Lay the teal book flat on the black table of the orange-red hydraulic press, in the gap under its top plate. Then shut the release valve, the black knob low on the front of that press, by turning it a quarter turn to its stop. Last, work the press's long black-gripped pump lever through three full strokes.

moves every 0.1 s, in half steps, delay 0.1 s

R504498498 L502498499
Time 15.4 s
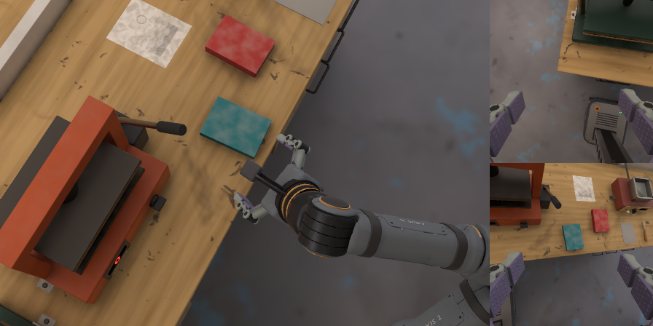C574 R519732317468577555556469576106e613713273 L434763149459591506529507596106e502715077

R504502498 L504504498e500504500
R504516498e500518500 L504516498e500518500
R504534498e500536500 L504534498e499538498
R502554499e501556506 L502552499e493560495
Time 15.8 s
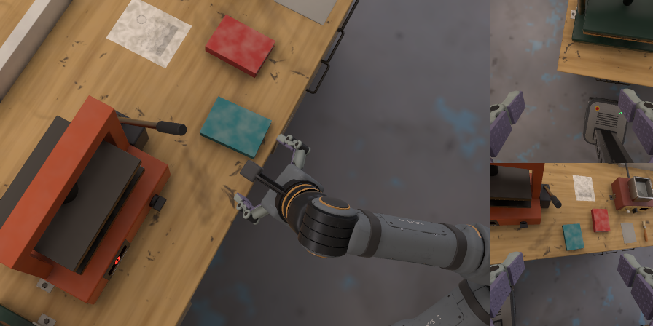C574 R519733317468577555556469576106e613714273 L434764149459591506529507596106e502716077

R502568499e500574518 L501568497e481582490
R502568499e501576515 L502570499e481584490
R501562497e501566506 L502564499e490572494
R504556498e499556498 L504556498e500558500
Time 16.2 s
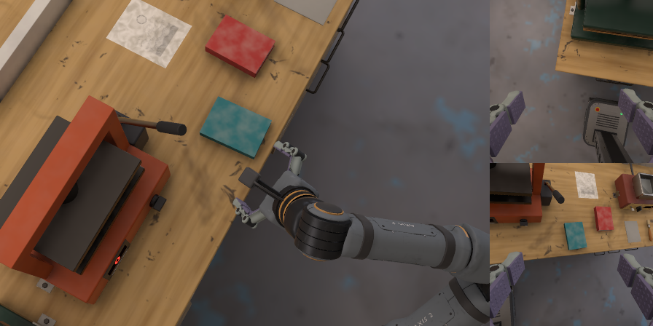C574 R519743317468577555556469577106e613724276 L434774149459591506529507596106e500726076

R504554498e501556497 L503554496e503554501
R505552497e500554496 L504552495e506550503
R504544498e500540482 L504542498e519534510
Re500522482 L502528499e519518510
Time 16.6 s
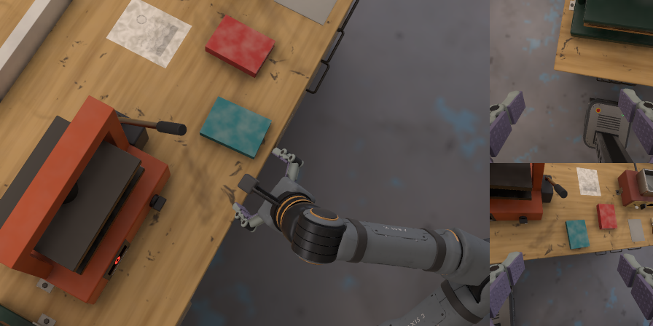C574 R519751317468577555556469576106e613733276 L434783149459591506529507596106e500735076

L502512499
hold
hold
hold
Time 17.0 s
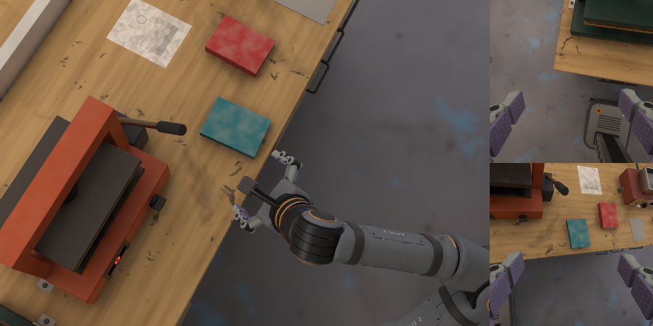C574 R519754317468577555556469576106e613736273 L434785149459591506529507596106e502737078

R491522514499502498460
R481546528496506497460
R468576546493510495460
R460594562491512496460
R459606572490514498460
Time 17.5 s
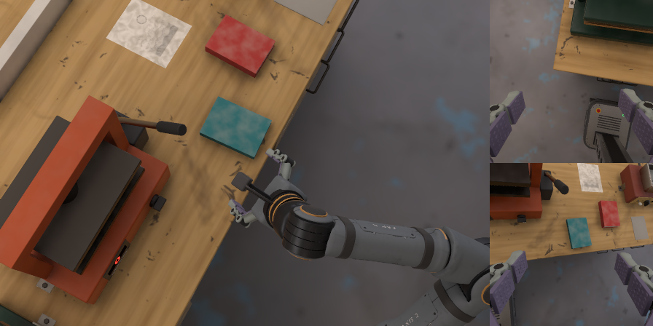C574 R517759320470578555558469576096e611737278 L434785148459591506529507596106e502737078

R462610577489516501500
R468612580491518505500
R474612584490520507500
R481612585492522511500
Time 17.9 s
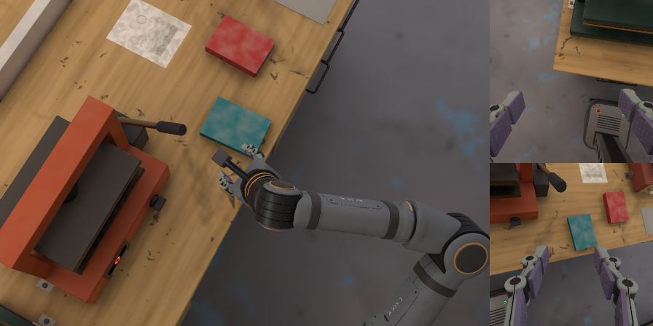C574 R510776332475582552563473573056e603745289 L434785149459591506529507596106e502738077

R488612588493526513500
R492612588493528513500
R499614589494530514500
R505614586494532514500
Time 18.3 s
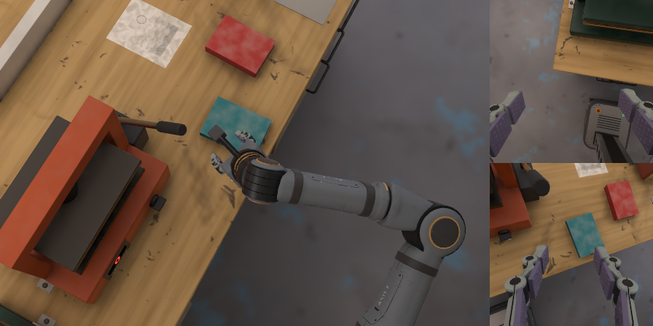C574 R507793345476583551573481566056e599761299 L434785149459591506529507596106e502738077

R510616583497532515500e475644525
R515618580498534513500e478634514
R519622574498536513500e477634508
R521624570499536512500
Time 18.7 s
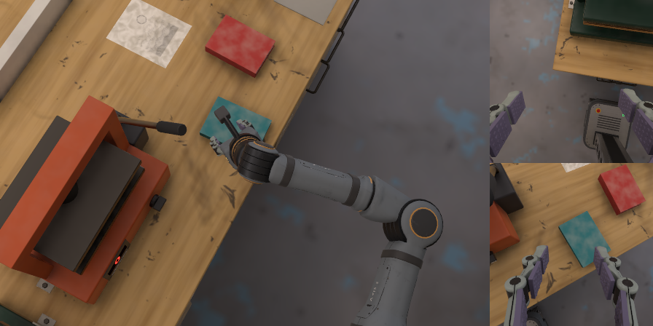C574 R507811359478583552584489553056e595779303 L434785149459591506529507596106e502738077

R523628565499538512500
R523628560501538511500
R522630554504540512500
R518628551510542510500
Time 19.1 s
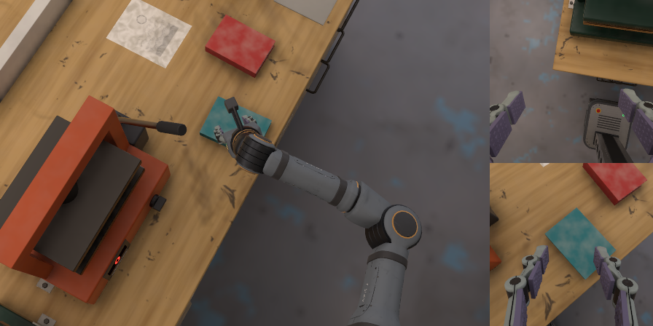C574 R510830370483582554593495536056e591797302 L434785149459591506529507596106e502738077

R515626549515542510500
R507616548515534508500
R501608549513524507500
R498590544
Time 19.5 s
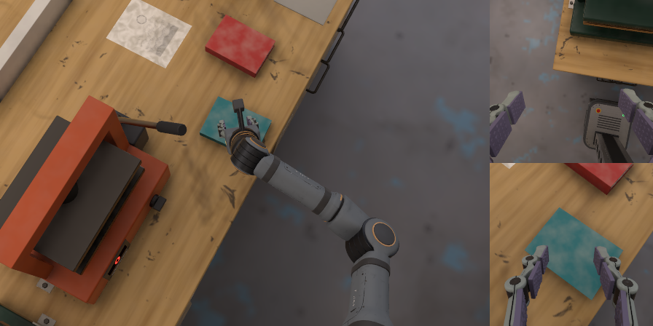C574 R513850378491579561599499516056e584815297 L434785149459591506529507596106e502738077

R496572536
R499544523
hold
hold
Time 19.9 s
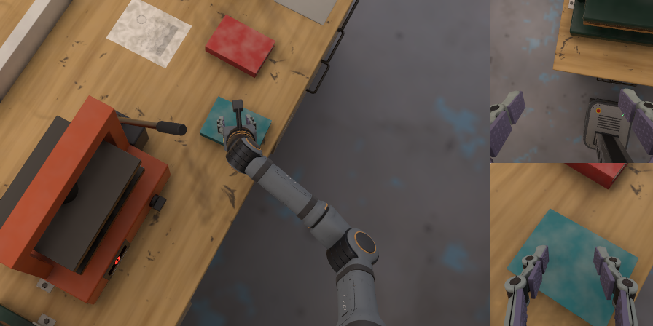C574 R512863385493577563599500510056e576823294 L434785149459591506529507596106e502738077

hold
hold
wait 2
R501498497
R501496497
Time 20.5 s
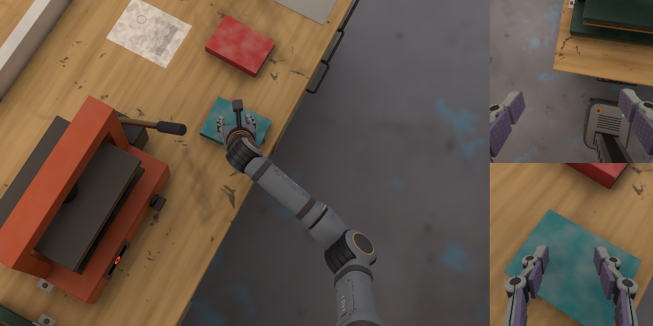C574 R512864385493577564599500510056e576823293 L434785149459591506529507596106e502738077

R503496496
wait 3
R501496497
hold
hold
R503506494
R503514489502502499500
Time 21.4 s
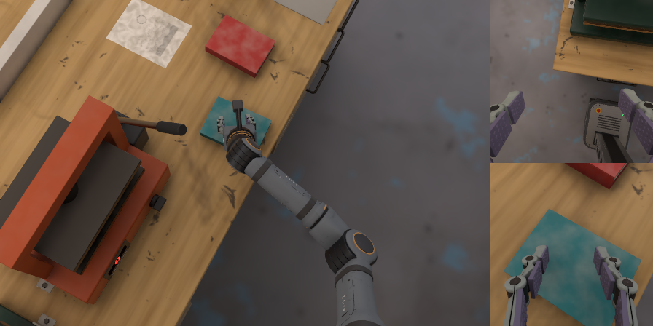C574 R512864385493577564600500510056e576823293 L434785149459591506529507596106e502738077

R503522489
R502524492
R502524495
R501524497
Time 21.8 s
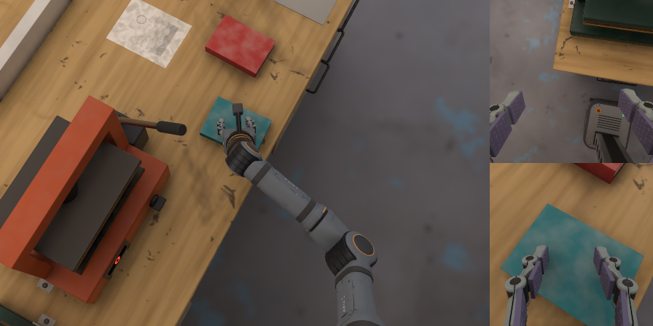C574 R513866384494576564600500509056e576825292 L434785149459591506529507596106e502738077

hold
R504514498
R521514500497506499500
R539514502496512500500
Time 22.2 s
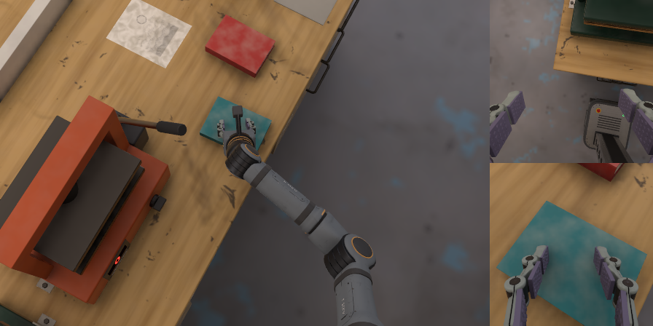C574 R513868384494575566600500509056e576826292 L434785148459591506529507596106e502737077

R556514504496518500500
R570512504497520499497
R571512505497520499496
R572512507496520497508
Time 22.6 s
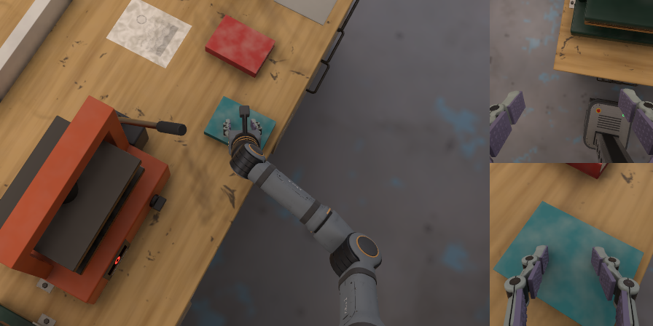C574 R518868384497576565600501503056e580824292 L434785148459591506529507596106e502738077

R570512508496522497500
R572512507496522497500 L501498502
R574512506498522496500
R571512505498520496500
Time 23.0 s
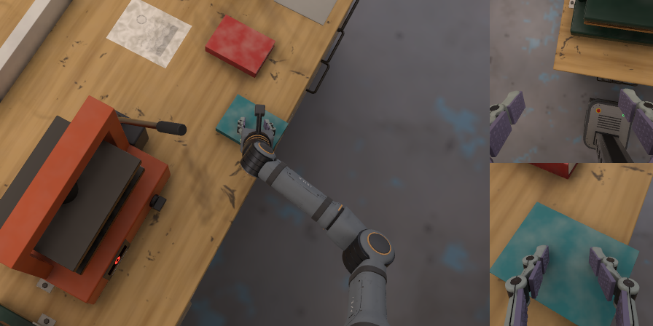C574 R527868385504576565600502493055e586820294 L434785148459591506529507596106e502737078

R552512504498516496500
R536508504
R522494502
R517478502498506496500
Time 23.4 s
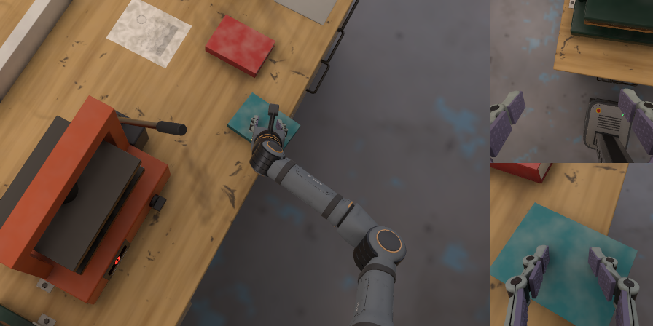C574 R535868385509576565599502484055e590816295 L434785148459591506529507596106e502738077

R533464512506512499500
R555454523515522503500
R587464535528534506500
R611478547538544507500
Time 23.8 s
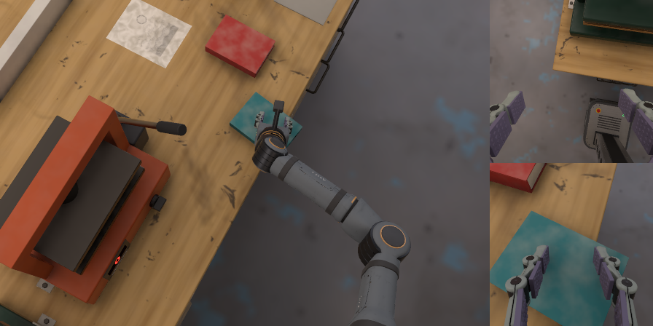C574 R539865387513574566598501479055e593812296 L434785149459591505529507595106e502738077

R626490553546550510500
R632490557551550511500
R633486554557546513500
R633478550561542513500
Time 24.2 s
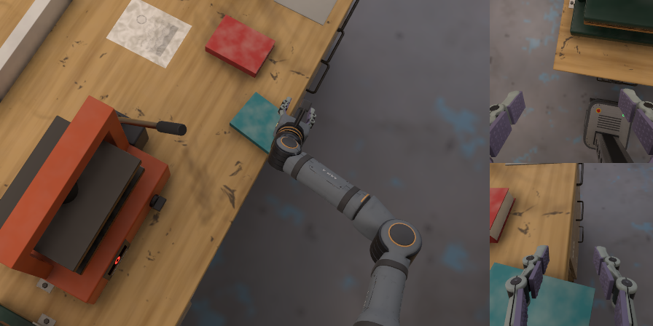C574 R557862395527560575590513457055e597807297 L434785149459591506529507596106e502738077

R627470543565534515500
R621462540568526516500
R611456534570516517500
R600452531571508519500
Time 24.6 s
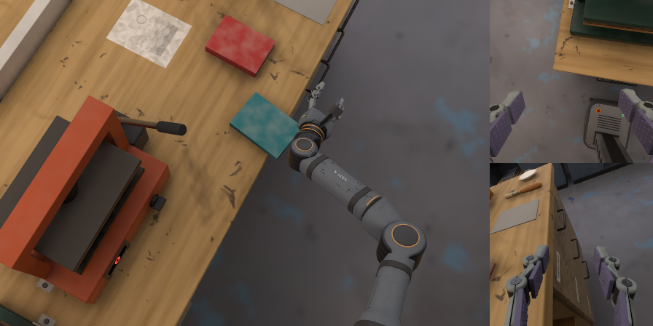C574 R576859403539537584578535448055e599807295 L434785149459591506529507596106e502738077

R585450523570496522500
R570452517568486525497
R550456509561474526497
R531462504556464529500
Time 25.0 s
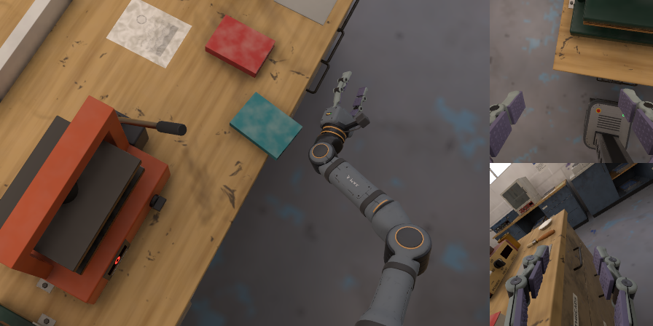C574 R590852408538508592572560465055e603806294 L434785149459591506529507596106e502738077

R511474494547454529500
R494484485539446531500
R478500475528440531500
R466512466517434532500
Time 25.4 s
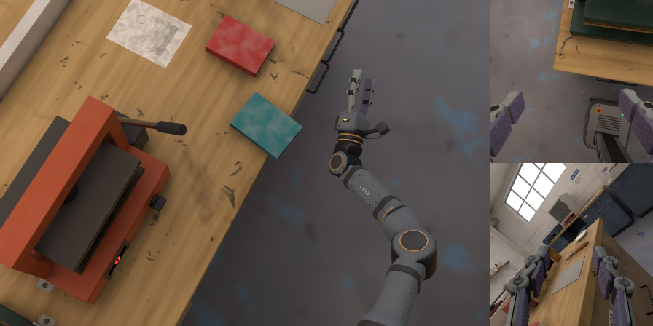C574 R594847409518486597565576498052e606807292 L434785149459591506529507596106e502738077

R453528455505432531500
R446538445496432531500
R438548435487434532500
R434556426480434531500
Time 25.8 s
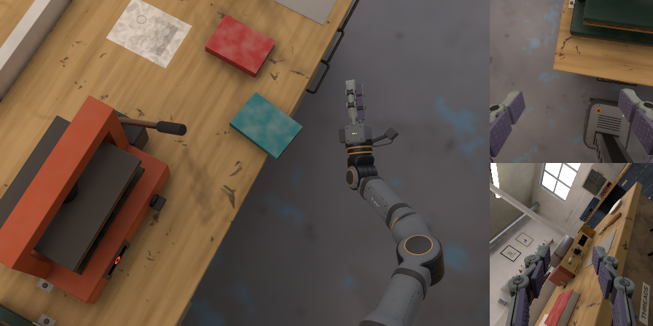C574 R588851403487480597547585523052e609807289 L434785149459591506529507596106e502737077

R431562417475436529500
R429566409469436528500
R427568401466438525500
R427568392463440524500
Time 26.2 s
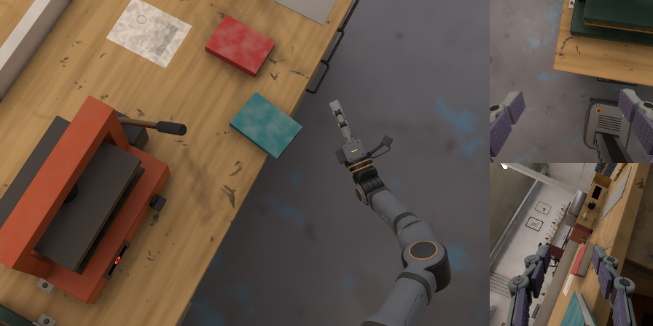C574 R577860392458487590525594525052e613808286 L434785149459591505529507596106e502737078

R427566389462444522500
R430560390464448521500
R442548404468456517500
R455536424475466513500
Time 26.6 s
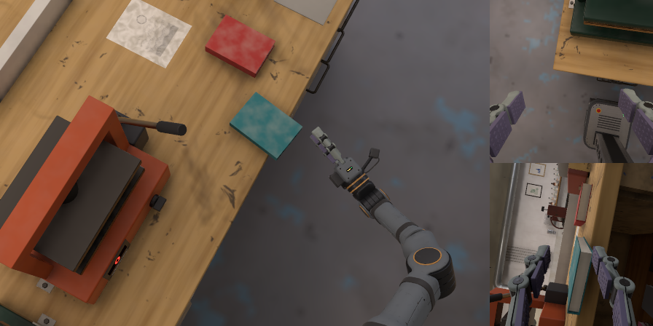C574 R566871376434496575507599511052e615810282 L434785149459591506529507596106e502737077

R472520451484478508500
hold
hold
hold
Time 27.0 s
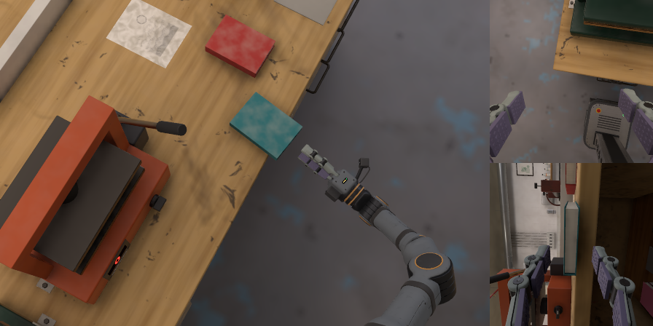C574 R561876366424500565500600501052e616812280 L434785149459591506529507596106e502738077

hold
hold
hold
R489498506500500500497
R477498517500498500496
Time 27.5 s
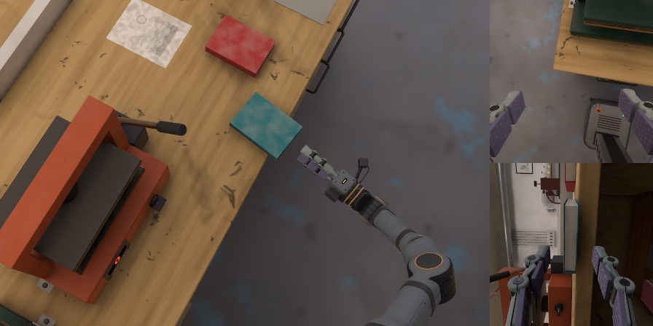C574 R560876366423500564500600500052e616812280 L434785149459591506529507596106e502738077

R466498525
R459498529500496500500
R458498531
R456496532499496498500
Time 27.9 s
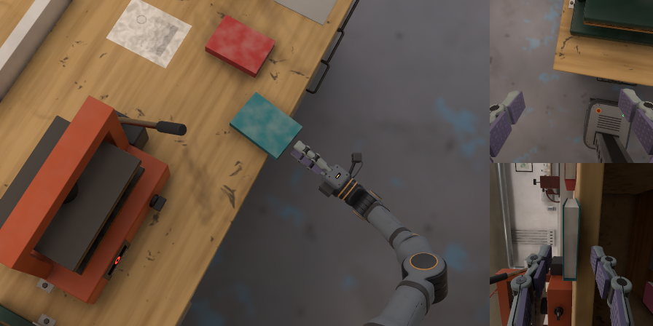C574 R555876370422500563500600500048e613815281 L434785149459591506529507596106e502738077

R460496531499496498500
R462496527499496498497
R474498519
hold
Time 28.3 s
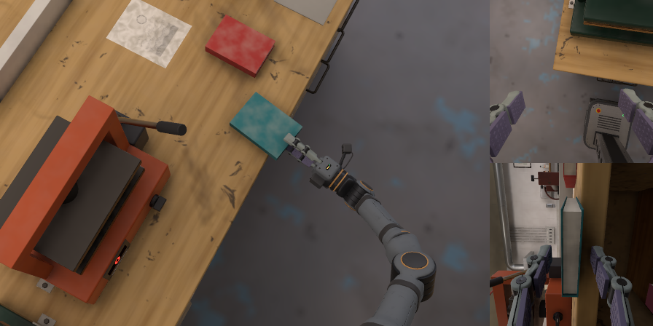C574 R549875375421500561500600500047e608819282 L434785149459591506529507596106e502738077

hold
R499498498500500500460
R501496497500500500460
R501496497500500500460
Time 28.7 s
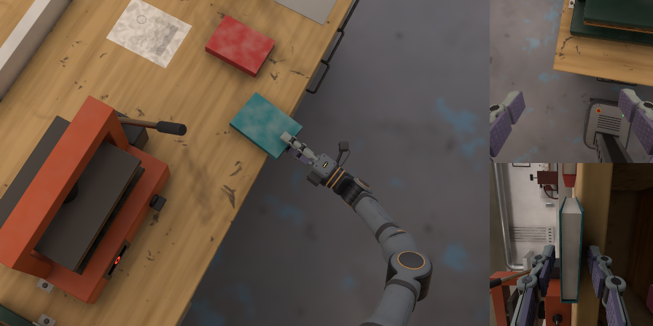C574 R547876376421501561501600500034e607821282 L434785149459591506529507596106e502738077

hold
hold
hold
R502496499
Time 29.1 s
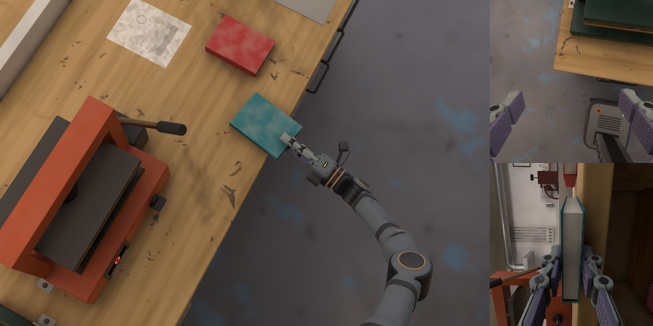C574 R547875375421500561500600500021e607821282 L434785149459591506529507596106e502738077

R507478496
R510456493501500502500
R501422488502500504500
R484400483505500509500
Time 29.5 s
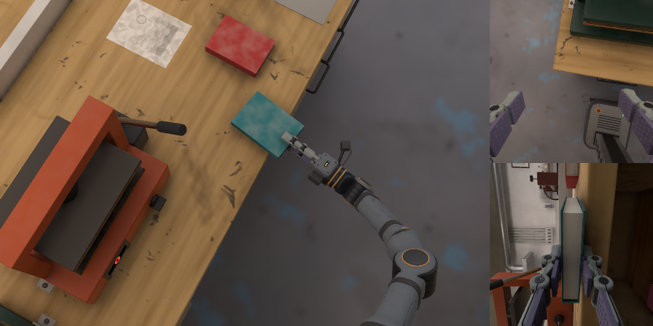C574 R548873376421501561501600499021e609817283 L434785149459591505529507596106e502738077

R445394482508500514500
R410402480508502519500
R383416467509504520500
R375434448507506521500
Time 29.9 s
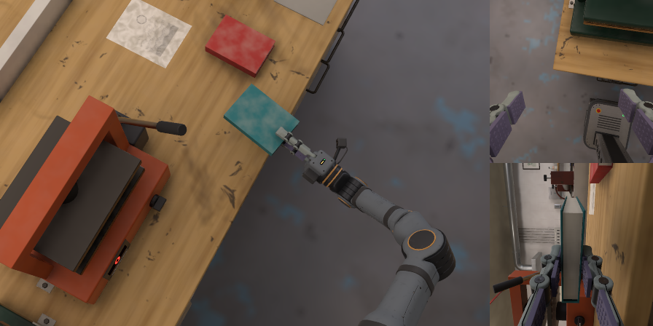C574 R540858374422494562495600502021e611800291 L434785149459591506529507596106e502738077

R383458420504508516500
R397478396501510511500
R412492377498510505500
R423500364498508501500
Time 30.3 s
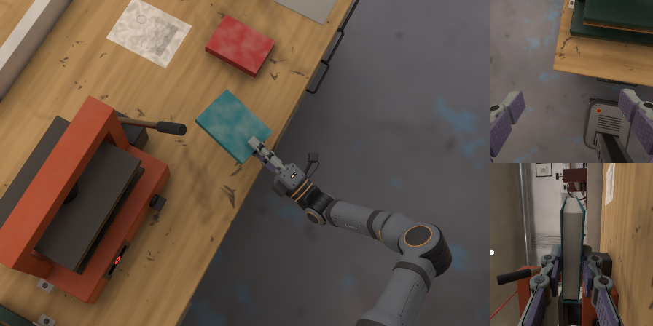C574 R523852362427488567487599504021e609799293 L434785149459591505529507596106e502738077

R429498359500508500500
R433492357501506497500
R434480358503506496500
R433466361
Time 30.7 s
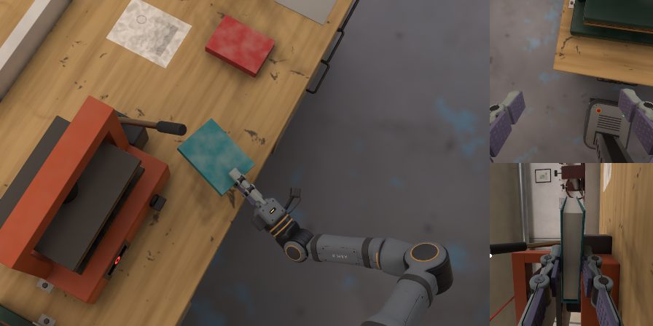C574 R512853342430489571488599503021e613809285 L434785149459591505529507596106e502738077

R431448367505502497500
R428434373507500496500
R426420381506494494500
R425412388506488494500
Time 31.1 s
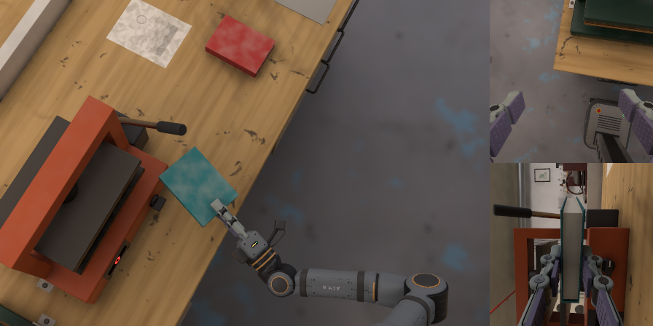C574 R501847321432491573492600505021e616823270 L434785149459591505529507596106e502737078

R421410395503478494500
R419418398501468493500
R421434406498460492500
R430452415495456491500
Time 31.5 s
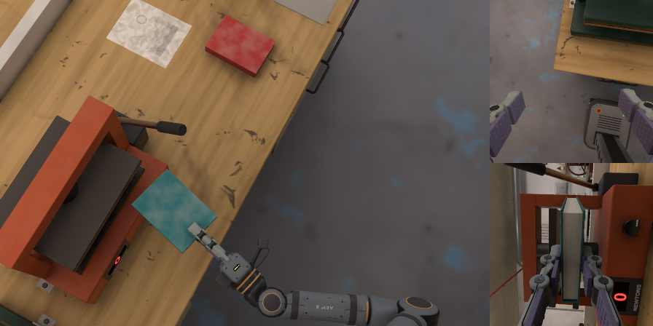C574 R489834305424495565496600504021e613833259 L434785148459591505529507596106e502737078

R447468431494460494500
R464482449495468496500
R480490470496480497500
hold
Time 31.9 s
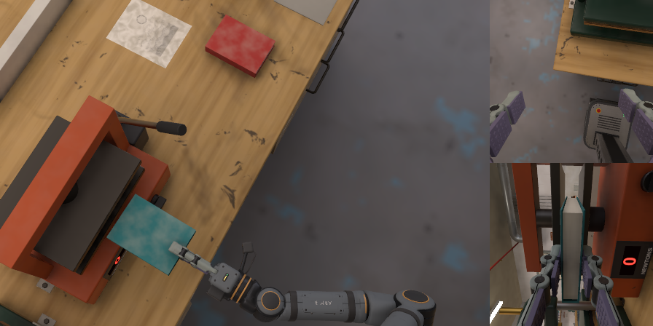C574 R480830295413500549500600500021e611833262 L434785149459591506529507596106e502738077

hold
hold
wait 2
R504498498502500504500
R500498500
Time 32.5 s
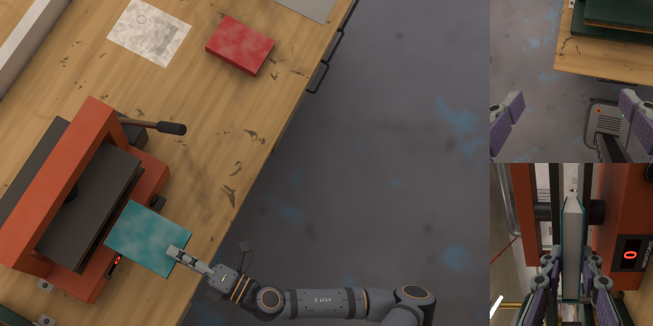C574 R479829294411501546501600499021e611832265 L434785149459591506529507596106e502738077

R486498508
R467496520
R443496533
R424496540
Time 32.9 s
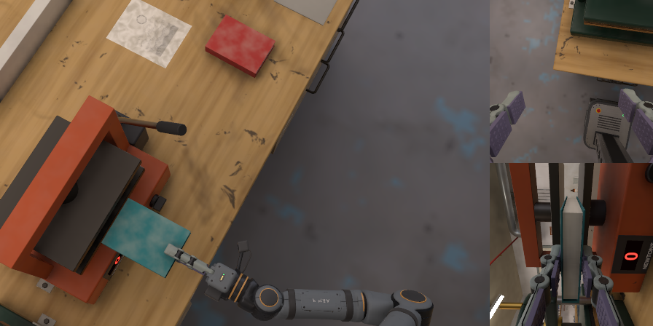C574 R478830295411500546500600500021e609835262 L434785149459591506529507596106e502738077

R413496546
R407494547502500504500
R407492547
R409492546
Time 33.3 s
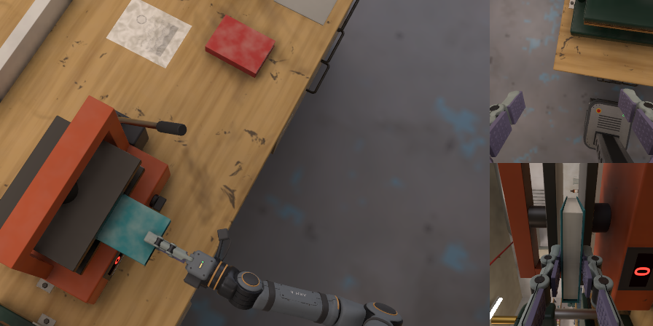C574 R465830302411500546500600500021e593846255 L434785149459591505529507596106e502737077

R418496541
R430504535
R453512523
R475518513501500502515
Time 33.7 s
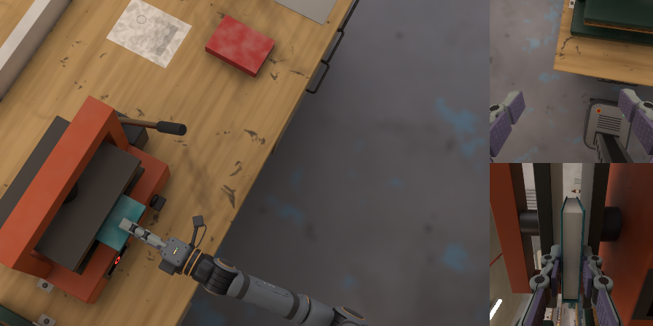C574 R452830309411499546500600500021e575851253 L434785149459591506529507596106e502738077

R493514504
R501508502
hold
hold
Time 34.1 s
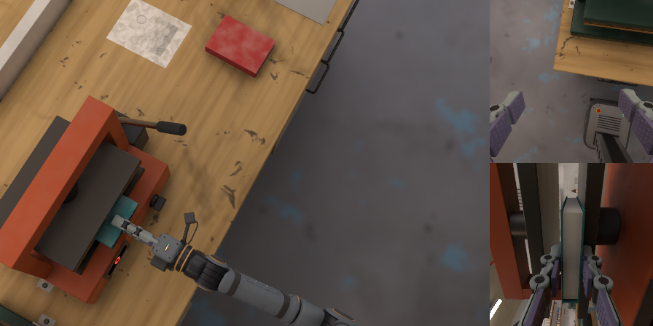C574 R448833310411499546499600500021e572852253 L434785149459591506529507596106e502738077

hold
hold
hold
R506500499
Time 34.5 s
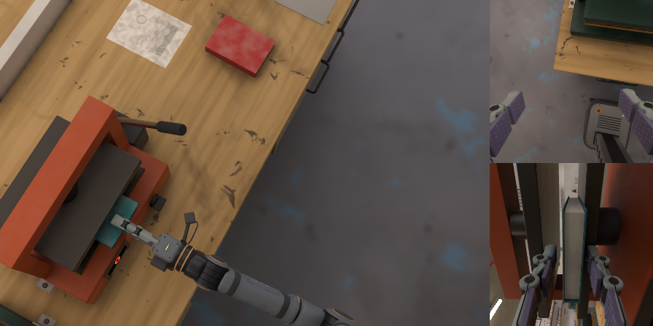C574 R448833310411499546499600501036e571852253 L434785148459591506529507596106e502738077

R519500492
R530498484499500498500
R542494477496500493500
R548488475493500488500
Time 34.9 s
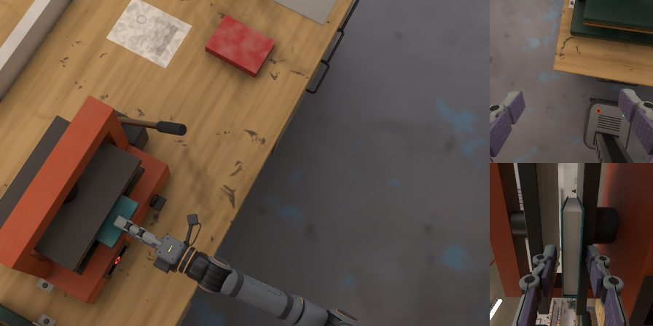C574 R451833309411499546499600500036e574852252 L434785149459591506529507596106e502738077

R542486480491500482500
R530486484490500481500
R516488492
R509492495497500490500
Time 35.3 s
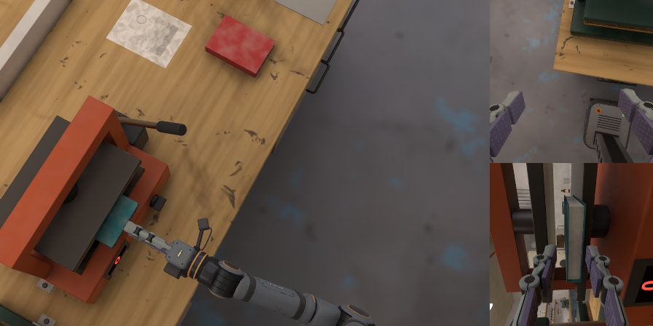C574 R457831306412509546508600496036e580850255 L434785148459591506529507596106e502738077

R504496498
R504498498499500498464
hold
hold
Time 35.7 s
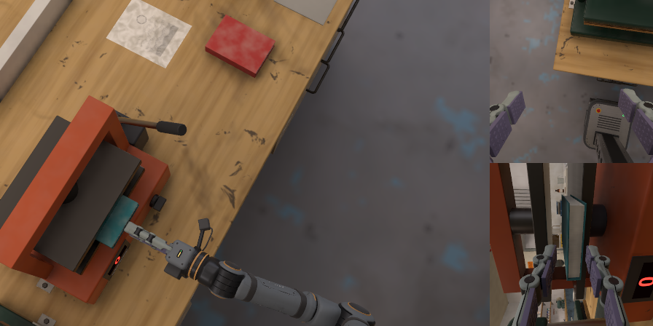C574 R457831306412512546511599495035e580850256 L434785148459591506529507596106e502738077

R503498501
hold
hold
R498498501
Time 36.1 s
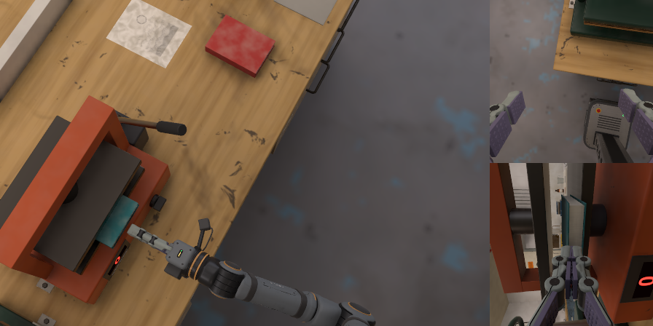C574 R457831306412512546511599494000e581850256 L434785148459591506529507596106e502738077

R488496507
R474496514
R458496523
R449498527
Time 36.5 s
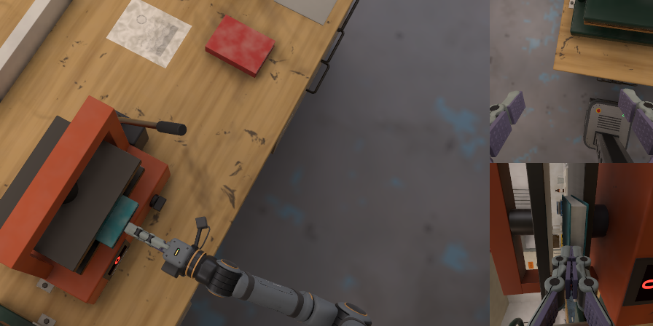C574 R455830307412512546511599494000e578850256 L434785148459591506529507596106e502738077

R443498530
R443498530
R446498531
R455498526
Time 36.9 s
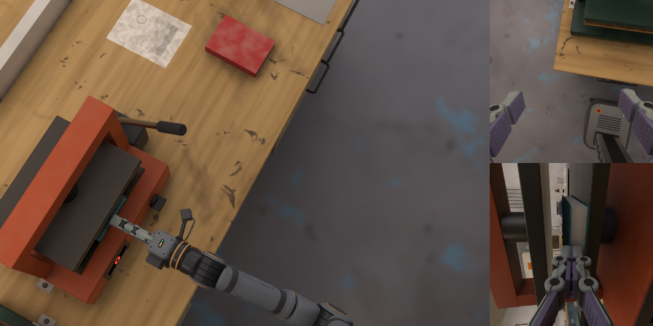C574 R446831312412512546511599494000e568851256 L434785148459591506529507596106e502738077

R482496512
R514496492
R552496475
R580500462500500500510
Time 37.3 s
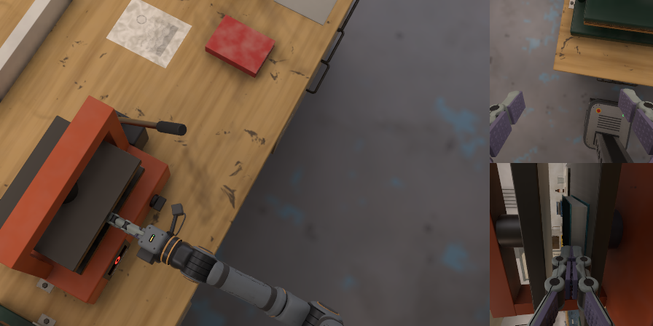C574 R442830313412512546511599494000e562851256 L434785149459591506529507596106e502738077

R594516468500504500508
R596536481499508498515
R589564505499512498500
R579586526498516496515
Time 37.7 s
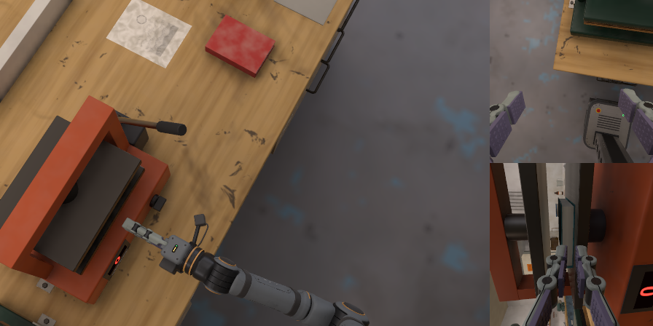C574 R456833309413513548511599494009e577850256 L434785148459591506529507596106e502738077

R573600538498518496500
R571606544497520495512
R569606545498520496500
R565600542498518496508
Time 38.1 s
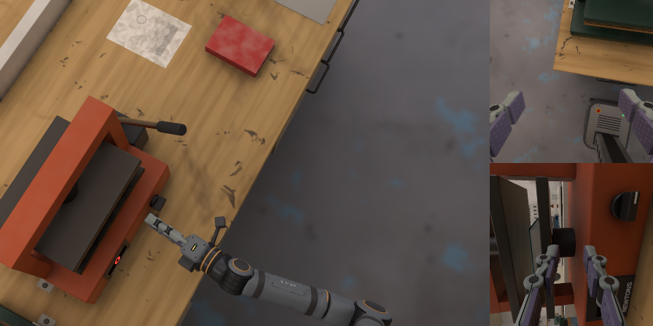C574 R467848314418515555513599492033e590847257 L434785149459591506529507596106e502738077

R555586536498516496500
R545566528498512496500
R527542517
R516522509
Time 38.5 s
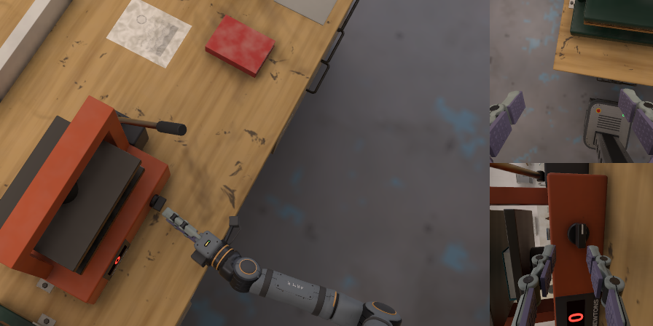C574 R475861320423517561513599490038e595845256 L434785149459591506529507596106e502738077

hold
R504500500500502500500
hold
R502498499
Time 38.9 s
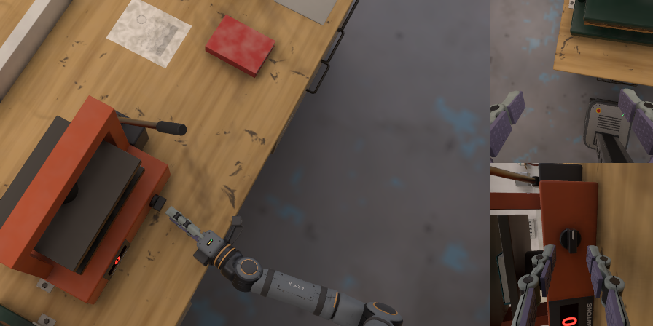C574 R476863321424518562514598489038e595845256 L434785149459591506529507596106e502738077

R500498500
R492500506
R483502516498500501497
R474506523
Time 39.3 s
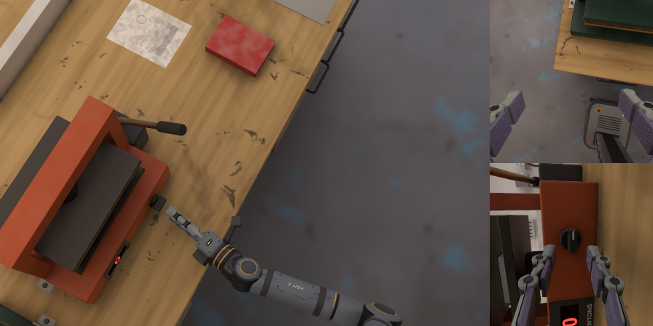C574 R476863321424517563514598489038e595846256 L434785148459591506529507596106e502738077

R469508528497500499496
R468508529
R470506525499502498466
R480504517
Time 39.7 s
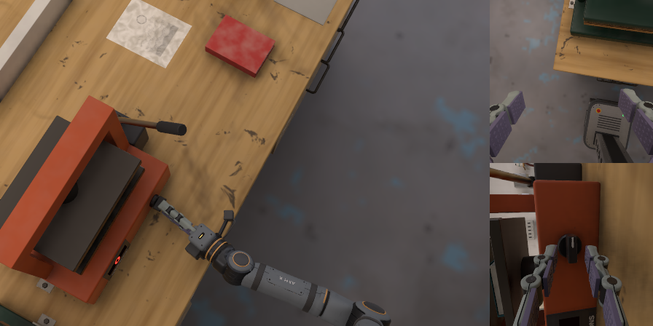C574 R471865325424518563514598488032e589847257 L434785149459591506529507596106e502738077

hold
R497498504
hold
hold
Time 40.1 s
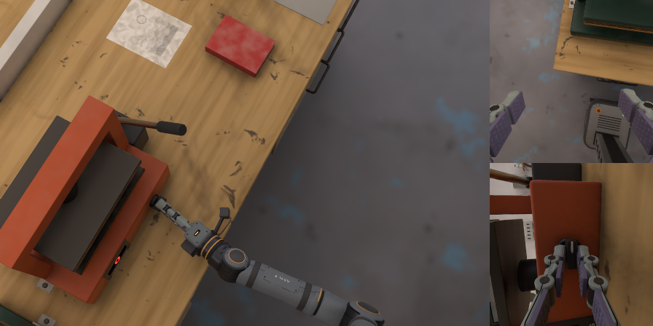C574 R469865327425519563514598488013e585848257 L434785148459591506529507596106e502738077

R499496503500498500500
R499496503509494491500
R499496503520488483500
R499496503534480471500
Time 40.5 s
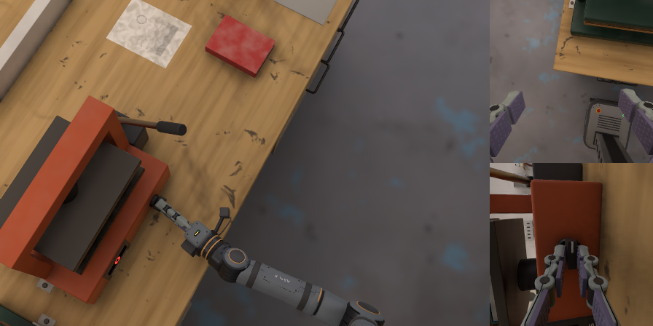C574 R469865327424518563516598490013e585848257 L434785148459591506529507596106e502738077

R500496504545474460500
R502496504552472457500
R502496504554472453500
R502496504555472455500
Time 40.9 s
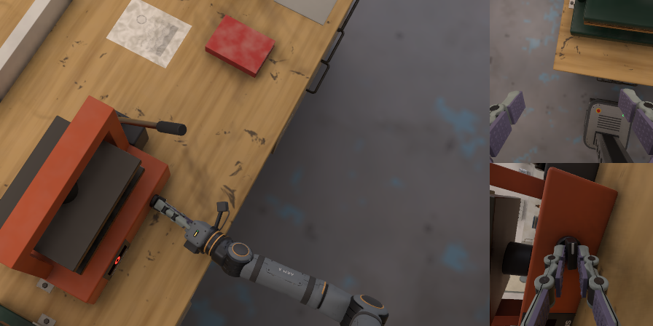C574 R469865327420519557533593515014e587847260 L434785149459591506529507596106e502738077

R503494501555472455500
R503494501558472456500
R503494501558472456500
R501494502559474457500
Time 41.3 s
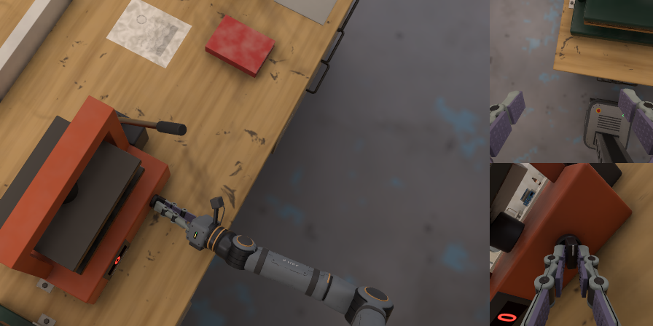C574 R469865327417522551548574546014e590844265 L434785149459591506529507596106e502738077

R501494502559476457500
R501494502560476459500
R501494502563476460500
R499494503563478462500
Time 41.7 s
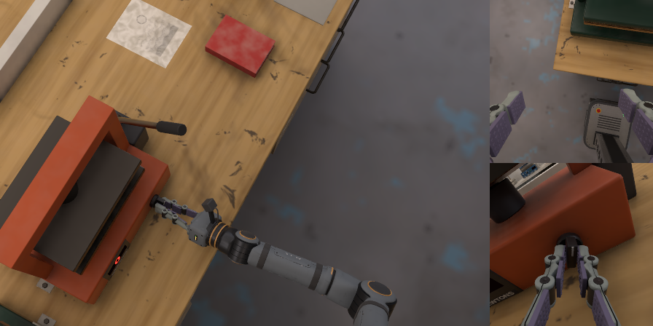C574 R469865328415526546553544572013e591842268 L434785149459591506529507596106e502738077

R498494501562478463500
R498496501557482467500
R498496501550484471500
R498496501535490481500
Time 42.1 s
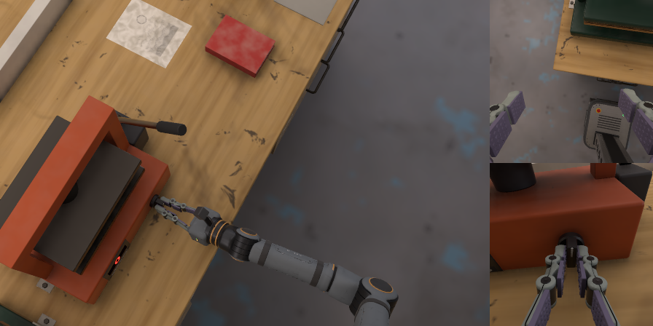C574 R469865328415527545549509587012e592840270 L434785149459591506529507596106e502738077

R498496501521492489522
hold
hold
R500496500
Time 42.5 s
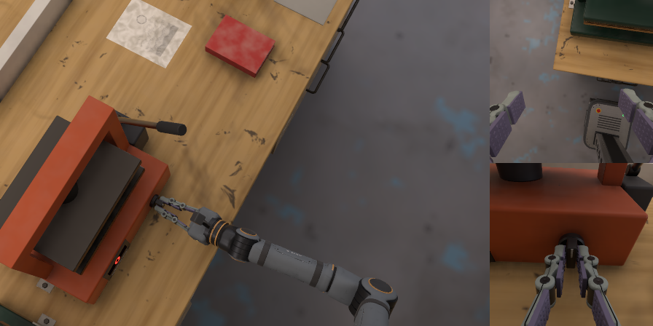C574 R469865328415527545546496589016e591841269 L434785149459591506529507596106e502738077

R504498498502500499500
hold
R507496496500500500504
R516488492
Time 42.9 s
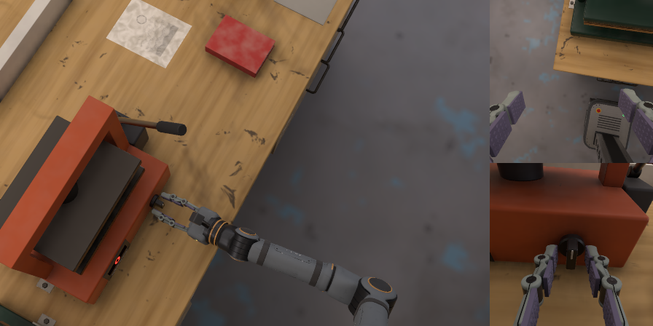C574 R469865328415527545545495589035e591840270 L434785149459591506529507596106e502738077

R531478486500502500507
R551458480495508503500
R560438477490516507504
R549418490482528517500
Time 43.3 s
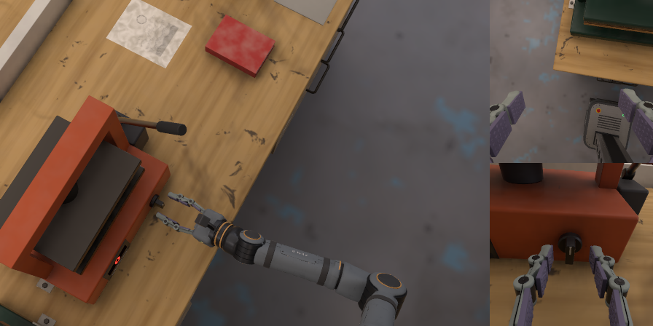C574 R474862326416528546547496588046e596837272 L434785149459591506529507596106e502738077

R529408507476542524500 L504498498
R510404524471552531500
R500404534469558532504
R499404537468560533500
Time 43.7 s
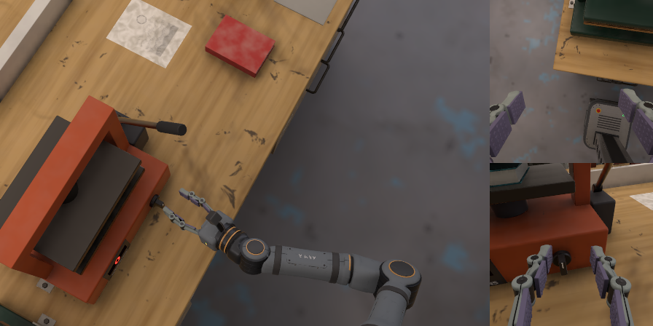C574 R478848327424525559564513576048e602829278 L434785149459591506529507596106e502738077

R501404536467560531500
R503404535467560531500
R502404533465560532504
R500406534465560532500
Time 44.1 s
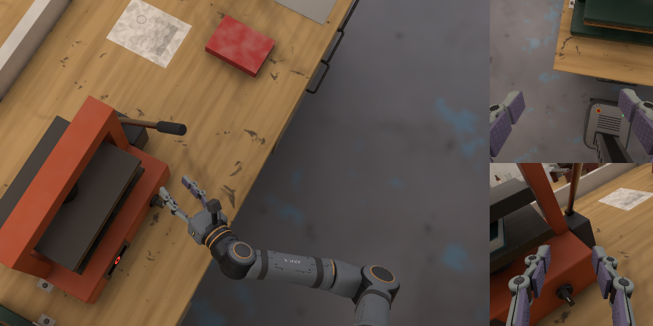C574 R478834333441526576579536549052e592836276 L434785149459591506529507596106e502737078

R500406534465560532500
R499408532466560529500
R501408531466560529504
R500408530466558529500
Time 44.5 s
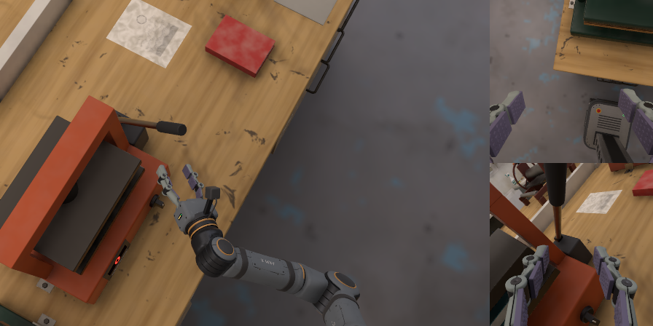C574 R478820339462533586582555515056e570843273 L434785149459591506529507596106e502737077

R500408530465558532500
R500408530465558532500
R499414532466556529500
R499440541474546523500
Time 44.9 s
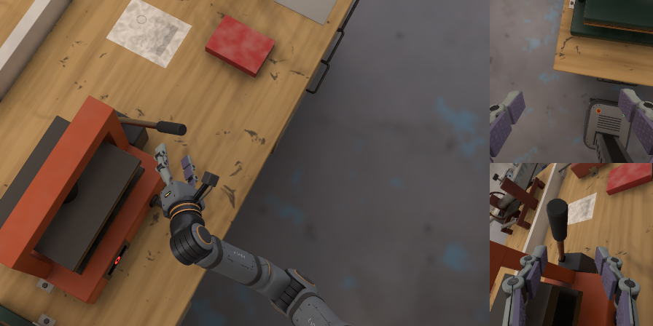C574 R478807344482545588571568480059e546839273 L434785149459591506529507596106e502738077

R499470553482534517500
R498502560490520510500
R499520562
R500528559
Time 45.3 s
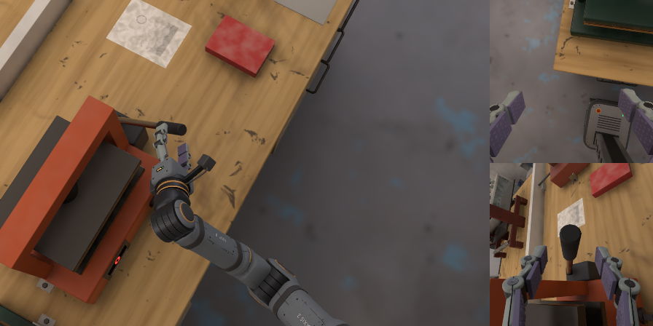C574 R477802352494553585559570461059e533829278 L434785149459591506529507596106e502738077

R499528550500500500460
R498520535500498500460
R499510519500498500460
hold
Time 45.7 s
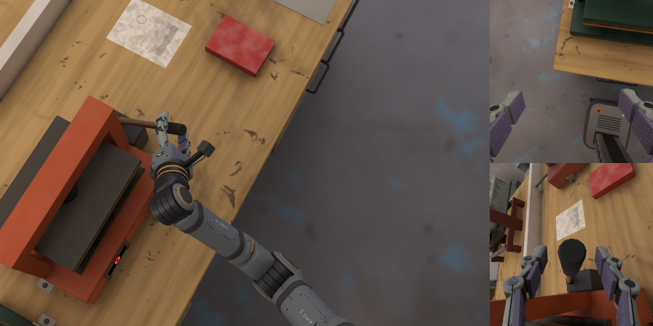C574 R477807359494553584559570460057e535827281 L434785149459591506529507596106e502738077

R503500501501500502460
R502498499501500502460
R502498499500500500471
R502498499
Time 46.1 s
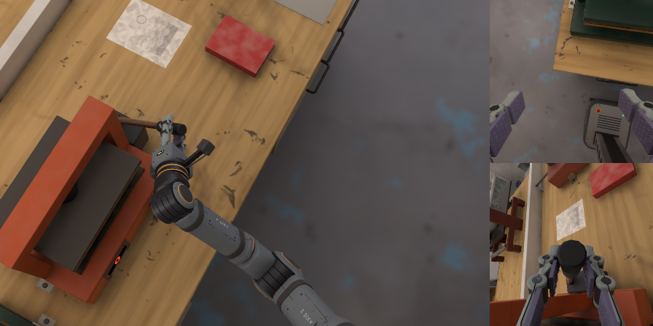C574 R477807360494553584559570460025e536827282 L434785149459591506529507596106e502738077

hold
hold
R514514492505500509500
R528532485510500519500
R549562476518500534500
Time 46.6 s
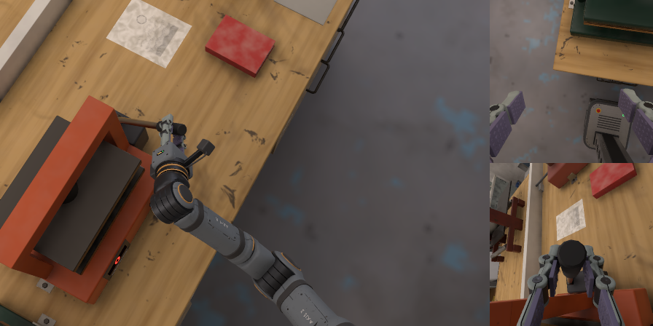C574 R477807360494553585558571460024e536827282 L434785149459591506529507596106e502738077

R561588470524500546500
R565614465529500555500
R564632466531500558500
R553640472530500561500
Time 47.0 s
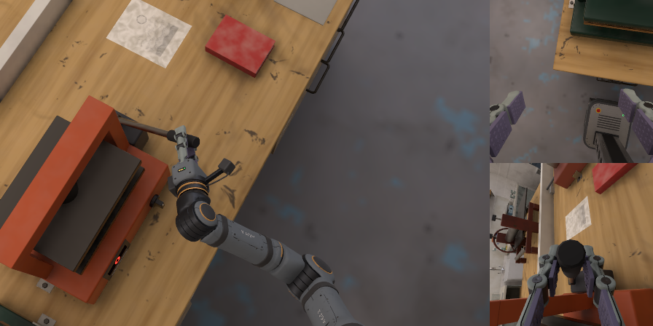C574 R484818356484540590542586470025e559837281 L434785148459591506529507596106e502738077

R542640477528500557500
R528624485523498551500
R518604488517498541500
R510572493510498527500
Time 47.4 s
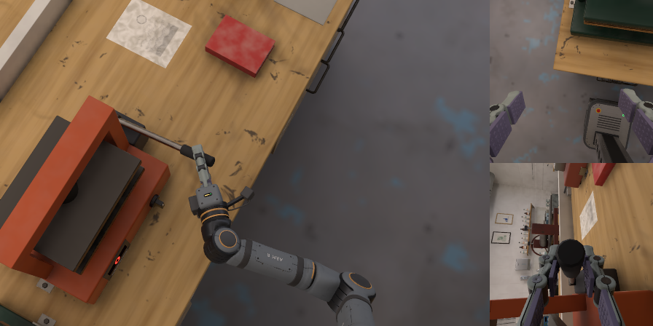C574 R491837352475518595513598485025e580843271 L434785148459591506529507596106e502737077

R504538495
R502498499496500497500
R498464501489500483500
R489426506480500467500
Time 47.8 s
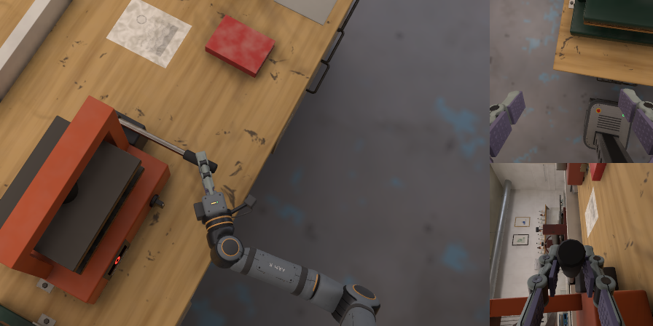C574 R492845351473510596503599490024e582845266 L434785149459591506529507596106e502737078

R481396510477500456500
R467374520472500447500
R453364527468500440500
R443366533468498440500
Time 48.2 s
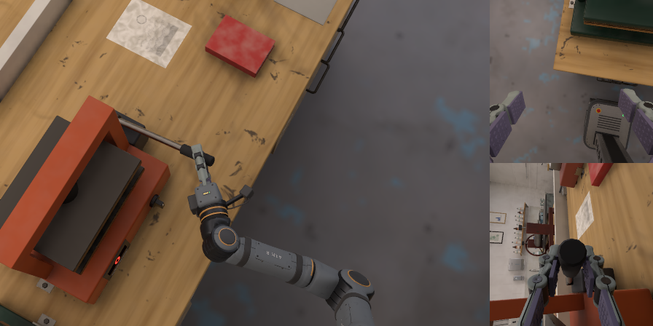C574 R490832352478527594523595478025e576841275 L434785148459591506529507596106e502738077

R436376536469498442500
R439400535475496452500 L502498504
R448424530480496463500
R466452521490496476500
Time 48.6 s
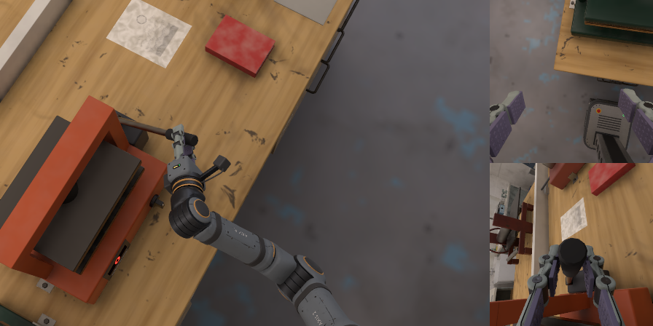C574 R481812357490549587551577462024e546833281 L434785148459591506529507596106e502737078

R486478512496498488500
R509506500505498504500
R528528489512498518500
R548560479520500533500
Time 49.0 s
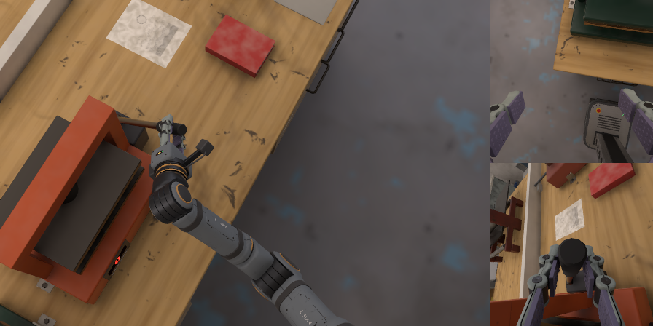C574 R476807359494554584559570459024e536827281 L434785148459591506529507596106e502738077

R564588471524500546500 L504498500
R569616468529500555500
R566634467532500560500
R556642473530500561500
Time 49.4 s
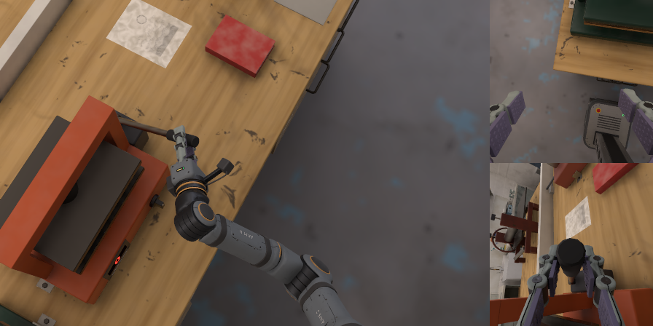C574 R484817356484540590543585469025e558837281 L434785148459591506529507596106e502738077

R545642478529500559500
R531626486523500551500
R519606490518498543500
R511572494
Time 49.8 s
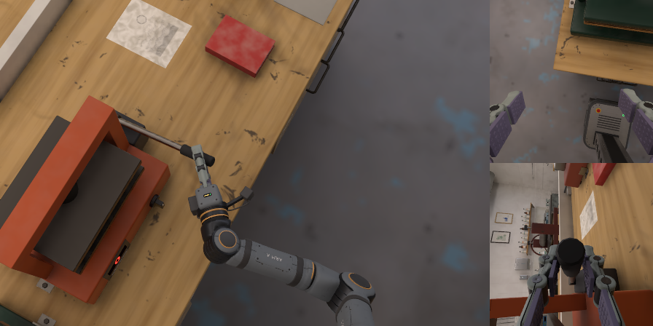C574 R491837352475518595514598485025e580843271 L434785148459591506529507596106e502737078

R505540497 L503498501
R503500501495500498500
R499466503487500484500
R490428507481500469500
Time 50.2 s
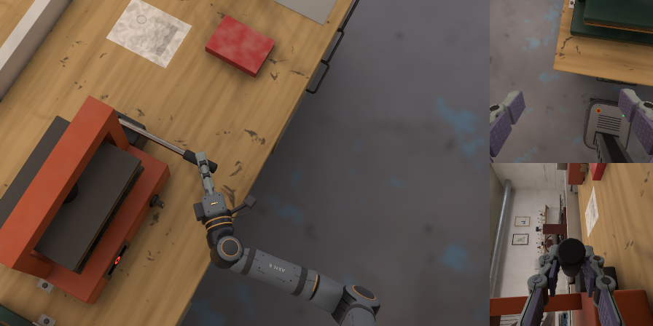C574 R492845351473510596503599490025e582845266 L434785148459591506529507596106e502738077

R482398512475500457500 L503498501
R468374521472500447500
R454362529468500440500
R444366534470500439500
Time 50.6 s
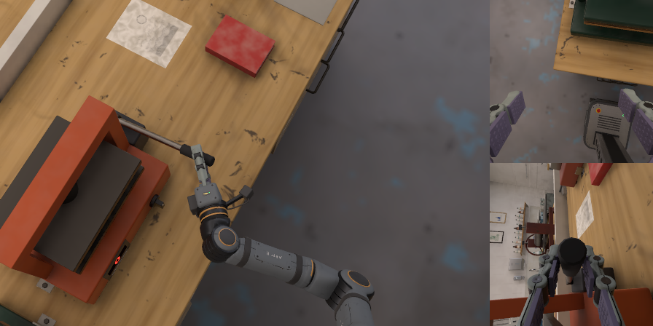C574 R490832352477527594523595478025e576841275 L434785148459591506529507596106e502738077

R437376538470498443500
R440400536475498452500
R449424532480496463500
R468452521488498477500
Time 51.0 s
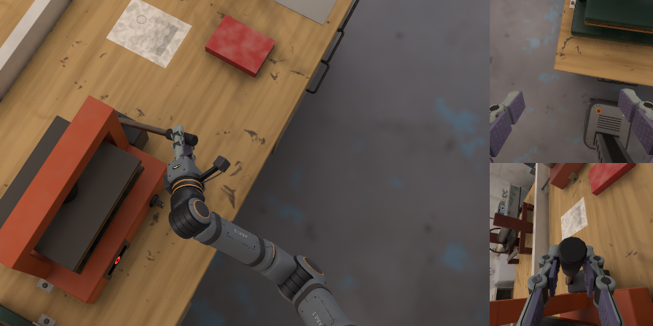C574 R480812357490548587551577463025e546833281 L434785148459591506529507596106e502737078

R489478513
R512506501505498504500
R529528491512498518500
R549560481520500533500
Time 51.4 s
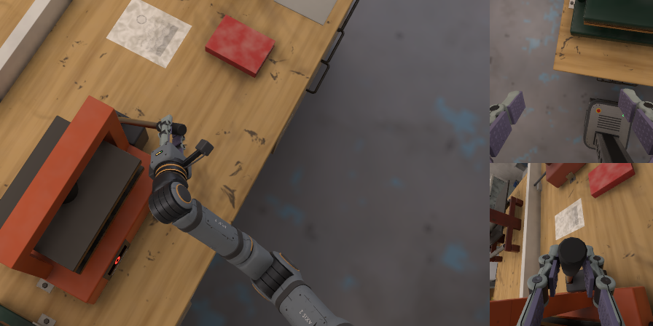C574 R476807359494554584559570459024e536827282 L434785149459591506529507596106e502738077

R565588472526500545500
R570616470531500554500
R567634469532500560500
R557642474530502561500
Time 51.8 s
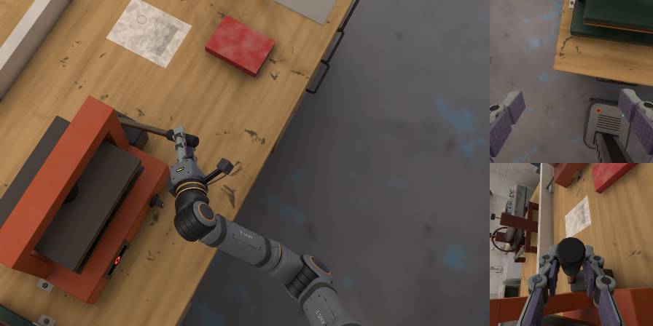C574 R484817355484540590543585470025e558837281 L434785148459591506529507596106e502738077

R546642480527500560500
R532626488523500551500
R520606491518498543500
R513574495511498528500
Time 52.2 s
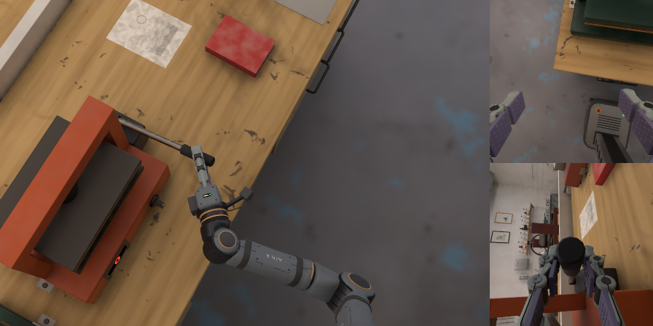C574 R491837352475518595514598485025e580843271 L434785148459591506529507596106e502737077

R508540498503498514500
R504500503495500498500
R500466504487500484500
R493428508481502469500
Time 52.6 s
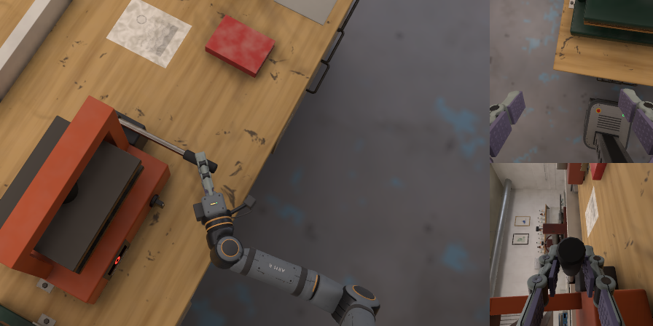C574 R492845351473510596504599490025e582845266 L434785148459591506529507596106e502737078

R484400513476500459500
R470378520472500447500
R457366530469500442500
R446368535468500440500
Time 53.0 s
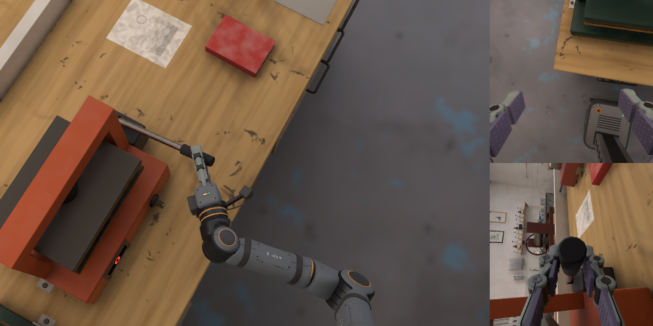C574 R490832352477527594523595478025e577841275 L434785148459591506529507596106e502738077

R441378538470500443500
R443400537477498453500
R452424533483496464500
R469452523490496476500
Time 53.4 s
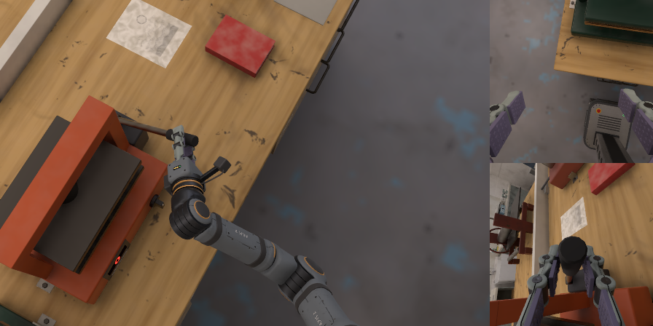C574 R481813357490548587551578463025e547833281 L434785148459591506529507596106e502737078

hold
hold
hold
hold
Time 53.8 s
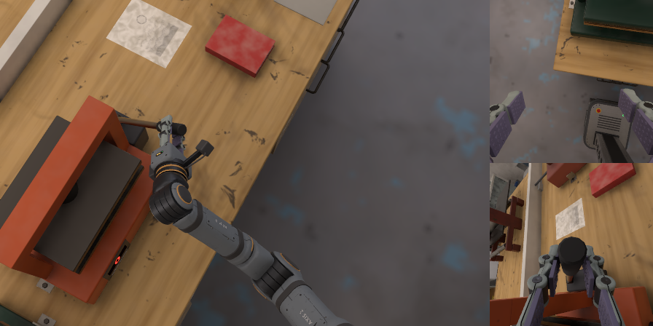C574 R476807359494554584559570459024e536827282 L434785148459591506529507596106e502737077

hold
R503498501500500500500
hold
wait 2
R503498501500500500533
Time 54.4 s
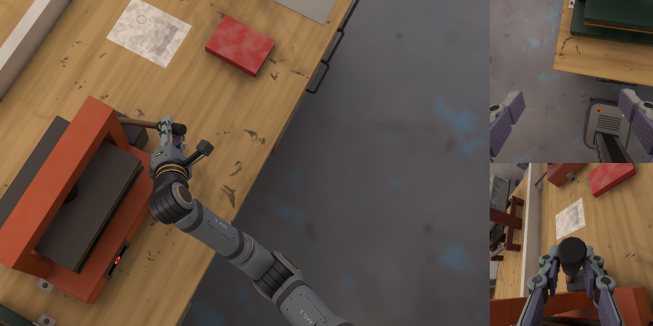C574 R476807359494554584559570459024e535827281 L434785149459591506529507596106e502738077

hold
hold
hold
R504500500
hold
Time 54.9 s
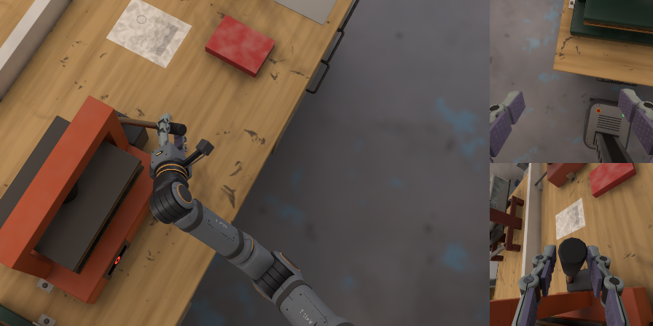C574 R476807359494554584559570459044e535827281 L434785149459591506529507596106e502738077

R504498498500500500505
R504490486501500502500
R506478469503500501510
R514462441
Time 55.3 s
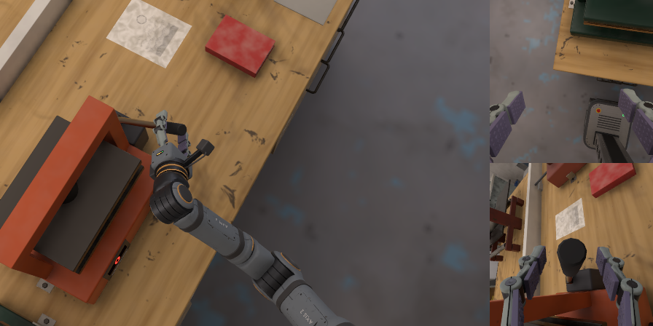C574 R476807359494554584559570459062e536827281 L434785149459591506529507596106e502738077

R522448414502500499517
R540444397500500500500
R560448391500500500513
R567460405
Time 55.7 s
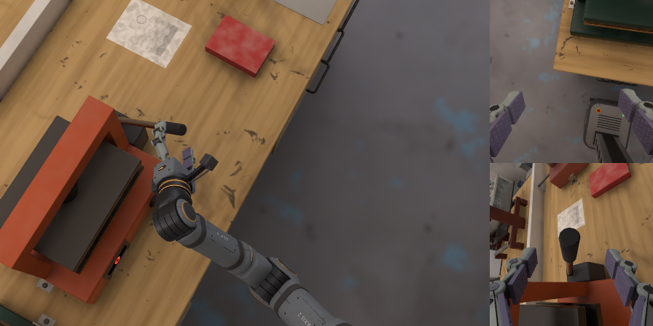C574 R479800348493553585559571461084e534829278 L434785149459591505529507596106e502738077

R563472426
R544484454
R526492477497502499500
hold
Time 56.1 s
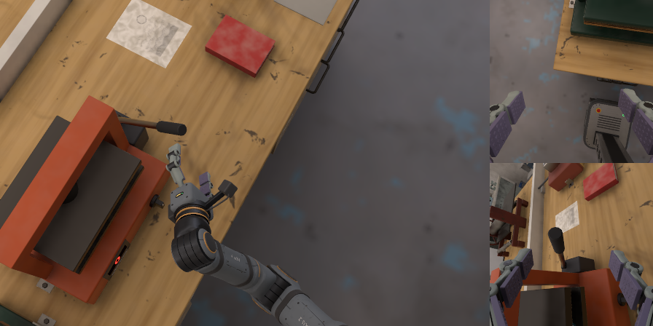C574 R488795335493552585559571461090e535833275 L434785148459591506529507596106e502738077

hold
hold
hold
hold
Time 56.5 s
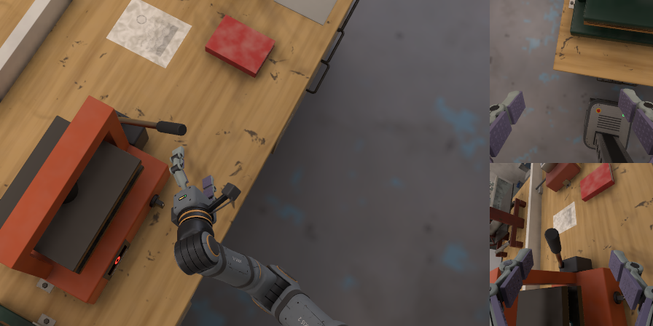C574 R489795334494553584559570460090e535833275 L434785149459591506529507596106e502738077

hold
hold
R503498501
hold
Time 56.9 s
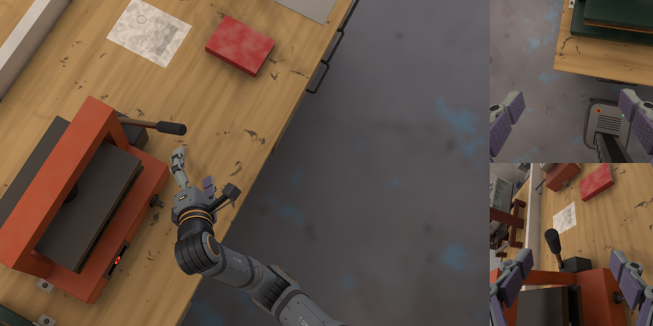C574 R489795334494553584559570460090e535833275 L434785149459591506529507596106e502738077

hold
hold
hold
hold
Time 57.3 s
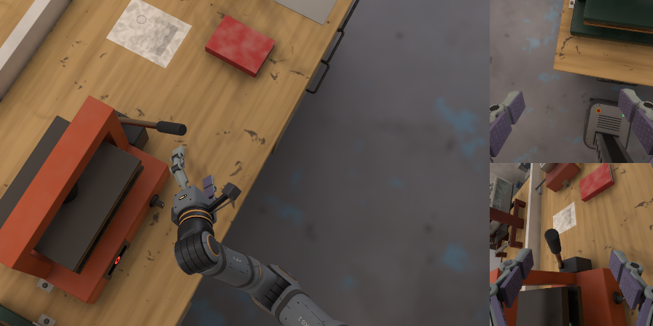C574 R489795335494553584559570460090e535833275 L434785149459591506529507596106e502738077

done
